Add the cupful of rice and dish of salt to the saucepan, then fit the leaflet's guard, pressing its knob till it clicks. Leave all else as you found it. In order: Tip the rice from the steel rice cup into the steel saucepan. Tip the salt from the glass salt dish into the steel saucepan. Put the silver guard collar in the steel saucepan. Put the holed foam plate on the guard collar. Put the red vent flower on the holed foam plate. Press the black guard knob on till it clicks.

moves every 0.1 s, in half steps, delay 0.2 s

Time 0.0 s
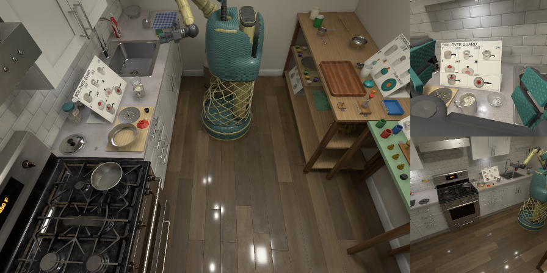C554 R410714609403507475480541589112e434662728

hold
B500500503
B500500510
B500500520
R501500498 B500500530
B500500540
R501500498 B500500549
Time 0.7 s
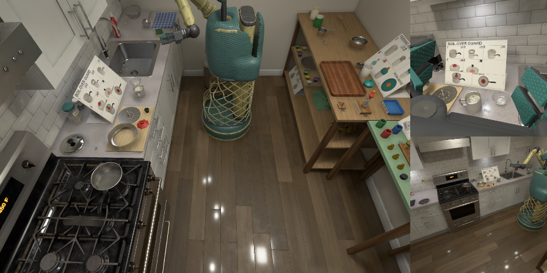C554 R413714604405507471476541588112e433662725

R501500496 B500500557
B500500564
R503500499 B500500570
B500500574
B500500577
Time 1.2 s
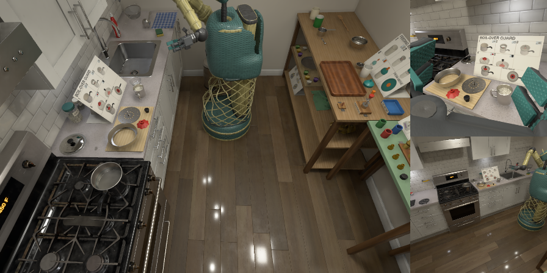C554 R433714580413507452459541582112e427662705

B500500580
B500500581
B500500580
B500500578
B500500575
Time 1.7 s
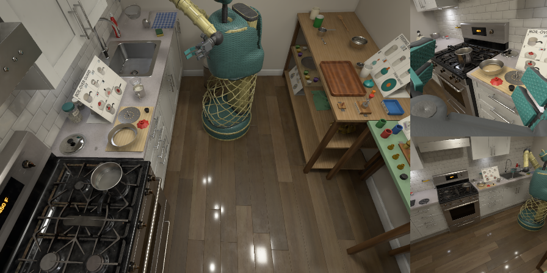C554 R469714555430507429437541566112e427662673

B500500570
B500500564
B500500557
B500500550
B500500542
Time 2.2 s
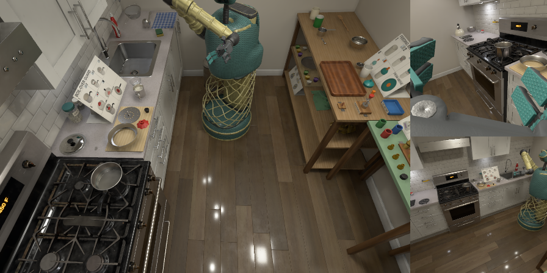C554 R506714543452507413422541547112e435662644

B500500532
R497500501 B500500522
B500500511
R496500500
hold
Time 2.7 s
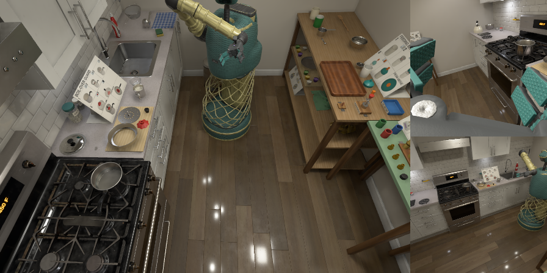C554 R524714540463507407416541537112e442662630

hold
hold
B500500501
B502500505
B504500514
B507500524
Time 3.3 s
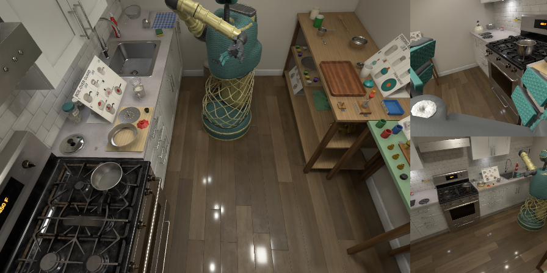C554 R524714540463507407416541536112e442662630

B510500534
R503500499 B513501543
B515501552
B517501559
R503500499 B520501565
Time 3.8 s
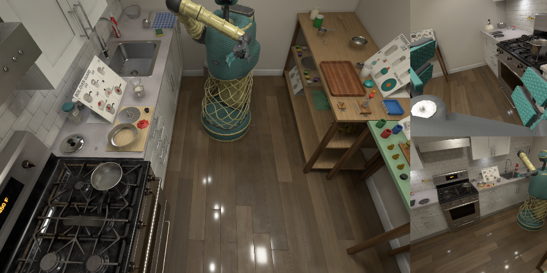C554 R537714537473507404413541527112e445662617

B522501571
B522502575
B523502579
R503500503 B524502579
B524502579
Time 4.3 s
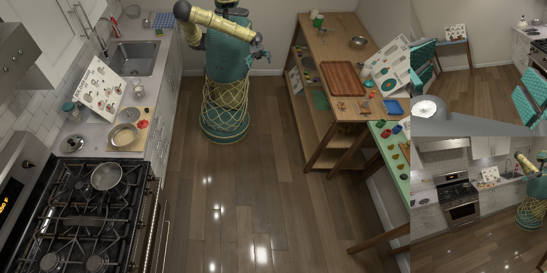C554 R569714532498508400409541505112e461662587

B524502578
B523502576
B522502572
B520502567
B518501561
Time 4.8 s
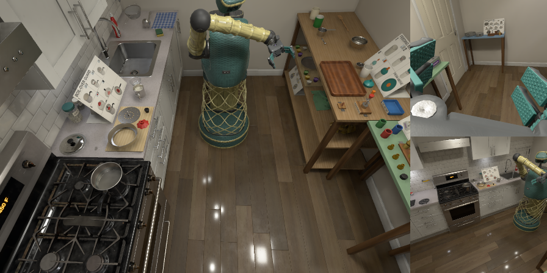C554 R607714539528507404411541478112e487662559

B517501555
B514501548
R499500497 B511501538
B509501529
B506501519
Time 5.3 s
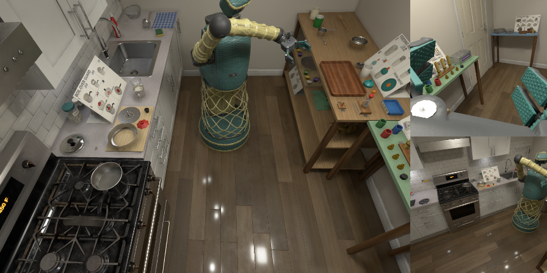C554 R634715550548508413419541459112e512662543

B502500509
R497500501 B503500502
R497498501 B508500501
B514500500
B521500499
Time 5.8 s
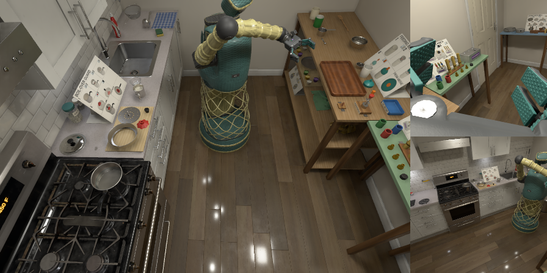C554 R640714554554507416421541453112e519662539

B528500498
B534500498
B540500498
B545500498
B551500499
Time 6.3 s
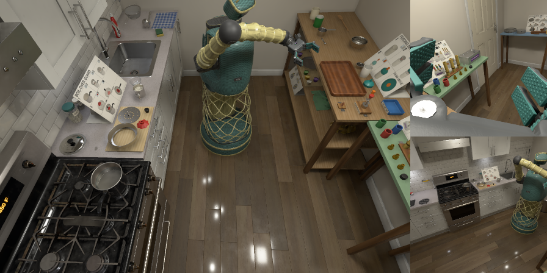C554 R644714542554507416421541453112e523662527

B556500499
B560500499
B563500500
B566500500
B569500500
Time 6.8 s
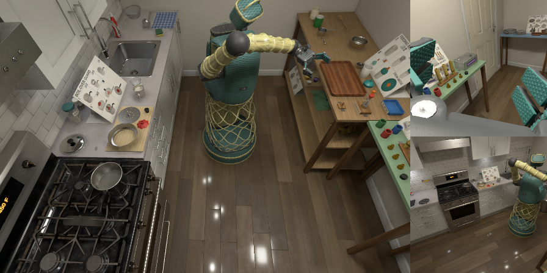C554 R652714514554507416421541454112e531662500

B572500500
B573500500
R500500500 B573500500
B573500500
B572500500
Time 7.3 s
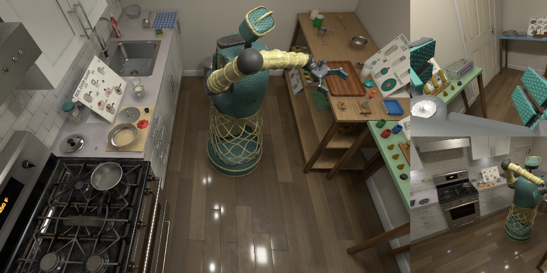C554 R663714478554507416421541454112e542662464

B570500500
B569500500
B567500500
B563500500
B559500500
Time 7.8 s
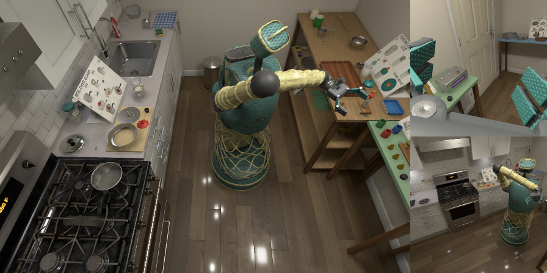C554 R675714441554507416421541453112e554662427

B555500500
B550500500
B545500500
B539500500
B533500500
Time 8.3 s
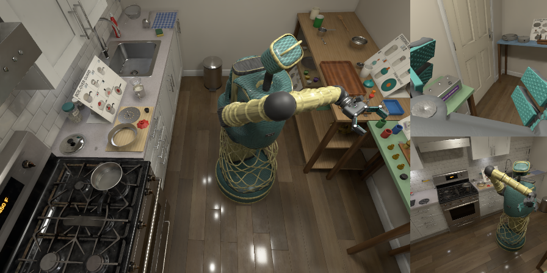C554 R684714411554508416421541454112e563662397

B527500500
B521500500
B514500500
B507500501
B502500500
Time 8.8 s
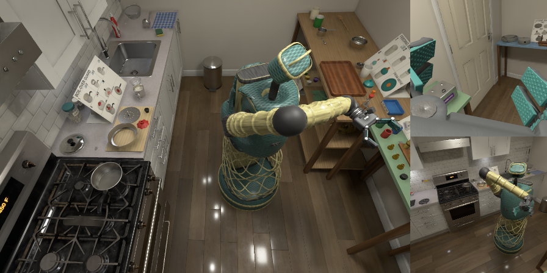C554 R689715395554508416421541454112e568662381

B501500496
B502500490
B503500484
B504500479
B506500473
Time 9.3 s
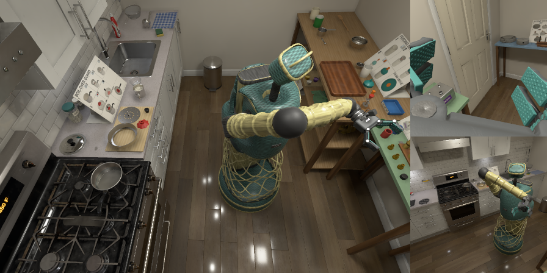C554 R688714391552507415421541455112e567662379

R498500499 B507500468
B508500462
B510500457
B511500452
B511500448
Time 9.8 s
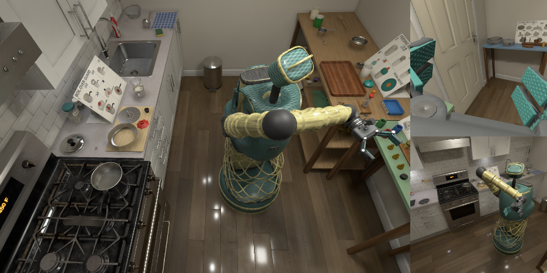C554 R678715376543507410416541464112e556662377

R498500499 B512499444
B514499439
B515499436
B515499432
B516499429
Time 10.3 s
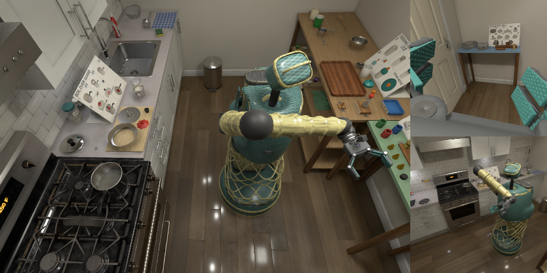C554 R654714352524507403411541481112e535662377

R499498502 B517499426
B517499423
B518499420
B519499419
B519499416
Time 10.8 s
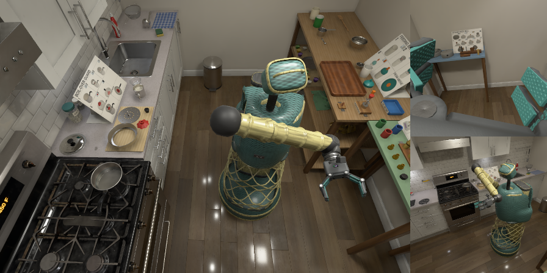C554 R616715327497507400409541506112e508662384

B519498414
B519498413
B519498414
B519498414
R500500500 B520498414
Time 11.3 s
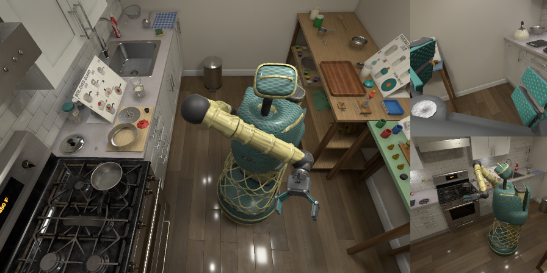C554 R566714313466507406415541534112e481662400

B520498415
B519498415
B519498417
B518498419
B518498420
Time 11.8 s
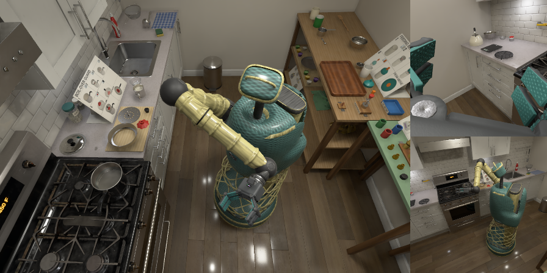C554 R511715315437507422431541560112e459662426

B518498422
B517498425
B516498428
B516499431
B515499434
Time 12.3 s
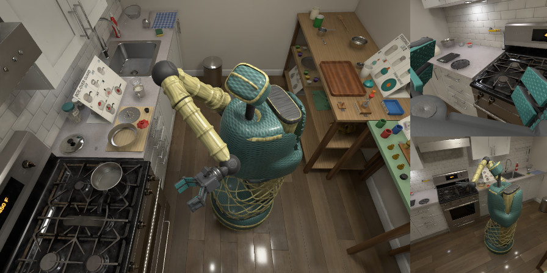C554 R464715333417507445452541578112e447662454

B514499436
B513499440
B512499445
R503500499 B511499449
B510499454
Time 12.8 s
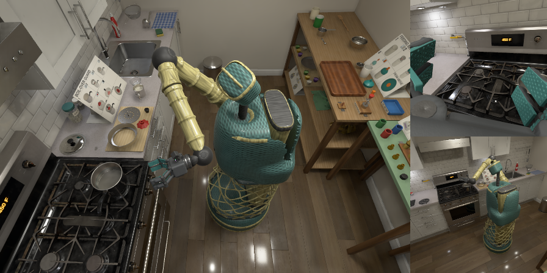C554 R431714358406507467472541587112e445662479

B509499459
B508499463
B507499468
R501500498 B506499474
B505499479
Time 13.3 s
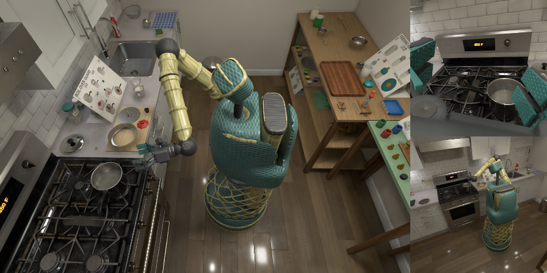C554 R413714379402507483487541591112e446662496

B503499484
R501498498 B502499490
R503498497 B501499495
hold
hold
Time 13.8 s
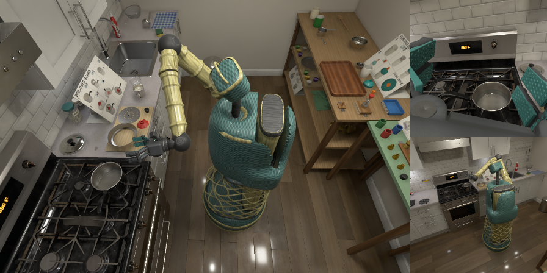C554 R406714388401507490494541591112e448662503

hold
R496508522501504498500 B500500500
R490516543500508494500
R483526568501512492500
R479532586502514490500
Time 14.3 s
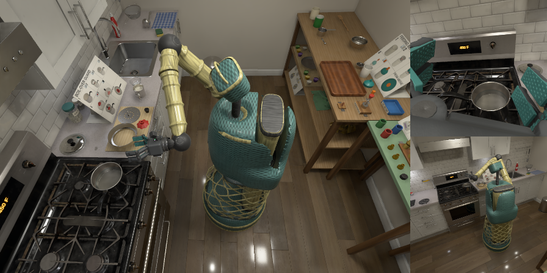C554 R406715390401508492496540591112e448662504

R477536598502516490500
R475538602502518488500
R476538600500518487500e499512566
R478538601500518487500
R478538601502520488500
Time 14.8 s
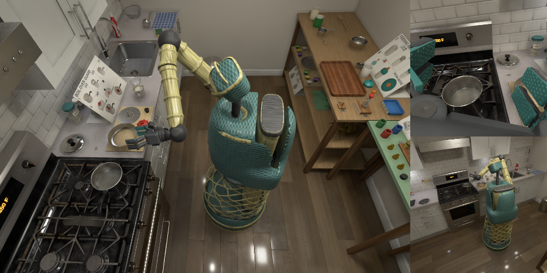C554 R400724413402517504511539591112e445666520

R476540600502520488500
R477538598502518488500
R478538601502518488500
R478536601500518487500
R476538600500518487500
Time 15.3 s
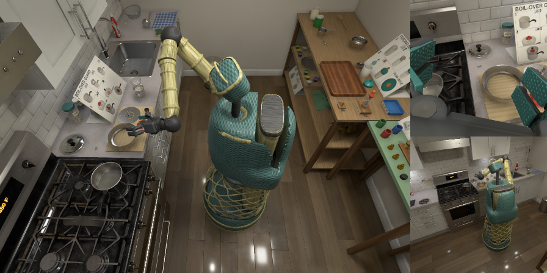C554 R394735441406527520530536589112e445671539

R476538600502518488500
R479538599502518488500
R479536599502520488500
R479536599502520488500
R479536599502518488500
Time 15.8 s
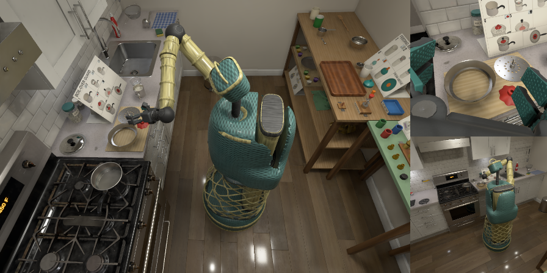C554 R388745468414537535547530583112e448678559

R479538599502518488500
R478538601502518488500
R476538600500518487500
R479536599500518487500
R479536597502518490500
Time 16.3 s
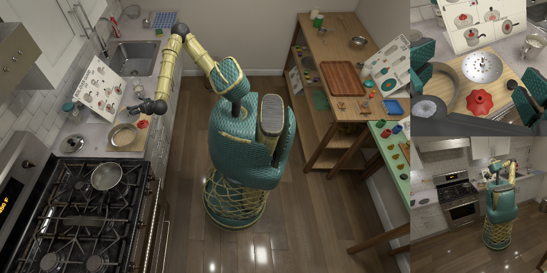C554 R382756496426545550563523574112e453687575

R479536597502518490500
R479538599502516488500
R479538599502516488500
R479536599502518488500
R477536596502518488500e516536538
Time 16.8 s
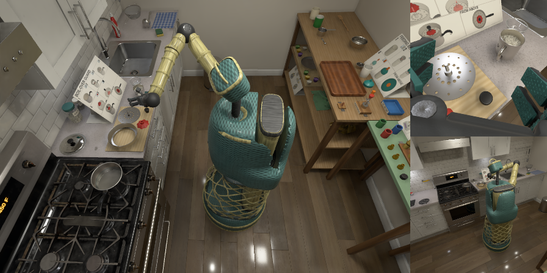C554 R376766523441552561577514563112e460695590

R477536596502518490500
R478536594502516490500
R481532587502514490500
R486522567503512492500
R490514543501508496500
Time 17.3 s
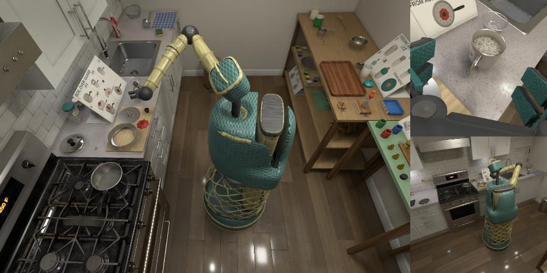C554 R370777550457557570587504549112e465704599

R495508519501504498500
hold
hold
R501498498
hold
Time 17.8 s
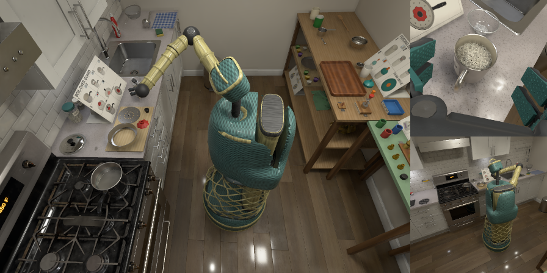C554 R368781561465558573590500544112e466707602

hold
R491514512
R482530525
R477542534
R476542536500500500497
R479538533
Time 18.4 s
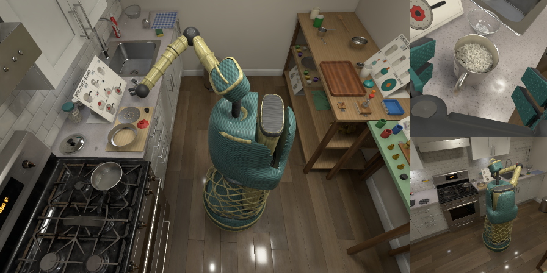C554 R366784564465558573590500544112e465709602

R485534529
R487530525
R489526519
R494514511
R499502504
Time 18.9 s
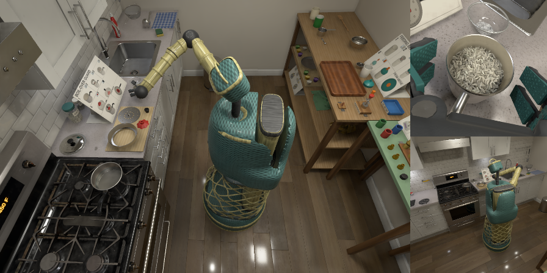C554 R361794573465558573590500543109e464714604

hold
R501498498500500500460
R501500498500500500460
R501500498500500500460
R500498500500500500476
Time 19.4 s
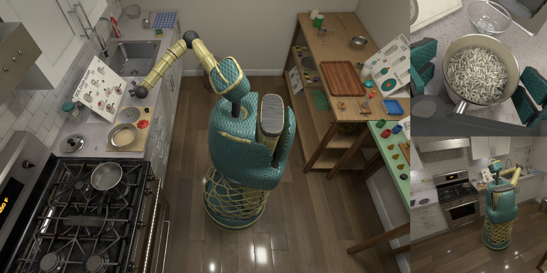C554 R360796574465558573590500543107e464715604

hold
hold
R501500498
hold
hold
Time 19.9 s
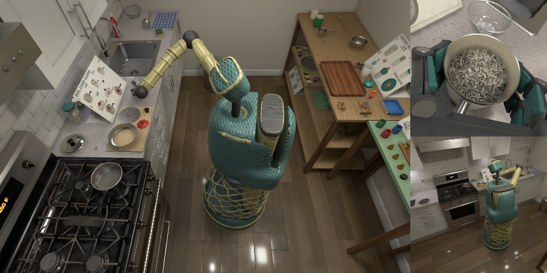C554 R360796574465558573590500543078e464715605

R500478494500498500500
R501456485503494499500
R499444455503486497500
R497448422505476493500
R493452402507468492500
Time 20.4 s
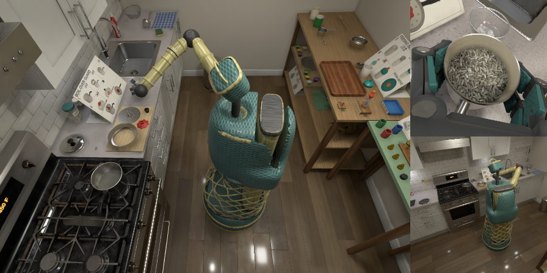C554 R360791572463558572588499547078e465713604

R494458395507466492500
R496464396505466491500
R494468394506466489500
R494470394508466490500e477474464
R495470392507466492500
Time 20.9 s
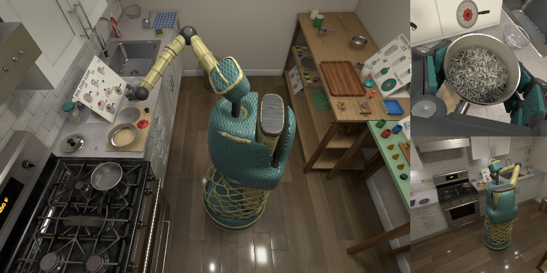C554 R358780546447558562570489570078e462704597

R495472392505466491500
R495474392505466491500
R493478391506466489500
R493478391506466489500
R493478391505466491500
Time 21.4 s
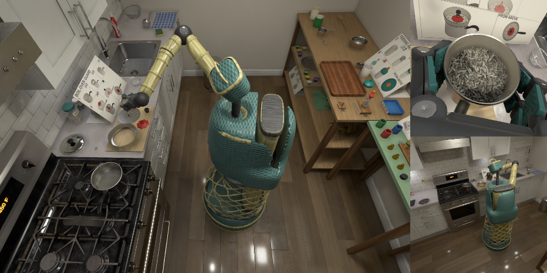C554 R357772516435560547544479587078e455696585

R495478392505464491500
R496480390505464491500
R496480390505466491500e473488456
R496482390507466492500
R493484391507466492500
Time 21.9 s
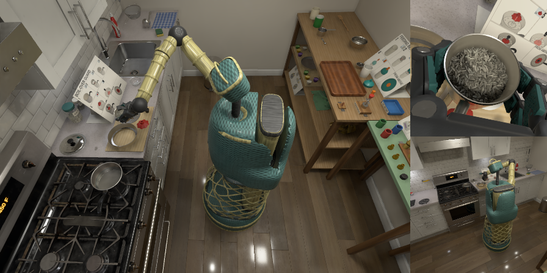C554 R355767487428564528512471595078e448689572

R493484391505466491500
R496484390505464491500
R496484390505464491500
R496486390505466491500
R496488390506466489500e468508448
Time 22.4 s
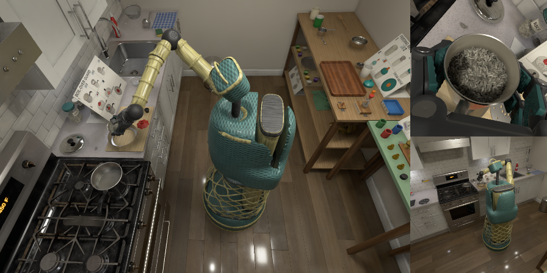C554 R354763457428569509479465591078e441686558

R496488390506466489500
R494488389505466491500
R495488392505466493500
R496490394505466491500
R495492402505470491500
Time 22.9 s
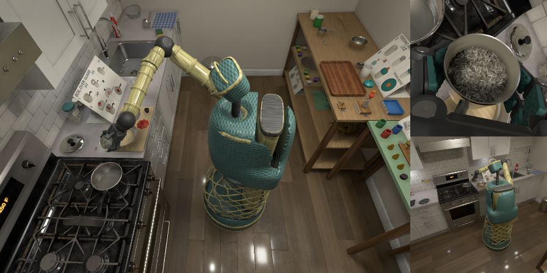C554 R352760427434575492448463578078e433687542

R496492424502476494500
R498494448501484496500
R498496476501492498500
hold
hold
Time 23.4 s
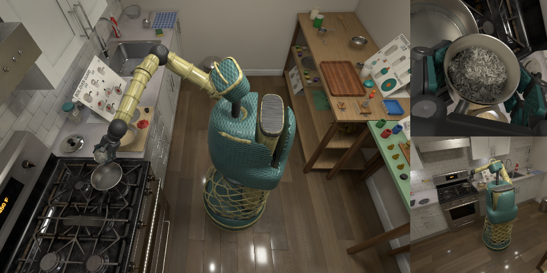C554 R352759407442579481431465563078e426691529

hold
hold
hold
R496498499508490503500
R492496499514480503500
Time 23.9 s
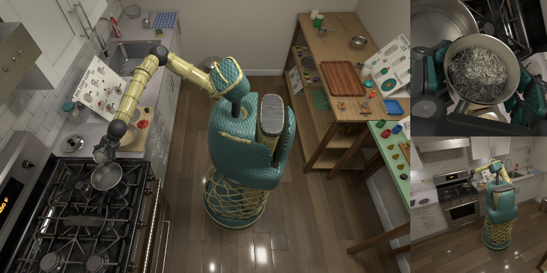C554 R351759406442579481430465563078e426691528

R486498497523472502500
R482498496528466504500
R481498493530462507500
R482496491529462508500
R481496489526462510500
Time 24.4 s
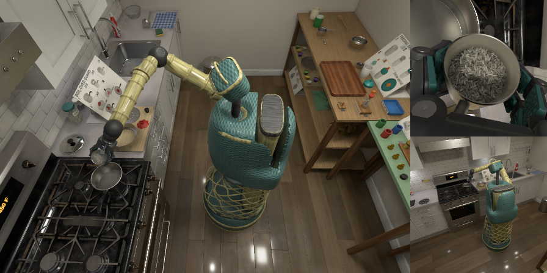C554 R348759406445581482420453537078e425692526

R484498486526462512500
R486498486525466513500
R490498488522470515500
R492498486520472516500
R494500487518474515500
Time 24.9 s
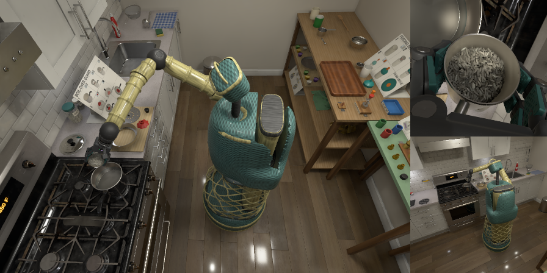C554 R343759402442580482420441495078e423693522

R494502487518476515500
R496502488517476517500
R499502487517476517500
R500502487518478520500
R503500486518480521500e504492489
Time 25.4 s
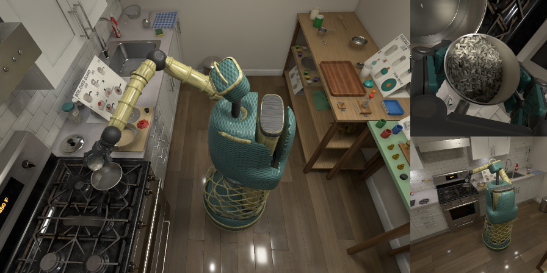C554 R341760399435574481434433466078e424692518

R506500485515480523500e504492489
R504502489515482523500
R503500491516484525500
R509500488516486527500
R511498487516486527500
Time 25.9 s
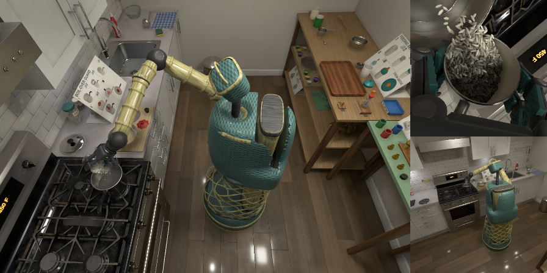C554 R341761395425563478457429444078e425689515

R515498488516488527500
R514498490515490529500
R514494490514492531500
R516494491514492531500
R516492491512492530500
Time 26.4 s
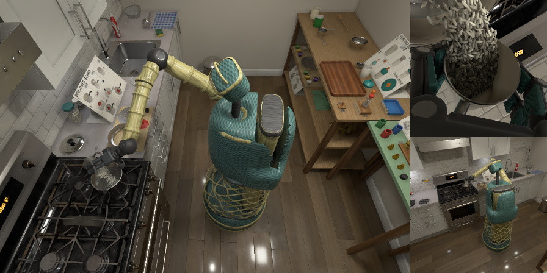C554 R344760392413544477483430430078e428685510

R516488491512494530500e502494477
R518484492514498531500e504492472
R520482492512498532500e508490467
R515484493511498528500e509490469
R512488496509500522500e507492475
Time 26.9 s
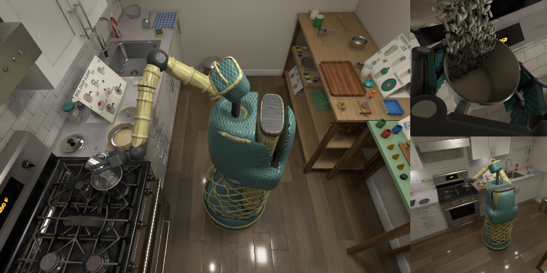C554 R349757390405521476506439421078e429682503

R508492496504500512500e506496485
Re502498494
hold
hold
hold
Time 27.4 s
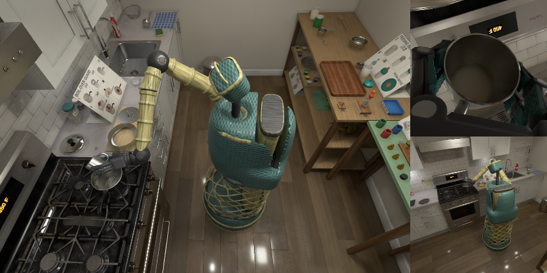C554 R351755389403509476515444418078e431680498

hold
hold
hold
hold
R495504502497500490500
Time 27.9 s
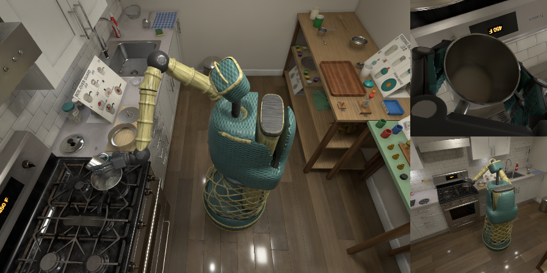C554 R351755389403509476515444418078e431680498

R487510506493500478500
R479512510487502465500
R474512512482506455500
R474508514478510449500
R477502517474512448500
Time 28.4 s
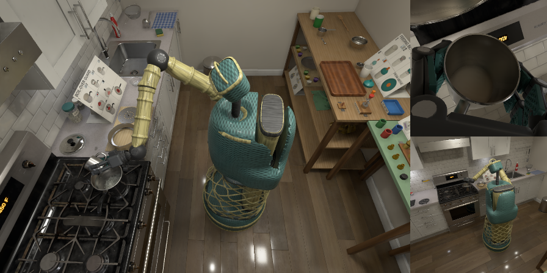C554 R347757391406526477502437423078e430681503

R484500539470518459500e489520558
R490502562468524478500
R499508585465530496500
R506510600467534509500
R510512606467534514500
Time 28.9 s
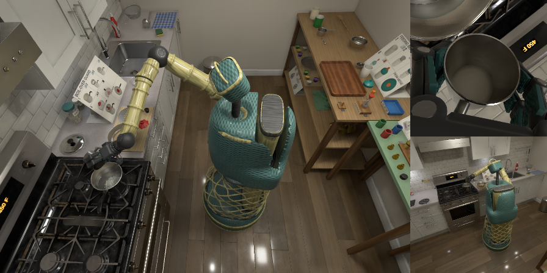C554 R343759402416551480466423446078e428686517

R508512605467536515500e496534575
R508510607467536515500e495538571
R508510607469536516500e497536565
R509508608469538516500e501534562
R510508606467538515500e501538560
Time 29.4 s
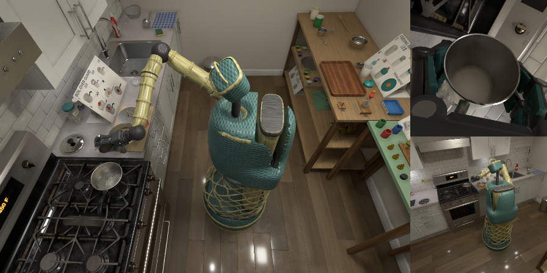C554 R345762431407536495465407485078e427694538

R509508608467536515500
R509508608469536516500
R509508608469538516500
R510508606467538515500
R510508606467538515500
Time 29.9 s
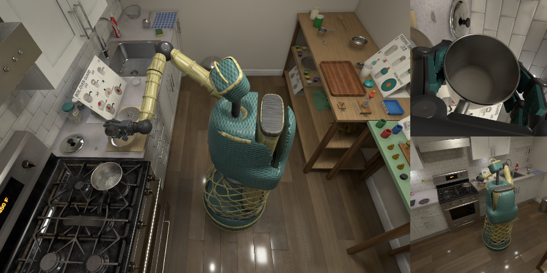C554 R348765460405525518480405524078e428704556

R509510608467536514500e514548561
R509508608469536516500
R509510608469538516500
R510510606469538516500
R512512607467536515500
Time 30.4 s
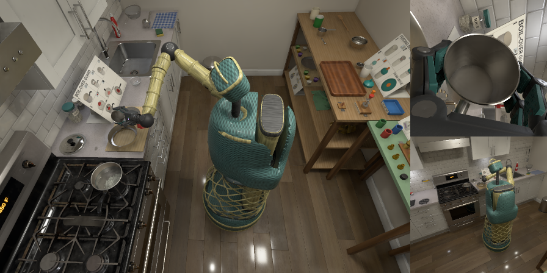C554 R351767490412522542506417556078e432715573

R511512609467536515500
R511514609467538514500
R510514606467538514500
R511516604469536516500e538550554
R511520604469536516500e540544553
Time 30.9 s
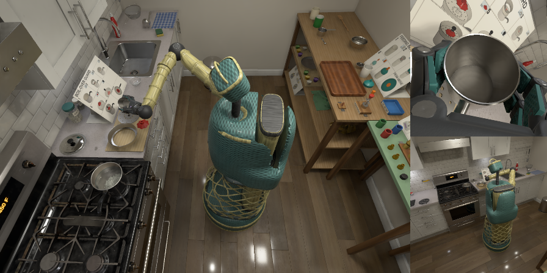C554 R354771519427528562538441571078e441727589

R511522604467536514500e545508544
R510524602467536514500e547478534
R512526600467536514500e548494537
R513532598467534514500
R510540600467534514500
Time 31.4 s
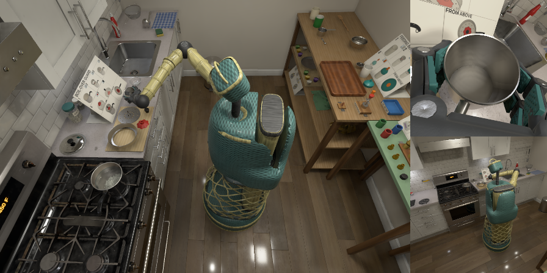C554 R357778547445540574568470567078e452733602

R509544593467534514500
R510544578470532512500
R508542554479522510500
R504540529489512507500
R500532511495506502500
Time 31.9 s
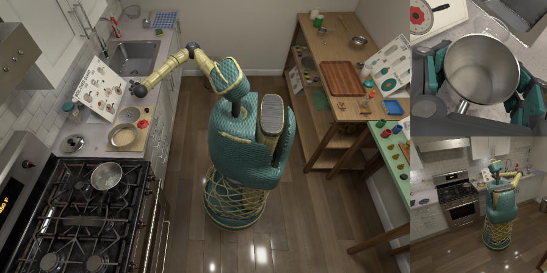C554 R360789572463556574588497547078e465742613

R500526500
R501514498
R501504498500498500530
hold
hold
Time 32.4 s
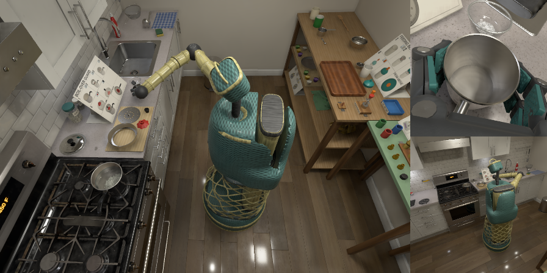C554 R360796575465558573590500544078e466746614

hold
hold
hold
hold
R505480491
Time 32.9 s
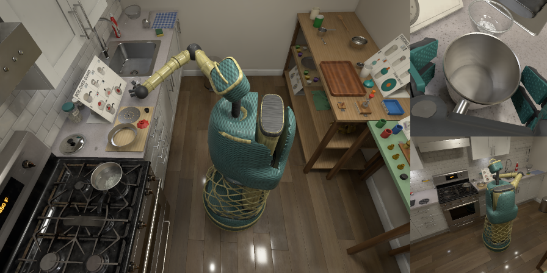C554 R360797574464558573590500544108e466746615

R509460480
R512446473
R514444473500498500500e500466494
R509442493502486501500e527456508
R500442517502472501500e557464525
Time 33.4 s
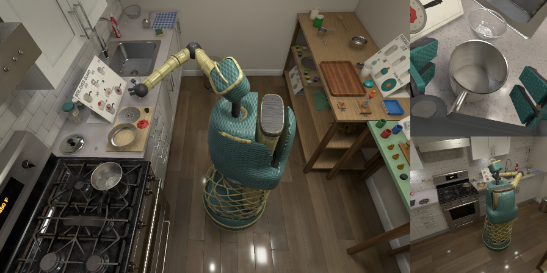C554 R362788570464558573590500545108e466743614

R492450544500462500500
R488462562500454500500
R483472570500450500500
R482476572499448502503
R482486572501448503500
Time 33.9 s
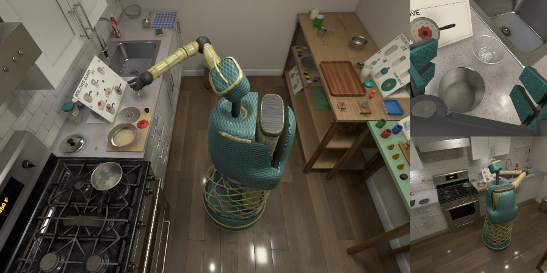C554 R360775580443558558571500570108e483737621

R481496574501450503500
R482512572499450502500
R484526567499450502500
R487542553501450503500
R491554537501452503500
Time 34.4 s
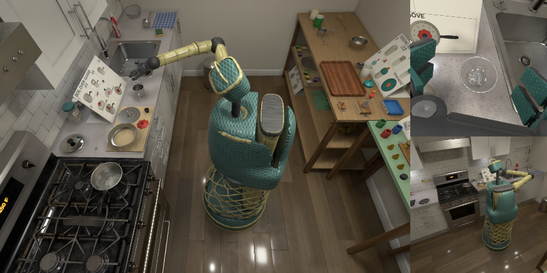C554 R355775599423558526532500595111e508744630

R494552521499462504500
R498538510499474504500
R501522503500486500500
hold
hold
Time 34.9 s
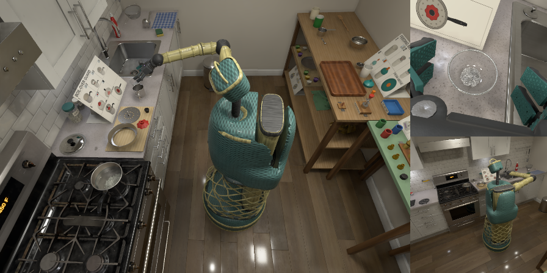C554 R354786606417556499498500600111e518750633

hold
hold
hold
R501498496
hold
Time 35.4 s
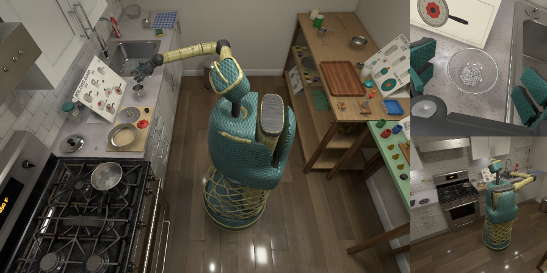C554 R354787606417556498498500600111e518750633

hold
R498498499
hold
R494504498
R486516497
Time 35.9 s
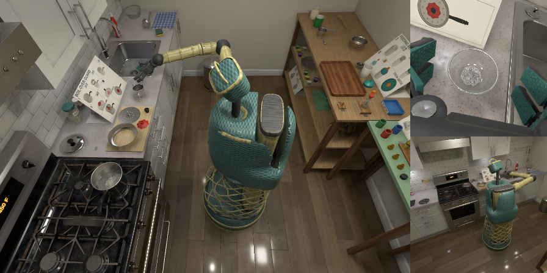C554 R353787606417556498498500600111e518750633

R478528496
R474536497501500503500
R473538499e475512497
R477534498
R482530498
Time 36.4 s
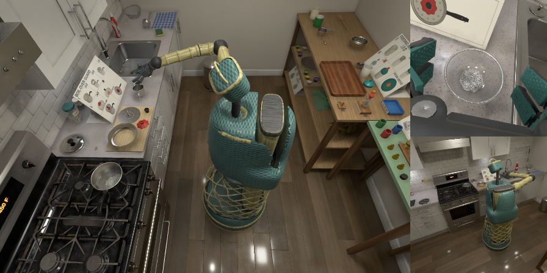C554 R348793605417556498497500600111e514750632

R484524496
R490514498500500500500
R496506499
hold
R501498498
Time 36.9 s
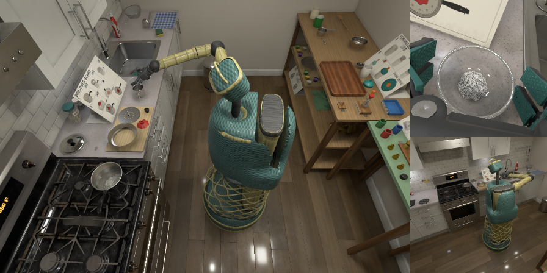C554 R344800605417556498498500600111e508752631

R500498500500500500470
hold
hold
hold
hold
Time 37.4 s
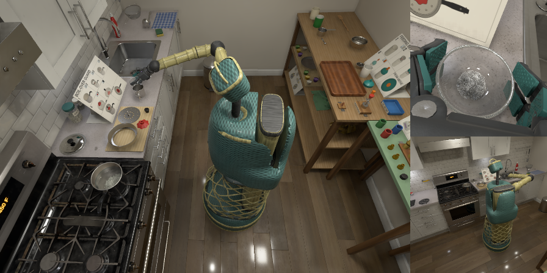C554 R344800606417556498497500600091e508752631

hold
hold
hold
R499476497
R500452496502498501500
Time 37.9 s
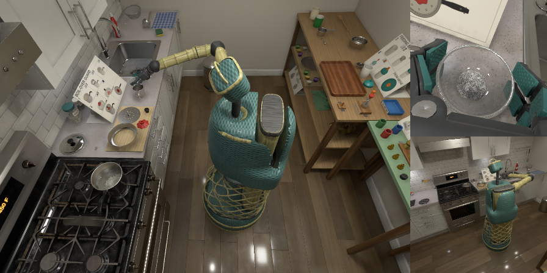C554 R344800606417556498498500600090e508752631

R502424488506490500500
R502408477509484499500
R499404461509482499500
R499410444511480500500
R499420427511478500500
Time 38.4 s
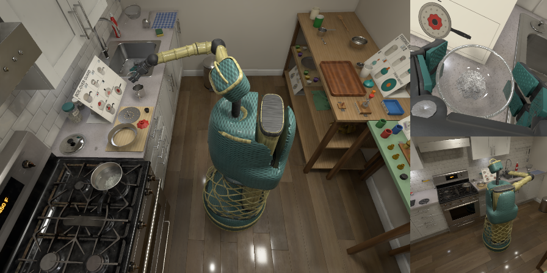C554 R344783602417556494489495599090e509748631

R499430415511478500500e479476492
R500442408511480500500e469482491
R499452404511480500500e468476488
R499462397511478500500e464476487
R498468395511478500500e461478486
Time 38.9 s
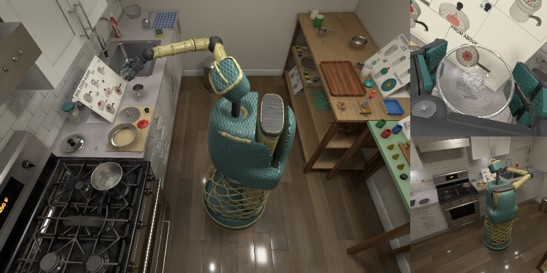C554 R344764581420557484470486594090e504741629

R499474393511478500500e459472483
R499478393511478500500e456470480
R501482394511480500500e454474479
R499484391509480499500
R499488391509478499500
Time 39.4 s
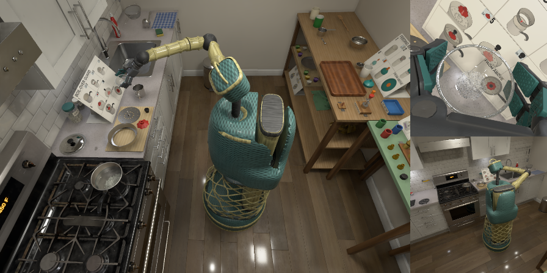C554 R343757553424560474452476585090e494734625

R499492393511478500500
R499494391511480500500
R499496391511480500500
R499498391510478502500e441482463
R499498391510478502500
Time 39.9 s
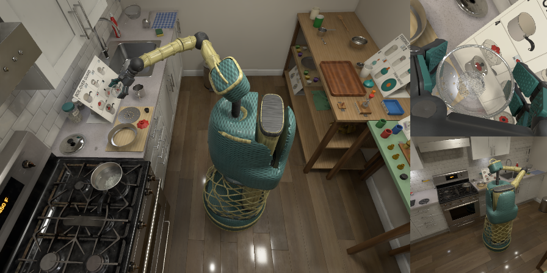C554 R343754524430563466437469571090e479726617

R499502393511478500500
R499502393511480500500
R499504391509480499500
R501504392511478500500
R501506394511478500500e438486443
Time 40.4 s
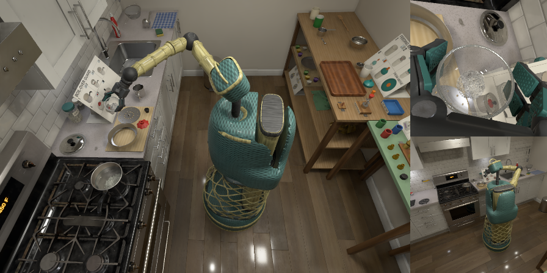C554 R342755494438567459424463554090e463719605

R499506393510480502500e438490441
R499508393510480502500
R501508392511480500500
R501508394509480499500
R499510393511478500500
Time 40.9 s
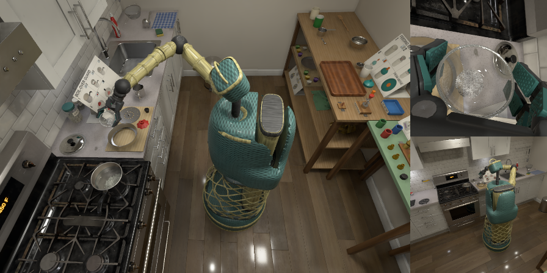C554 R342757465447572455416458534090e446715589

R498512395511478500500
R501512394510480502500
R501512394510480502500
R501512394510480502500
R499512393509480499500
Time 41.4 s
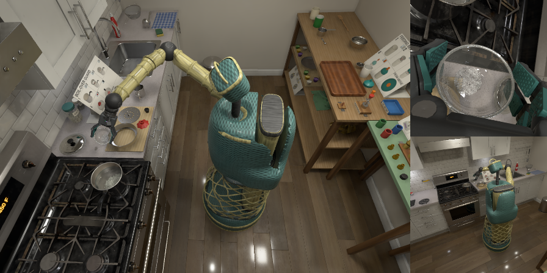C554 R342760436456576453411456512090e431712568

R498512395509480499500
R500514400510480502500
R500512406510482502500
R501506428506486500500
R501504451504490501500
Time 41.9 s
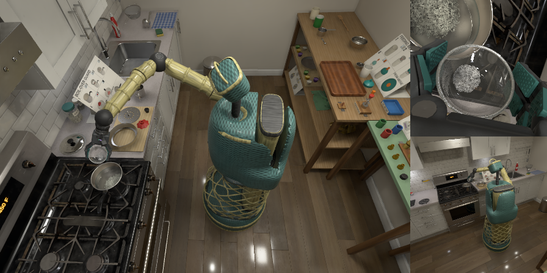C554 R341764408466581453410457490090e418713543

R500502477
hold
hold
hold
hold
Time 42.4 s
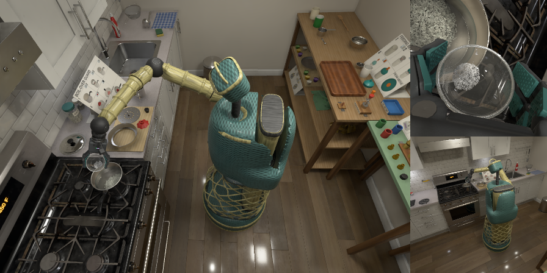C554 R341765399468582453411457484090e415714532

hold
R501500503
hold
hold
hold
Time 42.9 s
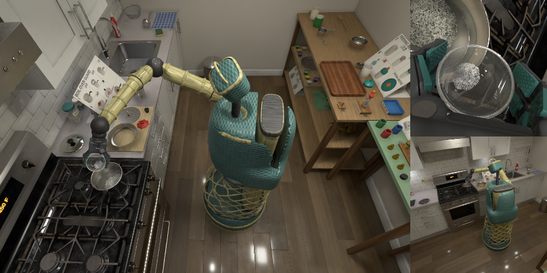C554 R341765399468582453411457484090e415714532

R500498494506492507500
R500498489510482512500
R500496483517474519500
R499496478519468524500
R501494479519466528500
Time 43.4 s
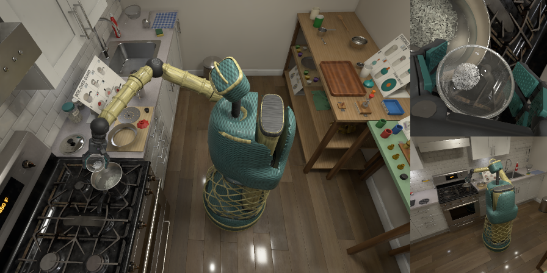C554 R341765397467583455416452473090e414714531

R505494481516466531500
R509494482515466533500
R510494484515468535500
R512494485512472536500
R514494486512476538500
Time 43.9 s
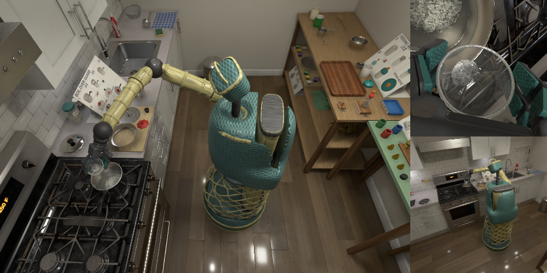C554 R342764392458580456446440441090e415711527

R514494490510480538500e511478504
R516494491508484537500e511478504
R517496495508490537500e511478504
R518496496506494536500
R518496496506496536500
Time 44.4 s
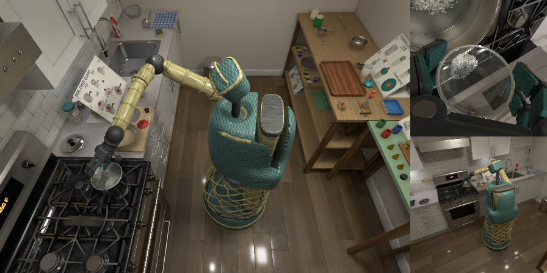C554 R345762389441566454482433428090e418705527

R518498498505498538500
R518498496505500538500
R520498497506502536500e493512491
R517498495505504532500
R512500496502504524500
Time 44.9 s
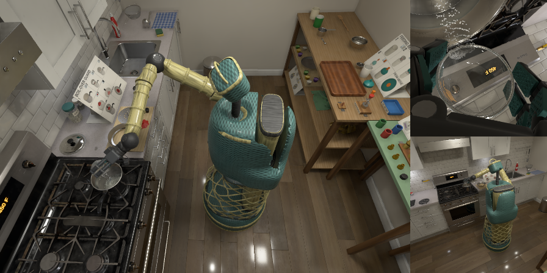C554 R350761388422545456507436424090e419702527

R507500498501502513500
hold
hold
hold
hold
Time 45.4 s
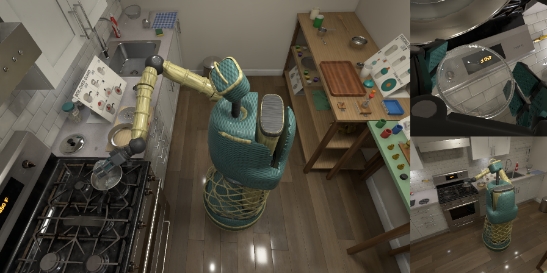C554 R353761388416534458514439422090e418704525

R494498500498498489500
R489496502496498477500
R482492504497498463500e512480513
R476490506494498453500
R475490516489502449500
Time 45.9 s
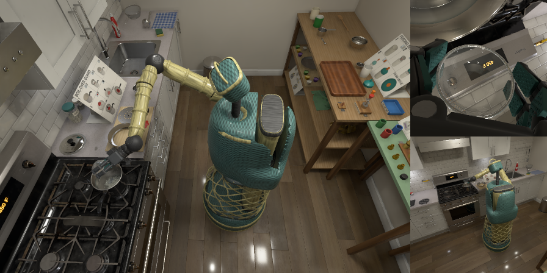C554 R351761388420542457508436423090e418703526

R479492535486506452500
R487496565482514468500
R493498593478520484500e514524595
R498496610476522491500
R499494613477522494500
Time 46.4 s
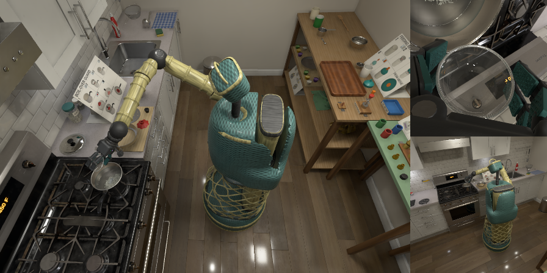C554 R346760399438563454477429434090e421701534

R499496608479522494500
R499494606477524492500e534532598
R499492608477524492500e537536597
R498492610477524494500e542534594
R499492608477522494500e546534589
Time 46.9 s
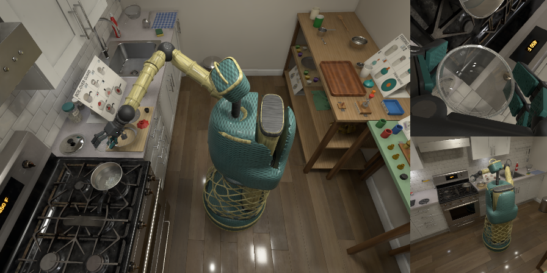C554 R345758429432557455460419458090e429709562

R499492608479522492500e550534584
R497492607479522492500e553534581
R497492607477524494500e555536578
R499492608477524494500e557534572
R499492608477524494500e560532569
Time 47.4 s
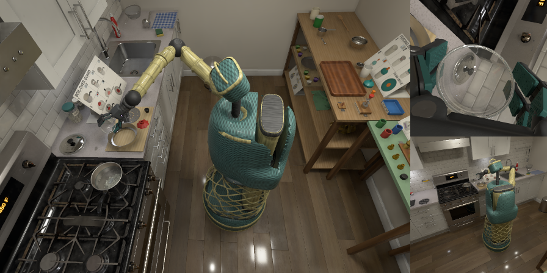C554 R345756459426553458448416486090e442718587

R499496608477522492500e561534565
R499496608479522492500e562532559
R499496608479522494500e562530552
R499494608477524494500e564530551
R499496608477524494500e562530546
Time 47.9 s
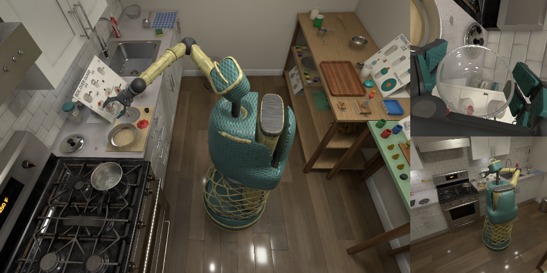C554 R345755489421549464443420516090e459728606

R499498608477524492500e563530544
R499502608477522492500
R499502608479522494500
R499502608479524494500
R499504608477524492500
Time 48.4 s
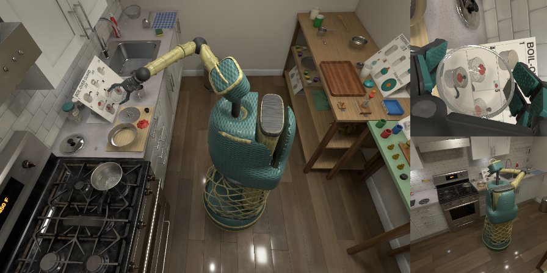C554 R345755519417547471444430545090e476736618

R497506606477524492500e552526526
R499508606477524494500
R499512608479524494500
R499514606479522494500
R499518606477522492500
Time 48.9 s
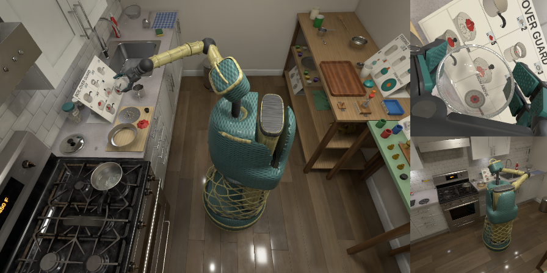C554 R345757549414548479453447571090e492742626

R500522604477524492500
R498528604479524494500e534522511
R499534602479524494500e531524509
R498544597477524492500e529520508
R500552594477524492500e525518507
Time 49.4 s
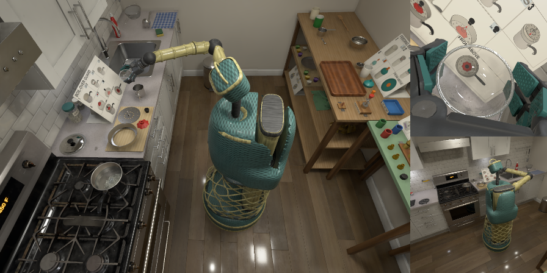C554 R344763578414550487468466588090e503747630

R499564585479524494500e517524506
R498572574479524494500
R500586558477522494500
R501592539479522492500
R501580520485516494500
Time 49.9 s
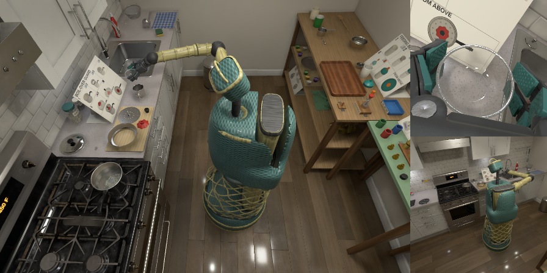C554 R344781601416554495487489598090e509753632

R502562507491510497500
R502542501496506499500
R501530498
R499516497500500500500
R501506498500500500522
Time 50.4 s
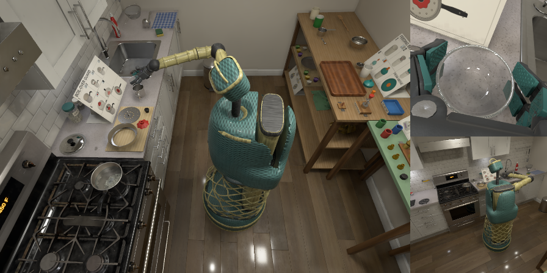C554 R344799606417556499498499600090e509757632

hold
hold
hold
hold
hold
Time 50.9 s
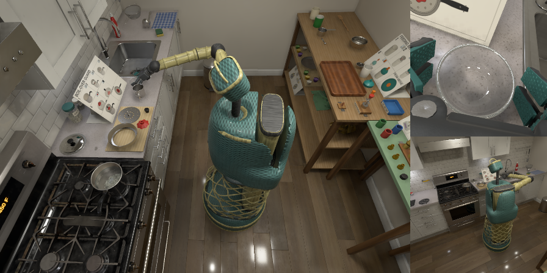C554 R344800606417556499498499600112e509757632

hold
hold
R499496497
hold
hold
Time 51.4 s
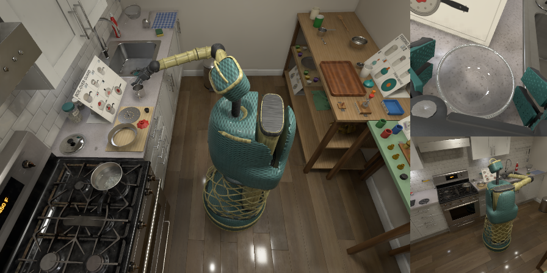C554 R344800606417556499498499600112e509757632

hold
hold
hold
hold
hold
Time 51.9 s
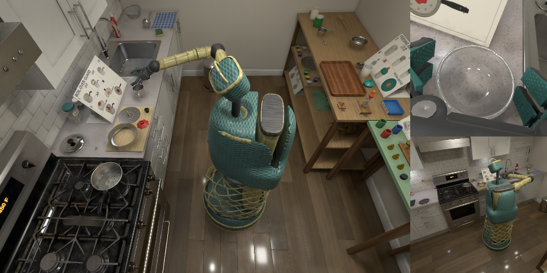C554 R344800606417556499498499600112e509757632

hold
hold
hold
hold
hold
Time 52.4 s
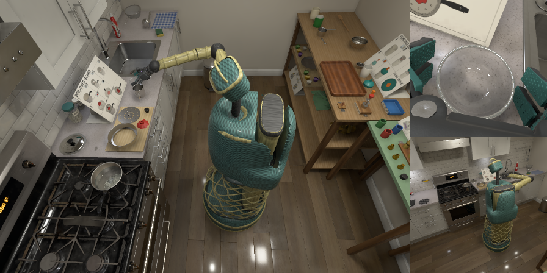C554 R344800606417556499498499600112e509757632

hold
hold
hold
hold
hold
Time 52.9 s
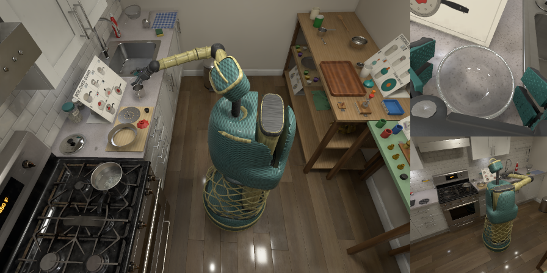C554 R344800606417556499498499600112e509757632

hold
hold
hold
hold
hold
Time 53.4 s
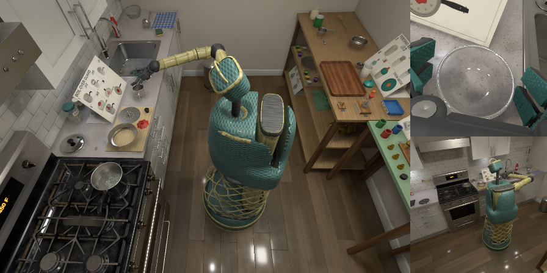C554 R344800606417556499498499600112e509757632

hold
hold
hold
hold
hold
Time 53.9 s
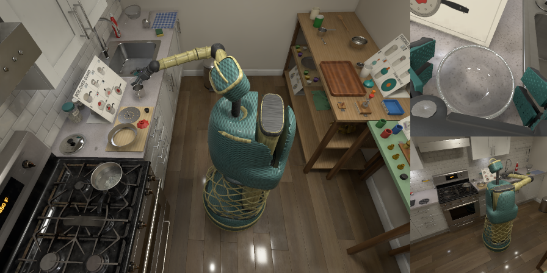C554 R344800606417556499498499600112e509757632

R509480499
R516460497
R517442495498498499500
R509432488
R491428467498498499500e484488496
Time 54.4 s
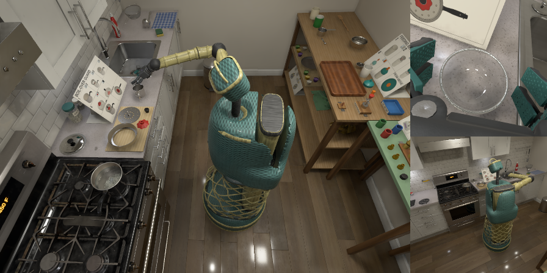C554 R346794605417556498498500600112e511756632

R477432440496496499496
R473446418496496499500
R478460404496496499491
R485478396496496499500
R487488395496496499492
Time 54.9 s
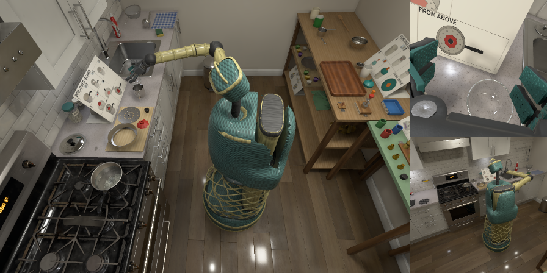C554 R342778591418557494495503600106e505752631

R490494394496496500500e457498489
R494498394494496500491
R499502393494494498500
R501502392496494499492
R503504393496496499500
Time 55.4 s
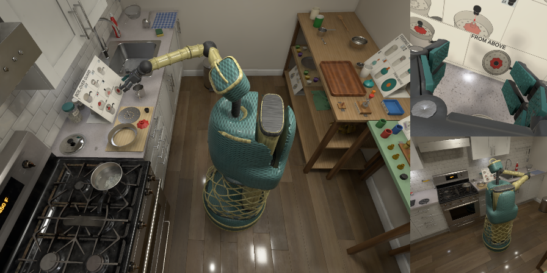C554 R340776563419557489491508599085e493749627

R505506393496496499492e450500480
R505506393496494499500
R509508395494494498492
R511504395494496500500
R516504393496496500496
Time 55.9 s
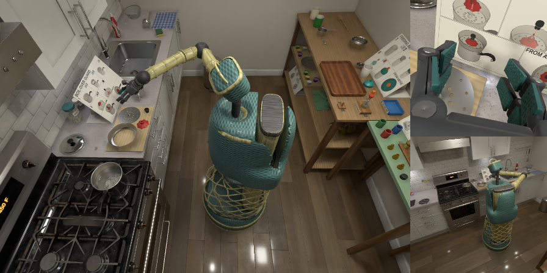C554 R341777534420558483487511599068e480748622

R518504394496496499500e446504472
R521504397496494499500
R523502402496494499500
R525498409496496499500
R522496429496498499500
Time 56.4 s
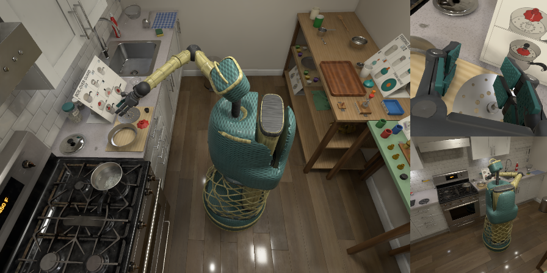C554 R345778506421557477483515597060e466747614

R515496452
R508498479498498499500
R503500492
hold
hold
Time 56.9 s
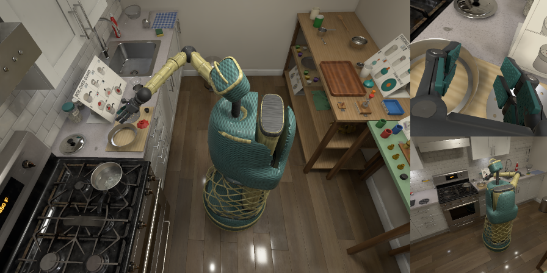C554 R349778493422558475482518597060e457746609

hold
hold
hold
hold
hold
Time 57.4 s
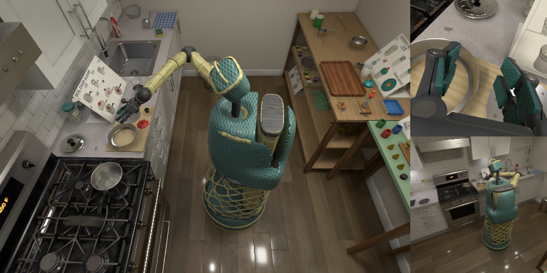C554 R349778492422558475482518597060e457746609

hold
hold
hold
hold
R494512500500500500489
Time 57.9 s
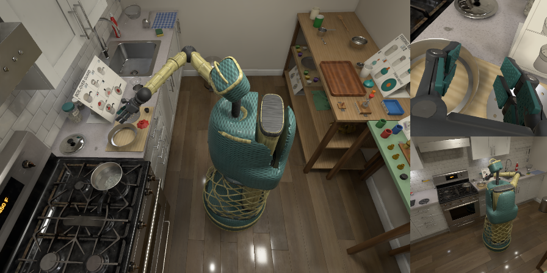C554 R349778492422558475482518597060e457746609

R487528500500500500478
R483540500
R485542501501500503490
R491540497e492528497
R496536494e492530497
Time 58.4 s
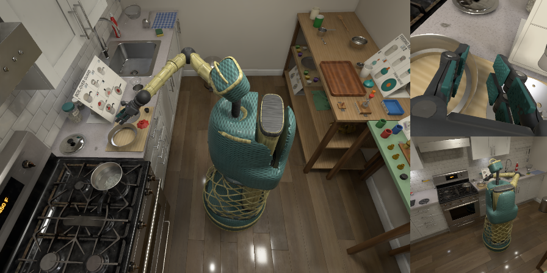C554 R346784493422558475482518597037e456748608

R500532496
R502526494
R501514496
R501504498
hold
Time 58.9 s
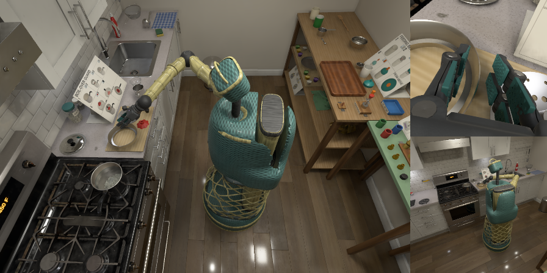C554 R346793492422557475481517597036e455754608

R501500498500500500464
hold
hold
hold
hold
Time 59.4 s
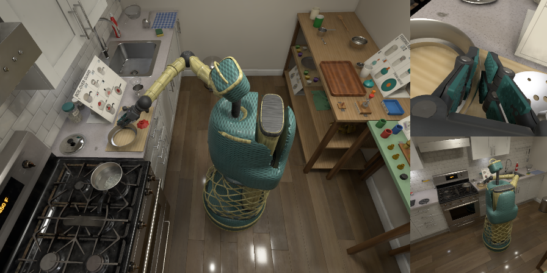C554 R346793491422557475481517597006e454755607

hold
hold
hold
hold
hold
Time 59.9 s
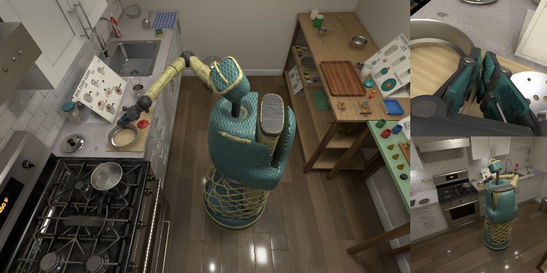C554 R346793491422557475481517597006e454755607

hold
hold
hold
hold
R500496500
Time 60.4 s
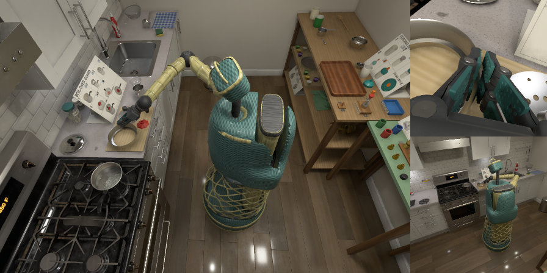C554 R346793491422557475481517597006e454755607

R501478498
R500456494
R501434475498496499500
R499422455498494499500
R497420437500492500500
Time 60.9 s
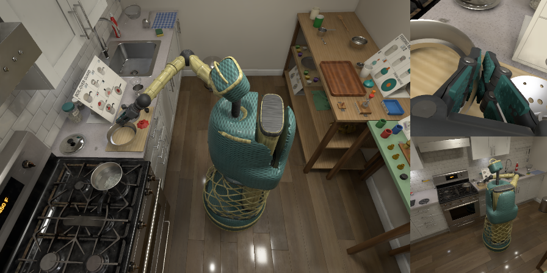C554 R346787491422557475481517597006e454752607

R497426427500492500500e458460457
R496434418498492499500e454464451
R496442411498492499500e452464446
R497452405498492499500e448468438
R496458401499492502500e448470434
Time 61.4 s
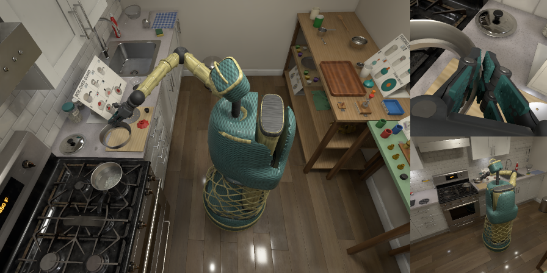C554 R345768472424557469474518595006e445740598

R497466399499492502500e448476432
R496472401498492499500e450480428
R497478399498492499500e450486426
R496482396499490502500
R496490394499490502500
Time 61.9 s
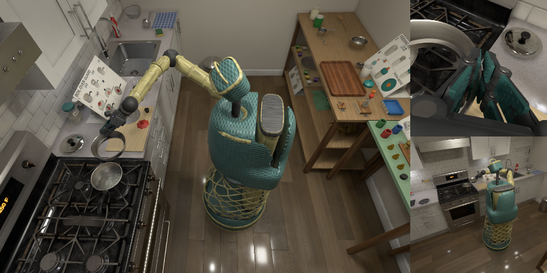C554 R343758445427557463467518593006e431732579

R496498396498492499500
R496504401498492499500
R497510409498492499500e465506427
R498514431497494501500e473514445
R499516455497496501500e483514466
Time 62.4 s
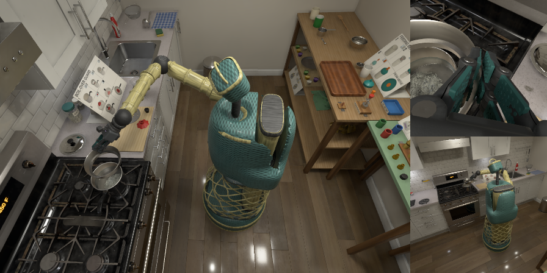C554 R341757417430557458460517590006e419729558

R501508481e491510484
R501500496
hold
hold
hold
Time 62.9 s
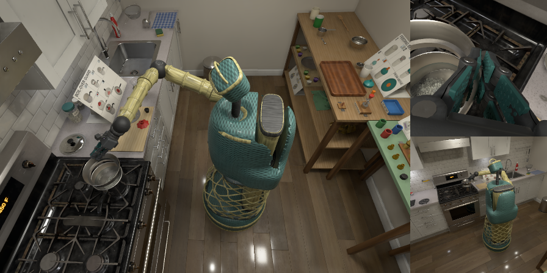C554 R341760409430557456458518589006e415731549

hold
hold
R502500501
hold
hold
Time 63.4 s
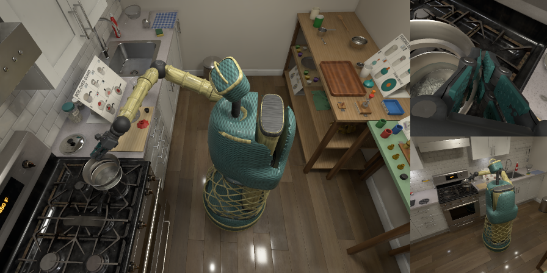C554 R341760409431557456458518589006e415731549

hold
hold
hold
hold
hold
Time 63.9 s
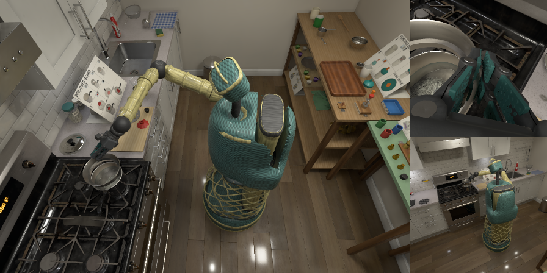C554 R341760409431557456458518589006e415731549

hold
hold
hold
hold
hold
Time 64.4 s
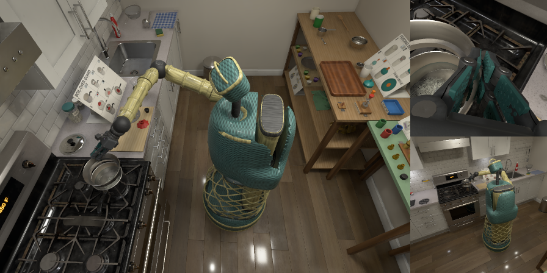C554 R341760409431557456458518589006e415731549

hold
hold
hold
R500512500
R497526501
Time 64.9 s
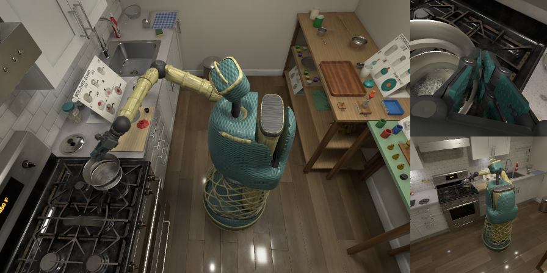C554 R341760409431557456458518589006e415731549

R497530501498502499500
R499524502
R500520500
R500518500
R500518500
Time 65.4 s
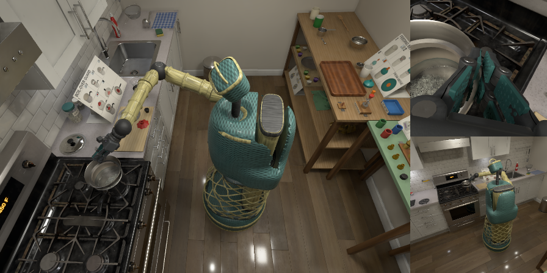C554 R341766409430557456459518589006e414734550

R500516500
R503510499
R503504499500500500529
hold
hold
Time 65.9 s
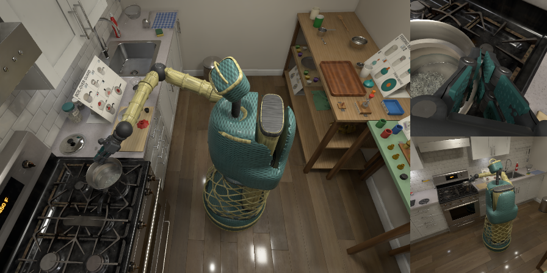C554 R341770409430557456459518589006e413737550

hold
hold
hold
hold
hold
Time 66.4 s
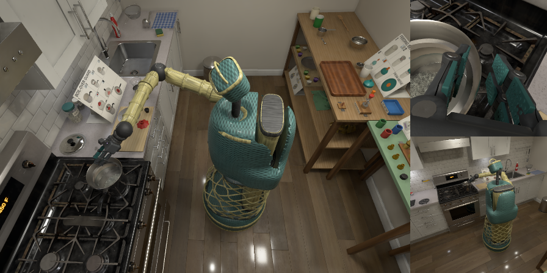C554 R341770409430557456459518589036e413737550

hold
hold
hold
hold
R500496500
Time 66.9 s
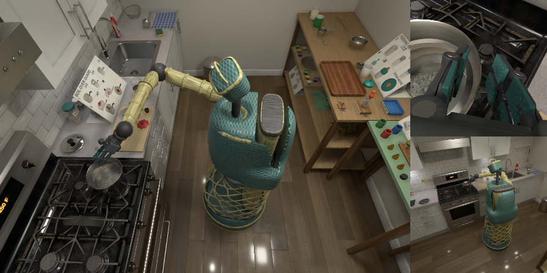C554 R341770409430557456459518589036e413737550

R502480505
R504462512
R509452522500502500500
R510450538501506498500
R511466564503514499500e522478538
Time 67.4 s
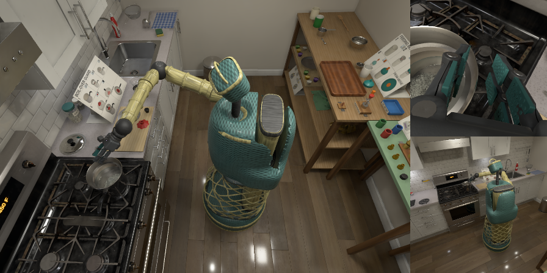C554 R341765411430556456459518589036e414734551

R512484590504522500504e528484551
R511502602506526500500e531490556
R511510604506528500506
R511518602507528498500
R509522603507526498505
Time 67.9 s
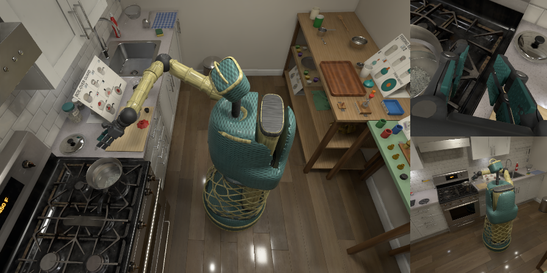C554 R345759432424558471475515596043e421729563

R510524602504526500500
R511526602504528500506
R510530602507528498500e528510545
R510530600507528498506
R510534602507528498500
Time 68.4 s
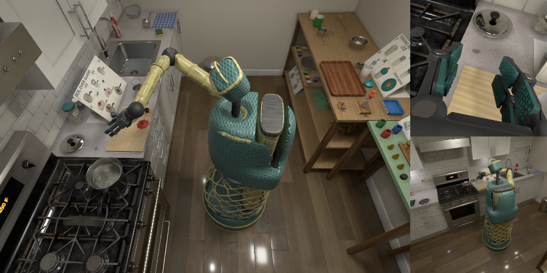C554 R348765460420559493499511599056e430728577

R510532602507528498505
R510532600506526500500
R510532600506526500504
R510532602507528498500e529516536
R510530600507528498500e528518534
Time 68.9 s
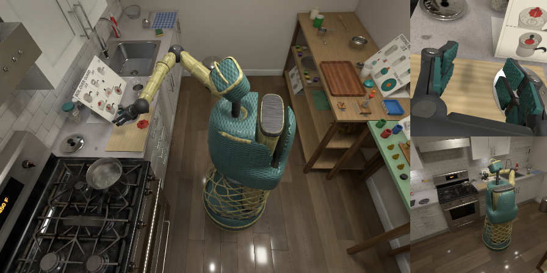C554 R351774488421559515523506597069e439731589

R510528595505526498500
R510524589504524500500
R509518569504520500500
R505512544504514500500
R502506522
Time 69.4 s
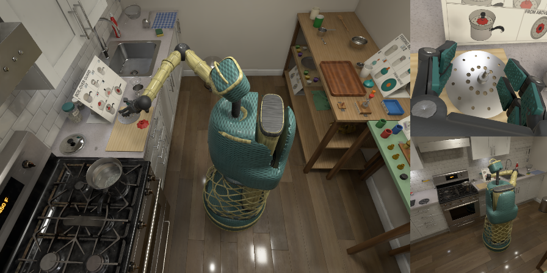C554 R354781513427559535544501590070e448735599

hold
hold
hold
hold
hold
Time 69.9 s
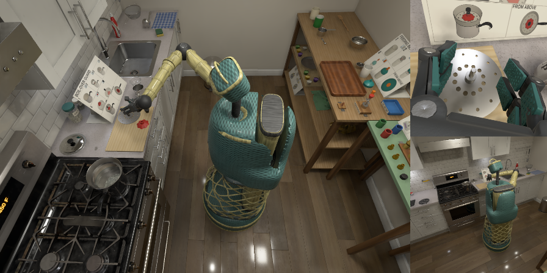C554 R354782518429558539548500588070e450735601

R490512503500500500489
R483526506500502500475
R479536510
R479536510500500500483
R484532509
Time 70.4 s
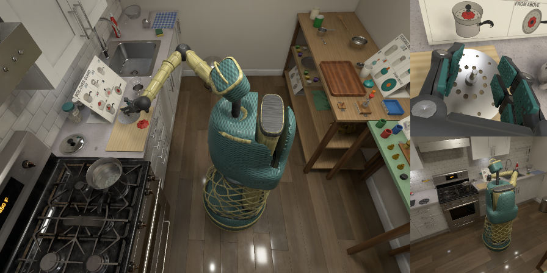C554 R352786518429558540549500587046e449736600

R487526506
R493512502
hold
hold
R500500500500500500465
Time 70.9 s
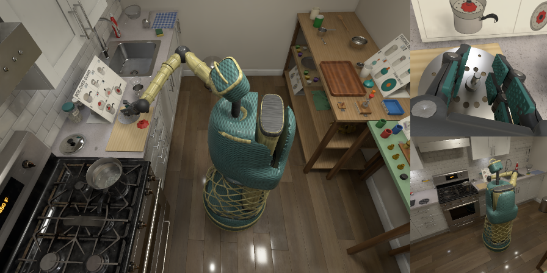C554 R348792520429558540549500587035e448740600

hold
hold
hold
hold
hold
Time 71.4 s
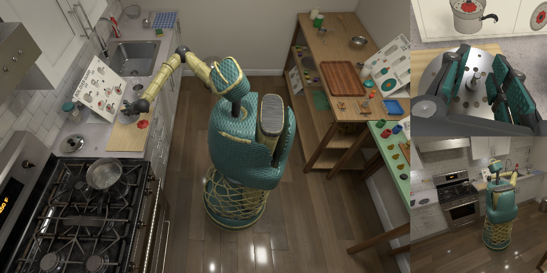C554 R348792520429558540549500587032e448740600

hold
hold
hold
hold
hold
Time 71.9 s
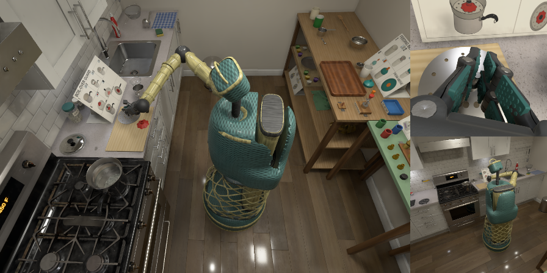C554 R348792520429558540549500587009e448740600

hold
hold
hold
hold
hold
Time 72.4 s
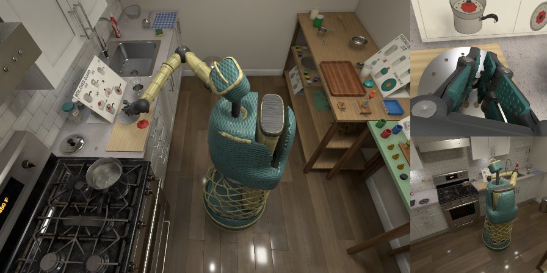C554 R348792520429558540549500587009e448740600

hold
hold
hold
hold
hold
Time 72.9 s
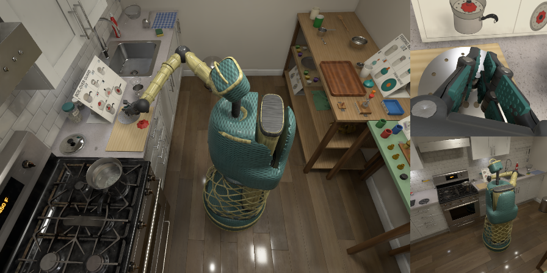C554 R348792520429558540549500587009e448740600

hold
hold
hold
hold
hold
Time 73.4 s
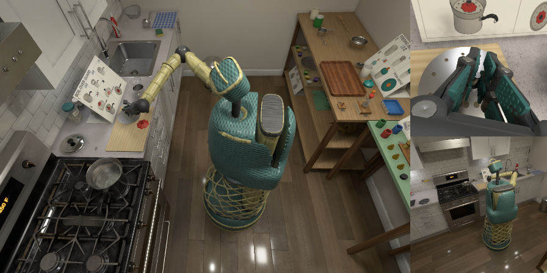C554 R348792520429558540549500587009e448740600

R500478494500498500500
R501454485500496500500e504486501
R501440456500486500500
R502438424500476500500
R503438405500472500500
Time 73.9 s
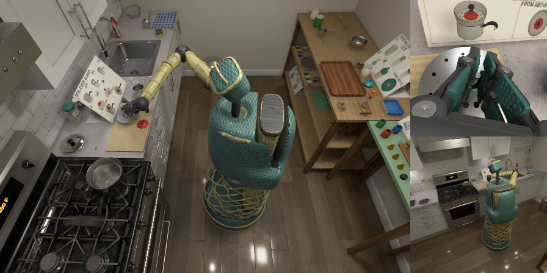C554 R348786518428559538546500589009e448738600

R503444399500470500500
R503448399499470502500
R504450397499470502500
R503452394500470500500e471478462
R503454394500470500500e471482462
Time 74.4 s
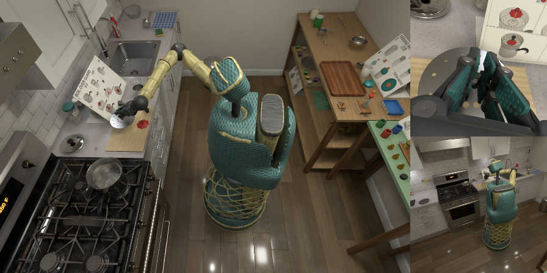C554 R349771492421558518522500598009e443730593

R503458394500468500500e472482460
R503458393500468500500e473480458
R503460393500470500500e470482453
R504462391499470502500
R504466391499470502500
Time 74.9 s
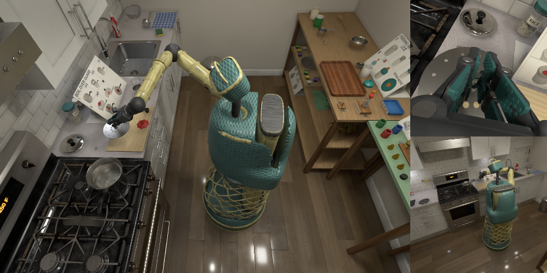C554 R349759464419559495494500600009e435723581

R504468391500470500500
R505472389498468499500
R505476389498468499500e468500443
R505480389500470500500e466504441
R503486388499470502500
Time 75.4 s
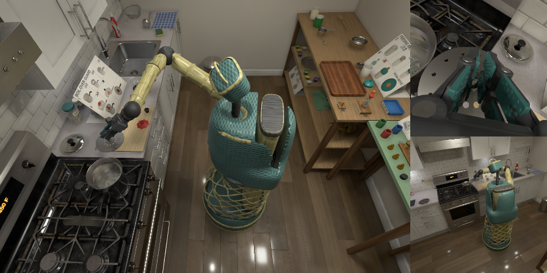C554 R350751434424559473466500594009e427718566

R503494386499470502500
R503500388500470500500
R505514393498470499500
R504526403497472501500e468532441
R503530429499478502500e475534459
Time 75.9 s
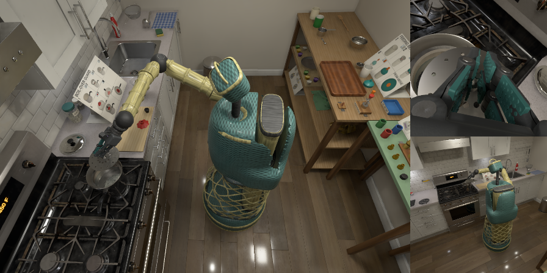C554 R351749403435559453441500581009e418719548

R501528456500486500500
R501516481498492499500
hold
R500500500
hold
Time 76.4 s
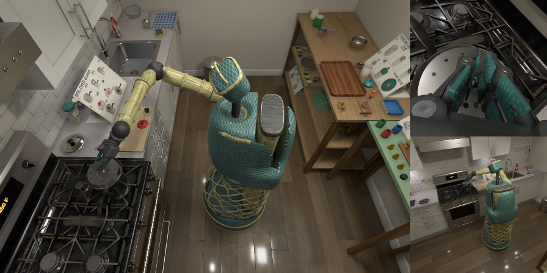C554 R352755389442558443430500571009e412725538

hold
hold
R500514500
R501530498
R501534498
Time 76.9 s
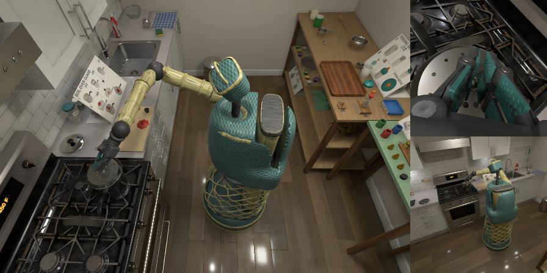C554 R352755389442558443430500571009e412725538

R503528499
R503522499
R500520500502500501500
R500520500
R500518500
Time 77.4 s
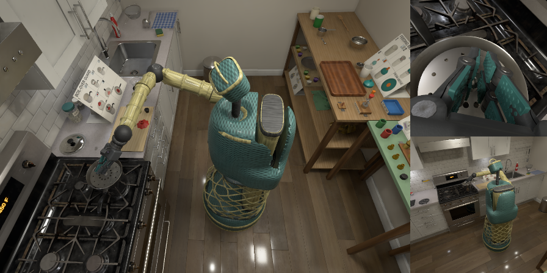C554 R352763388442558443430500571009e411729538

R500510500
R500504500500500500540
R500504500500500500540
R500502500500500500540
R501500498500500500525
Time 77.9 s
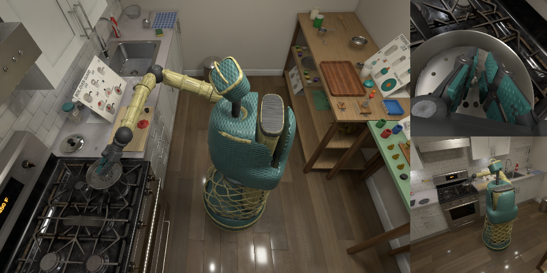C554 R352766389442558443430500572023e411731538

hold
hold
R500500500
hold
hold
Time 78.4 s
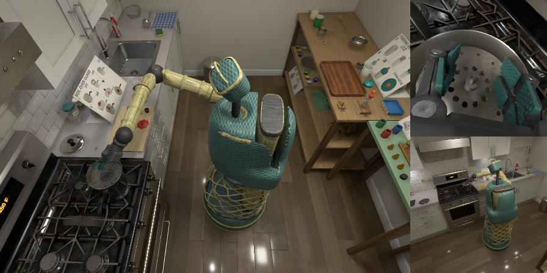C554 R352766388442558443430500571060e411731538

hold
hold
hold
hold
hold
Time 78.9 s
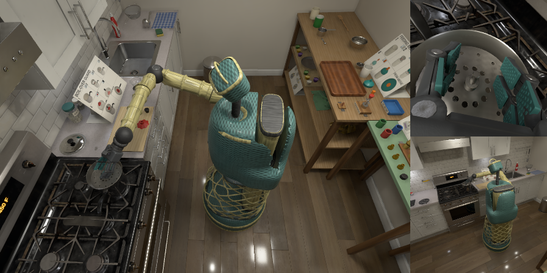C554 R352767388442558443430500571060e411731538

hold
hold
hold
hold
hold
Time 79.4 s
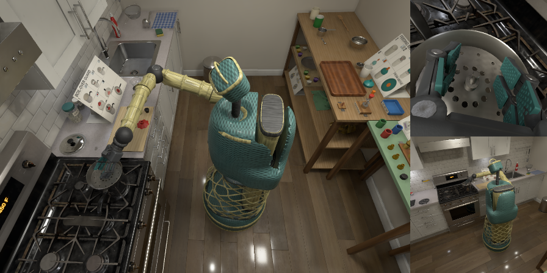C554 R352767388442558443430500571060e411731538

hold
R502496501
R505480504
R510462512500502500500
R517452530500508500500
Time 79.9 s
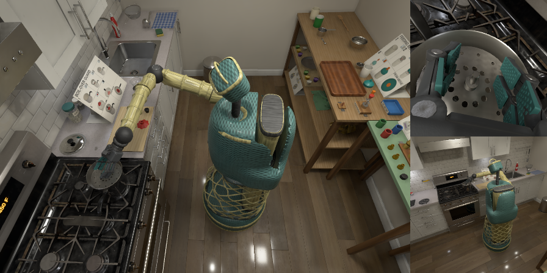C554 R352766389442558443430500571060e411731538

R523452549501514498500
R526464574501522498500e526470550
R528480593500528500500e529478560
R529498602500530500500e530486562
R527510601503532499503e530488562
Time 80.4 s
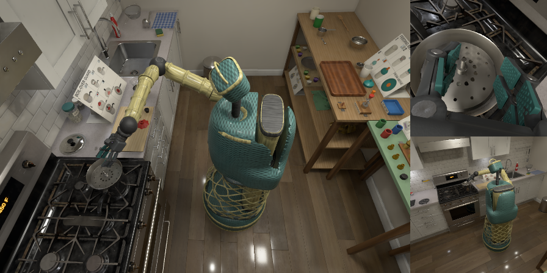C554 R357755402435559451440500580060e416723546

R525522601503532499500e529494555
R525526599501532498500e529498555
R525532601501532498500e528502551
R523534600501532498503e527504548
R524536598501534498500e526506546
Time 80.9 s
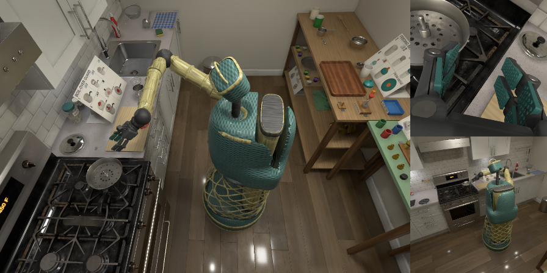C554 R365759430424559471465501594063e424721563

R524538598503534499500e525508543
R524540598503532499500
R524538598501532498503
R524540598501534498500
R524540598503534499500
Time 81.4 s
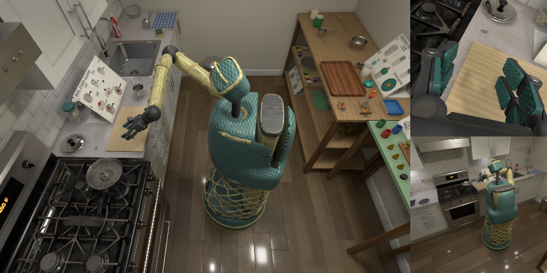C554 R371769456420559495494501600068e432724577

R524540598503532499500
R524536598501532498500e529524543
R523534594501532498500
R521532587501530498500
R518522566503524499500
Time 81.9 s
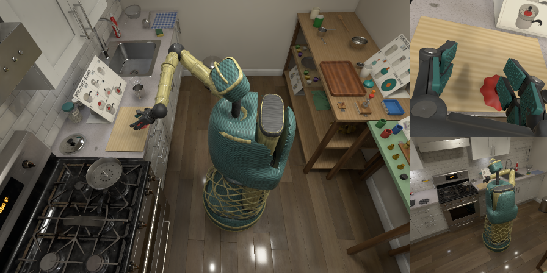C554 R378779483422560518523501597069e440728589

R513514545503516499500
R506506524
R502502507
R500500500500502500500
hold
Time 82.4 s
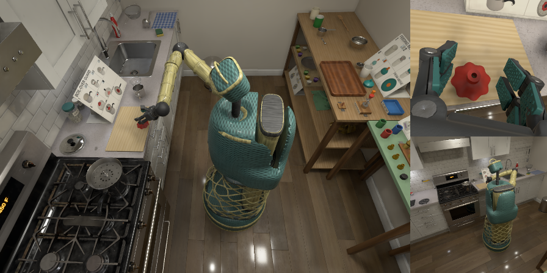C554 R382783496426560530537500593069e446731596

hold
hold
hold
hold
hold
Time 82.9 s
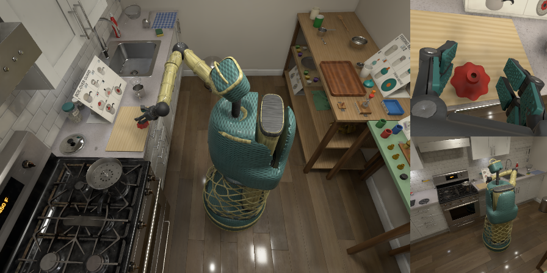C554 R382783496426560530538500593069e446731596

hold
hold
hold
R494514504500500500496
R486528508500500500488
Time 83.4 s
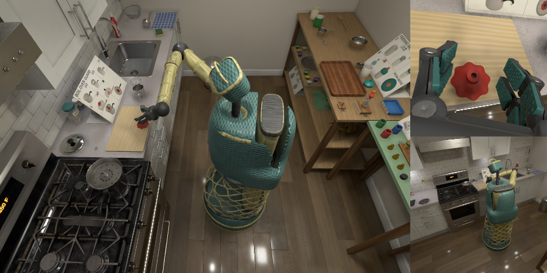C554 R382783496426560530538500593069e446731596

R481536510
R481538510500500500495
R485532507
R487524506
R493514502
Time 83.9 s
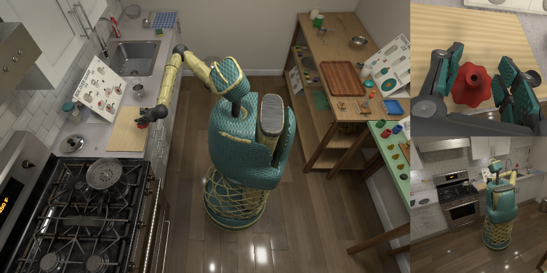C554 R378791499426560530538500593052e445735597

hold
R501500498
R500500500500498500462
R500500500
hold
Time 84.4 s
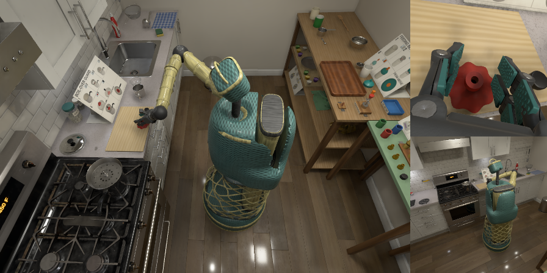C554 R376794499426560530538500593052e445737597

hold
hold
hold
hold
hold
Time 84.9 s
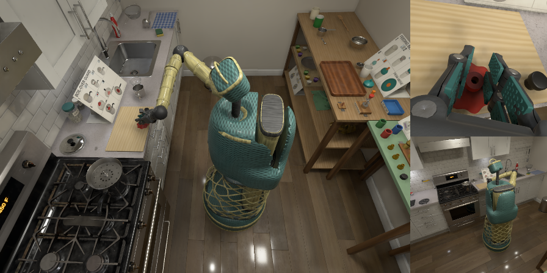C554 R376794499426560530537500593025e445737597

hold
hold
hold
hold
hold
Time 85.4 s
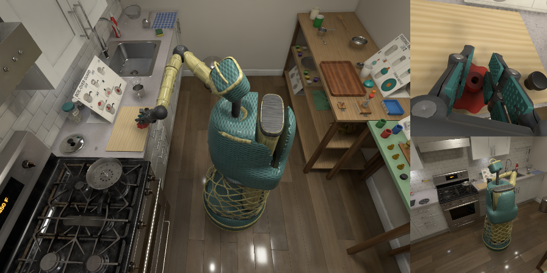C554 R376794499426560530537500593025e445737597

hold
R501496498
R500478496e501498503
R499456487500496500500e501484496
R491442461500486500500
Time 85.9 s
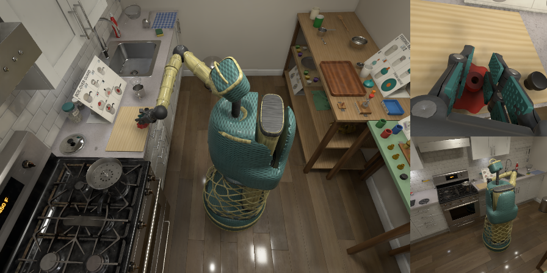C554 R376793499426560530537500593025e445737597

R485436431500478500500
R481438412500472500500
R478442404500470500500
R478444403500470500500
R478446403500470500500e471480457
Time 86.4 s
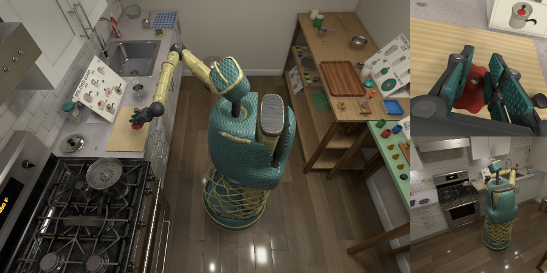C554 R373777483422561517521499598025e442729592

R479450401499468502500
R479452401497468501500
R479452401497470501500
R478456396500470500500
R477460396500470500500e468490448
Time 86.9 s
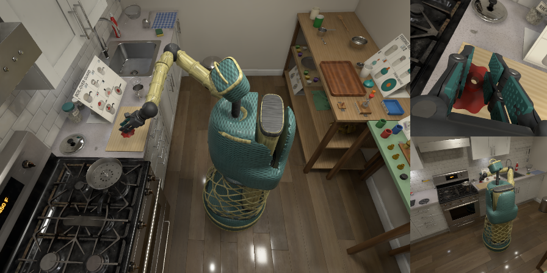C554 R367763457421561495493500600025e434722579

R478460396499468502500e468496448
R478464396499468502500e469496446
R477466396497470501500e470496442
R477474394498470499500e469502440
R478476392500470500500e468506437
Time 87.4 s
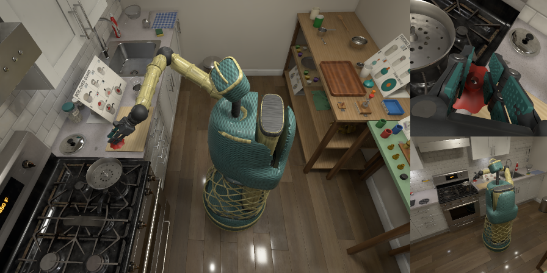C554 R361753429425561473466499594025e426718564

R476484391499468502500
R476494391497470501500
R478512398497470501500
R482528410499472502500
R486538439499478502500
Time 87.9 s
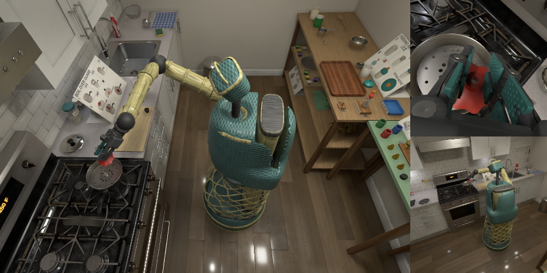C554 R354748399436561454441500581025e417719545

R493538468498486499500
R498524489498492499500
hold
hold
hold
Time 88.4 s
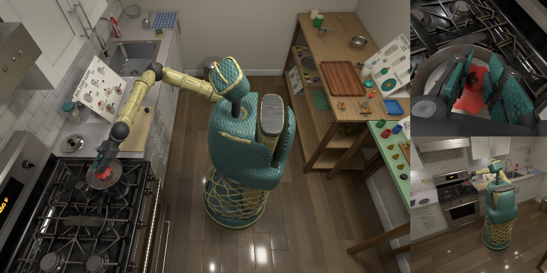C554 R352756388443560444430500571025e412725536

R500502500
R498506499
R499510497
R501510498
R500510500
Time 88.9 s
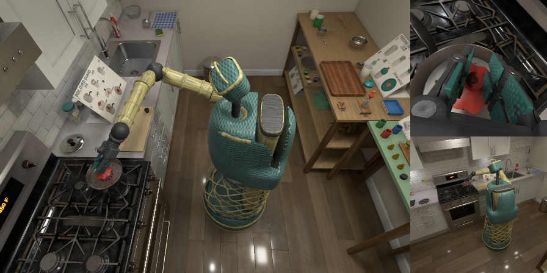C554 R352757388443561444430500571025e412726536

R500510500
R500510500
R501512498
R500510500e496514500
R500510500
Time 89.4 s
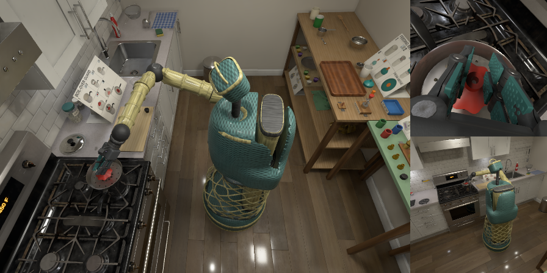C554 R352760388443561444430500571025e411727536

R500510500
R501510498
R501508498
R500510500
R500510500
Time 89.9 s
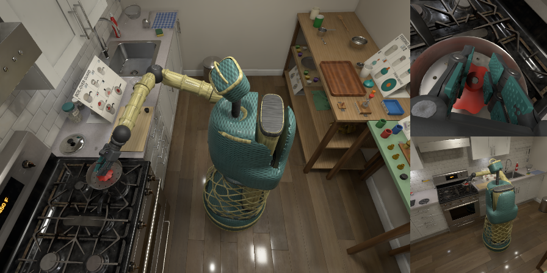C554 R352763387443561444430500571025e411730537

R500510500
R502510501
R502510501
R500510500
R500516500
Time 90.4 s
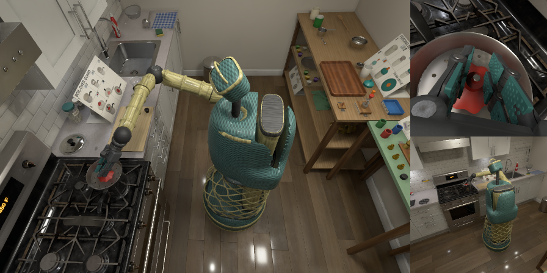C554 R352765388443560444430500571025e410731537

R500500500
hold
R501500498500500500500
R501500498
hold
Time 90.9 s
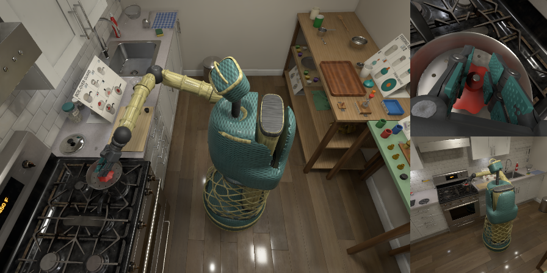C554 R352765388443560444430500571025e410731537

hold
R500500500
hold
hold
hold
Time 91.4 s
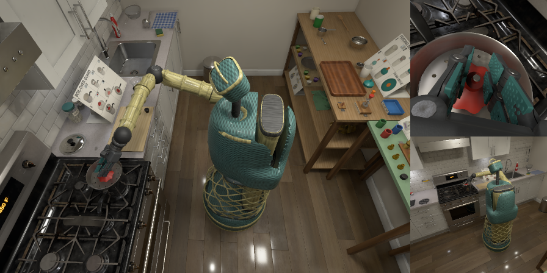C554 R352765387443560444430500571025e410731537

hold
hold
R500500500500500500527
hold
hold
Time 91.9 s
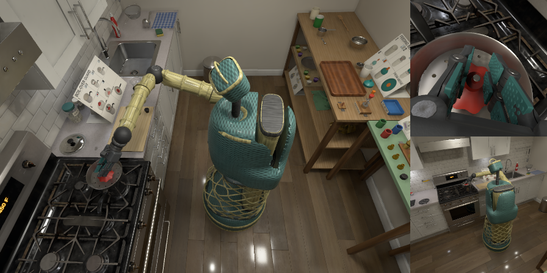C554 R352765387443560444430500571025e410731537

hold
R504490501
R508472507
R514458520500504500500
R520458544500510500500
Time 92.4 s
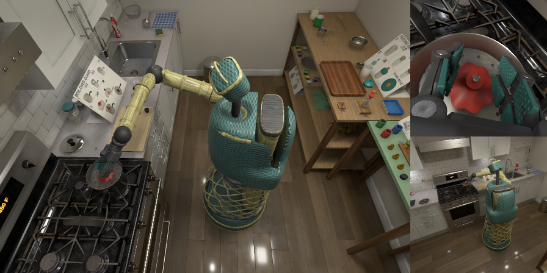C554 R352764388443560444430500571052e411731537

R522468568500518500500
R525486588500524500500
R525500601500528500500e528492568
R525510607501530498500
R523516606501532498504
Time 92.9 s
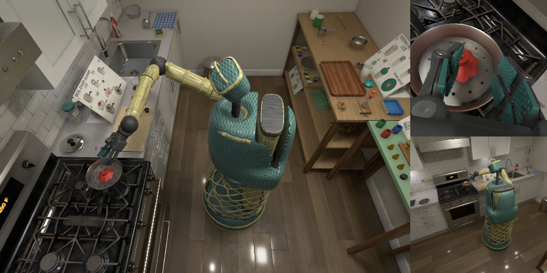C554 R358756405435560453441500581052e416723548

R523520604502532501500
R523522604502532501503
R523524606501532498500e532506559
R521526606501530498500e532510557
R521528606501530498500e535508555
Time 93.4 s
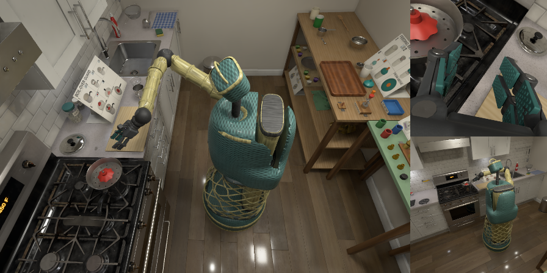C554 R365761433424560473467500594058e425722566

R522528604503532499505e534508553
R523530604503532499500
R522532604501532498500
R521532606501532498500
R521532606503532499504
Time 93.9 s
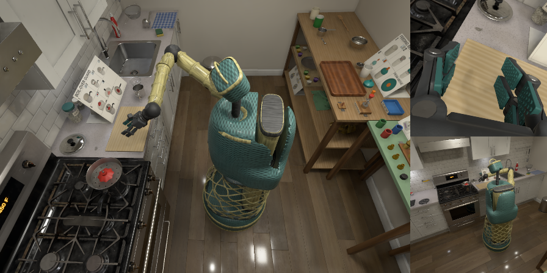C554 R371768462420560495494500600063e435725582

R522530604502532501500e538518548
R522530604500532500503e540522549
R522532604501532498500e540522547
R523530604501532498500
R523530604501532498500
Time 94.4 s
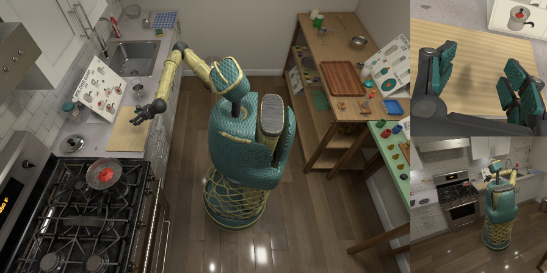C554 R377776490422560517522501597070e446730596

R522528604500532500500
R521526599502530501500
R520522586503526499500
R515516563501520498500e531518526
R509510539501512498500
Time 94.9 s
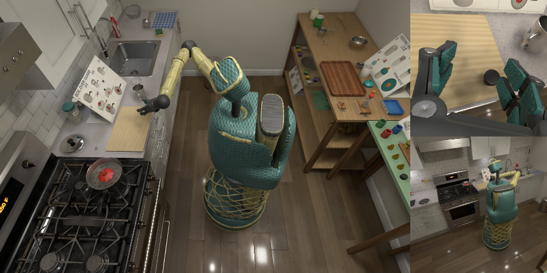C554 R383784518430560538548501588070e459735608

hold
R501502503
R501500498500502500500
hold
hold
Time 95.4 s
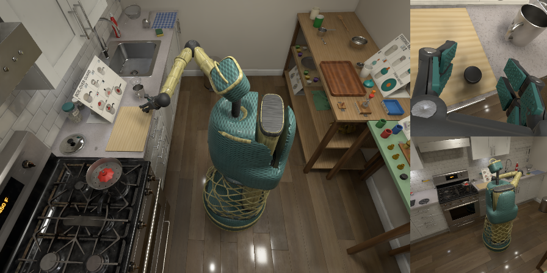C554 R385785525433561543554500584070e464737612

hold
hold
hold
hold
R492514504502500501497
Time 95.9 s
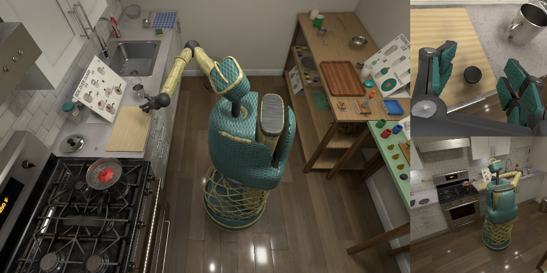C554 R385785525434561544555500584070e464737612

R486528508
R484538509500500500494
R484536509500500500494
R486532508
R489526507
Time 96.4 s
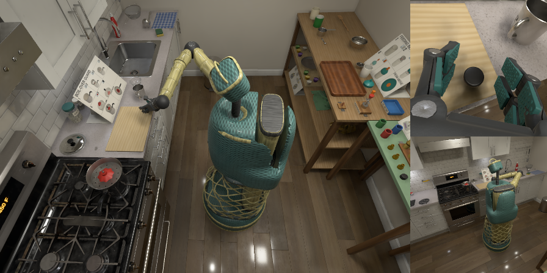C554 R382792527434561544555500583061e464740612

R494514504
hold
hold
R501500498500498500461
hold
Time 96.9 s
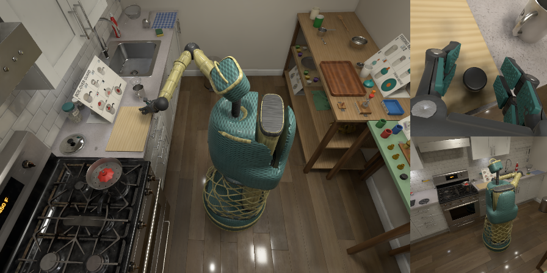C554 R380796528434560544555500584061e463742612

hold
hold
hold
hold
hold
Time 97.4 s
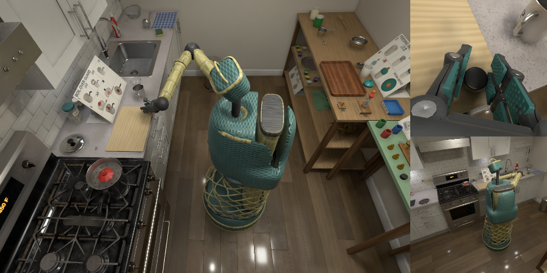C554 R380796528433560543554500584032e464742613

hold
R500478496
R498456489500498500500
R492444457500488500500
R485444424500478500500e469474474
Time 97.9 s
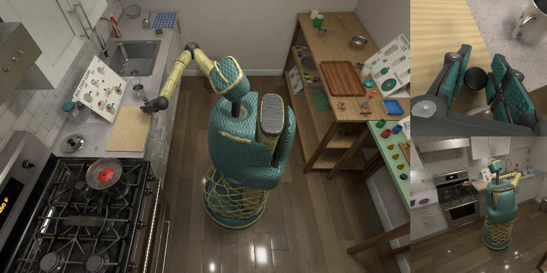C554 R380793528433560543554500584032e464742612

R479448405500472500500
R479454401500470500500
R482458399500470500500
R480458397499470502500
R478462396500470500500e456480456
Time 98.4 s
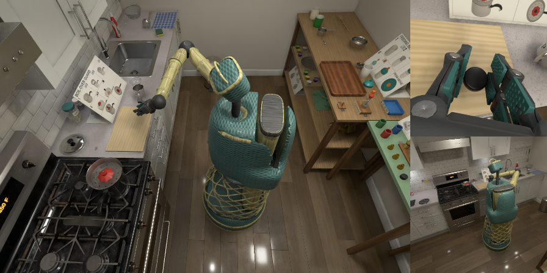C554 R375780506426561528535499594032e456733605

R478466396500470500500
R479468394500470500500
R480466392499470502500
R480468392497468501500e460488451
R479470394498468499500e461492449
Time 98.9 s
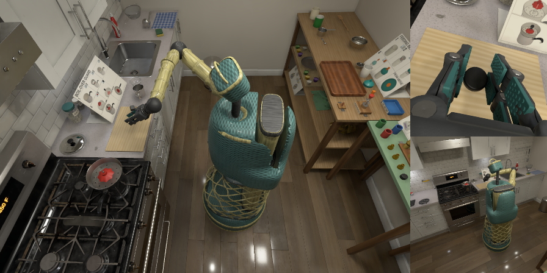C554 R369770478421561507508499600032e443726592

R479472394500470500500e460492447
R480474392499470502500
R481474391499470502500
R480476392500470500500
R479478394498470499500
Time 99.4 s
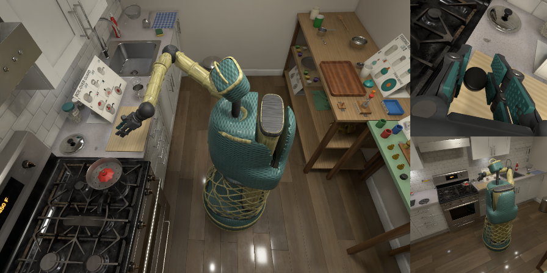C554 R364762449422561485481499598032e432723577

R479480394497470501500e465506445
R480480392499470502500e464508440
R480482392499470502500e466506436
R479488390500470500500e467508434
R478490392498470499500
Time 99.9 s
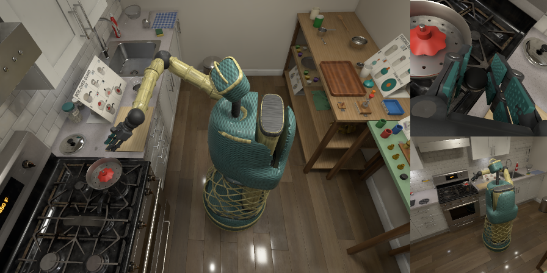C554 R358756420429561465455499589032e422721560

R481496395497470501500
R482500404499472502500
R485504426499480502500
R489506449497486501500
R496506475
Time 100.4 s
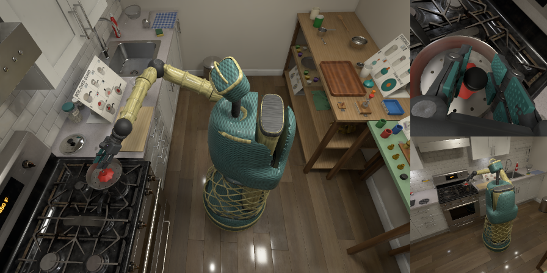C554 R353755392441561448433499575032e414723541

R498502495500498500500
hold
R500500500
hold
hold
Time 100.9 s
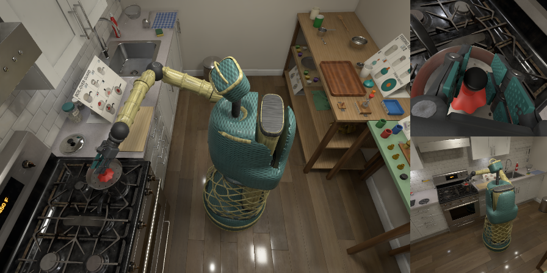C554 R352755387443561445430499572032e412724536

hold
hold
hold
hold
hold
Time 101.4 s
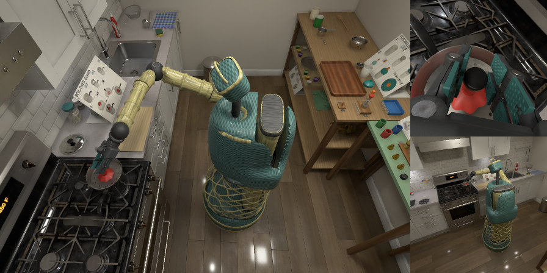C554 R352756387443561445430499572032e412724536

R500504500
R500508500
R500510500
R500508500
R502508501
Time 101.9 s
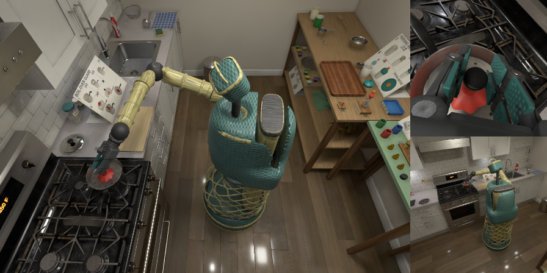C554 R352757387443561445430500572032e412725536

R502510501
R500510500
R501510498e496516500
R501510498e496516500
R500510500498500499500e497510501
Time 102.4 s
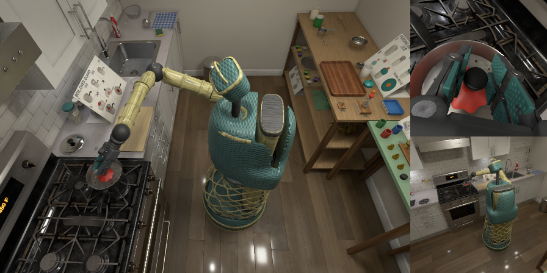C554 R352759388443561445430499572032e412726536

R500512500
R498516499
R499520497
R499524497
R498502499500500500500
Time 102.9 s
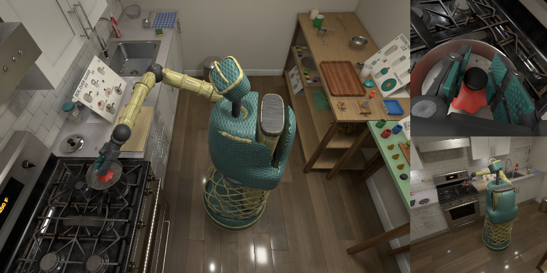C554 R352760388443560444430500572032e411728537

R498502499501500498500
hold
R501502498
hold
hold
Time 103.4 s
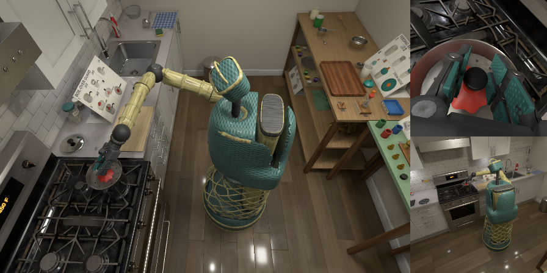C554 R352761388443560444430500572032e411728537

hold
R501502498502500501528
hold
hold
hold
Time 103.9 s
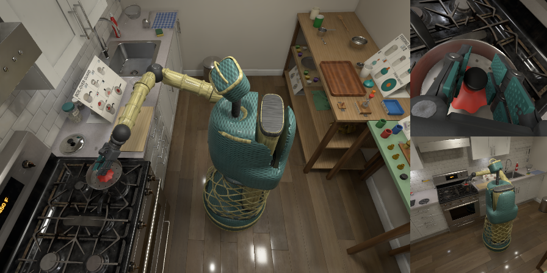C554 R352761388443560444430500572035e411728537

R502498501501500498507
R504488501
R507472505500500500510
R511456510
R517444517500500500512
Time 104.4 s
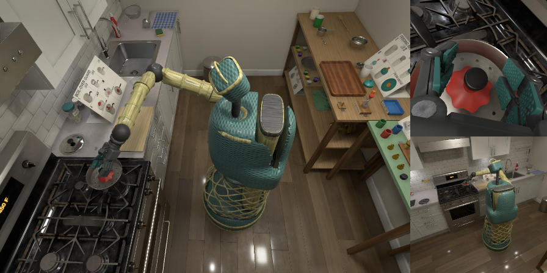C554 R352759388443561444430500572070e411727536

R525438524
R534434534500500500511
R538434535e523468536
R536440535500500500505e522472534
R528452527e518478526
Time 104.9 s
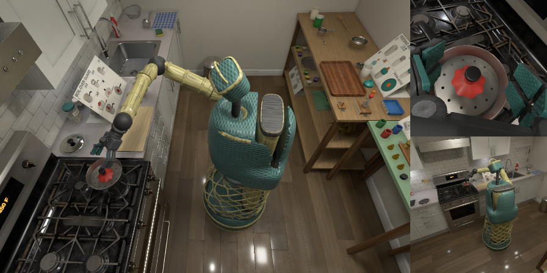C554 R359743394443560444430500572096e416718542

R518466520
R511482510
hold
hold
hold
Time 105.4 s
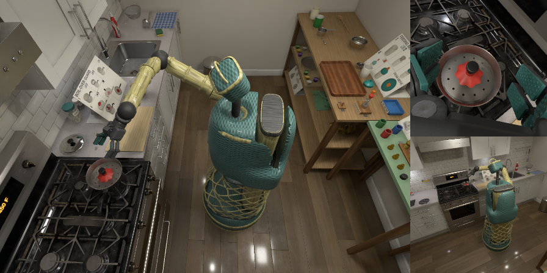C554 R365733400443560444430500572100e420713549

hold
hold
hold
hold
hold
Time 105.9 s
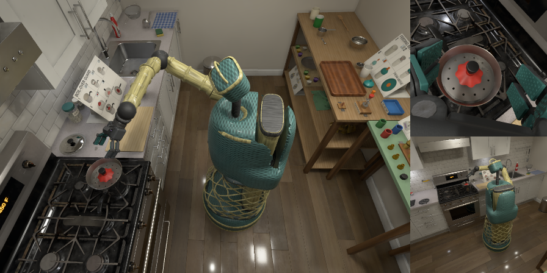C554 R364734400443560444430500572100e420713549

R500498500
hold
hold
hold
hold
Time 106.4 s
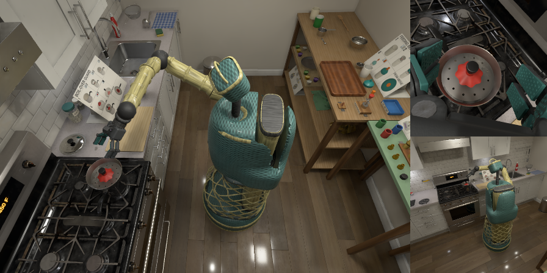C554 R364733400443560444430500572100e420713549

hold
hold
hold
hold
hold
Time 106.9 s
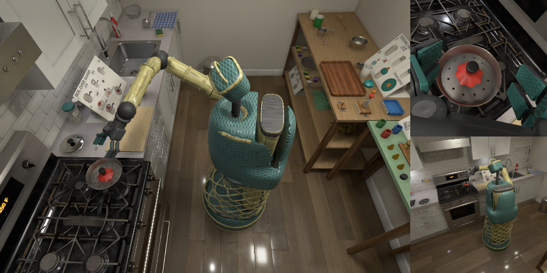C554 R364733400443560444430500572100e420713549

done
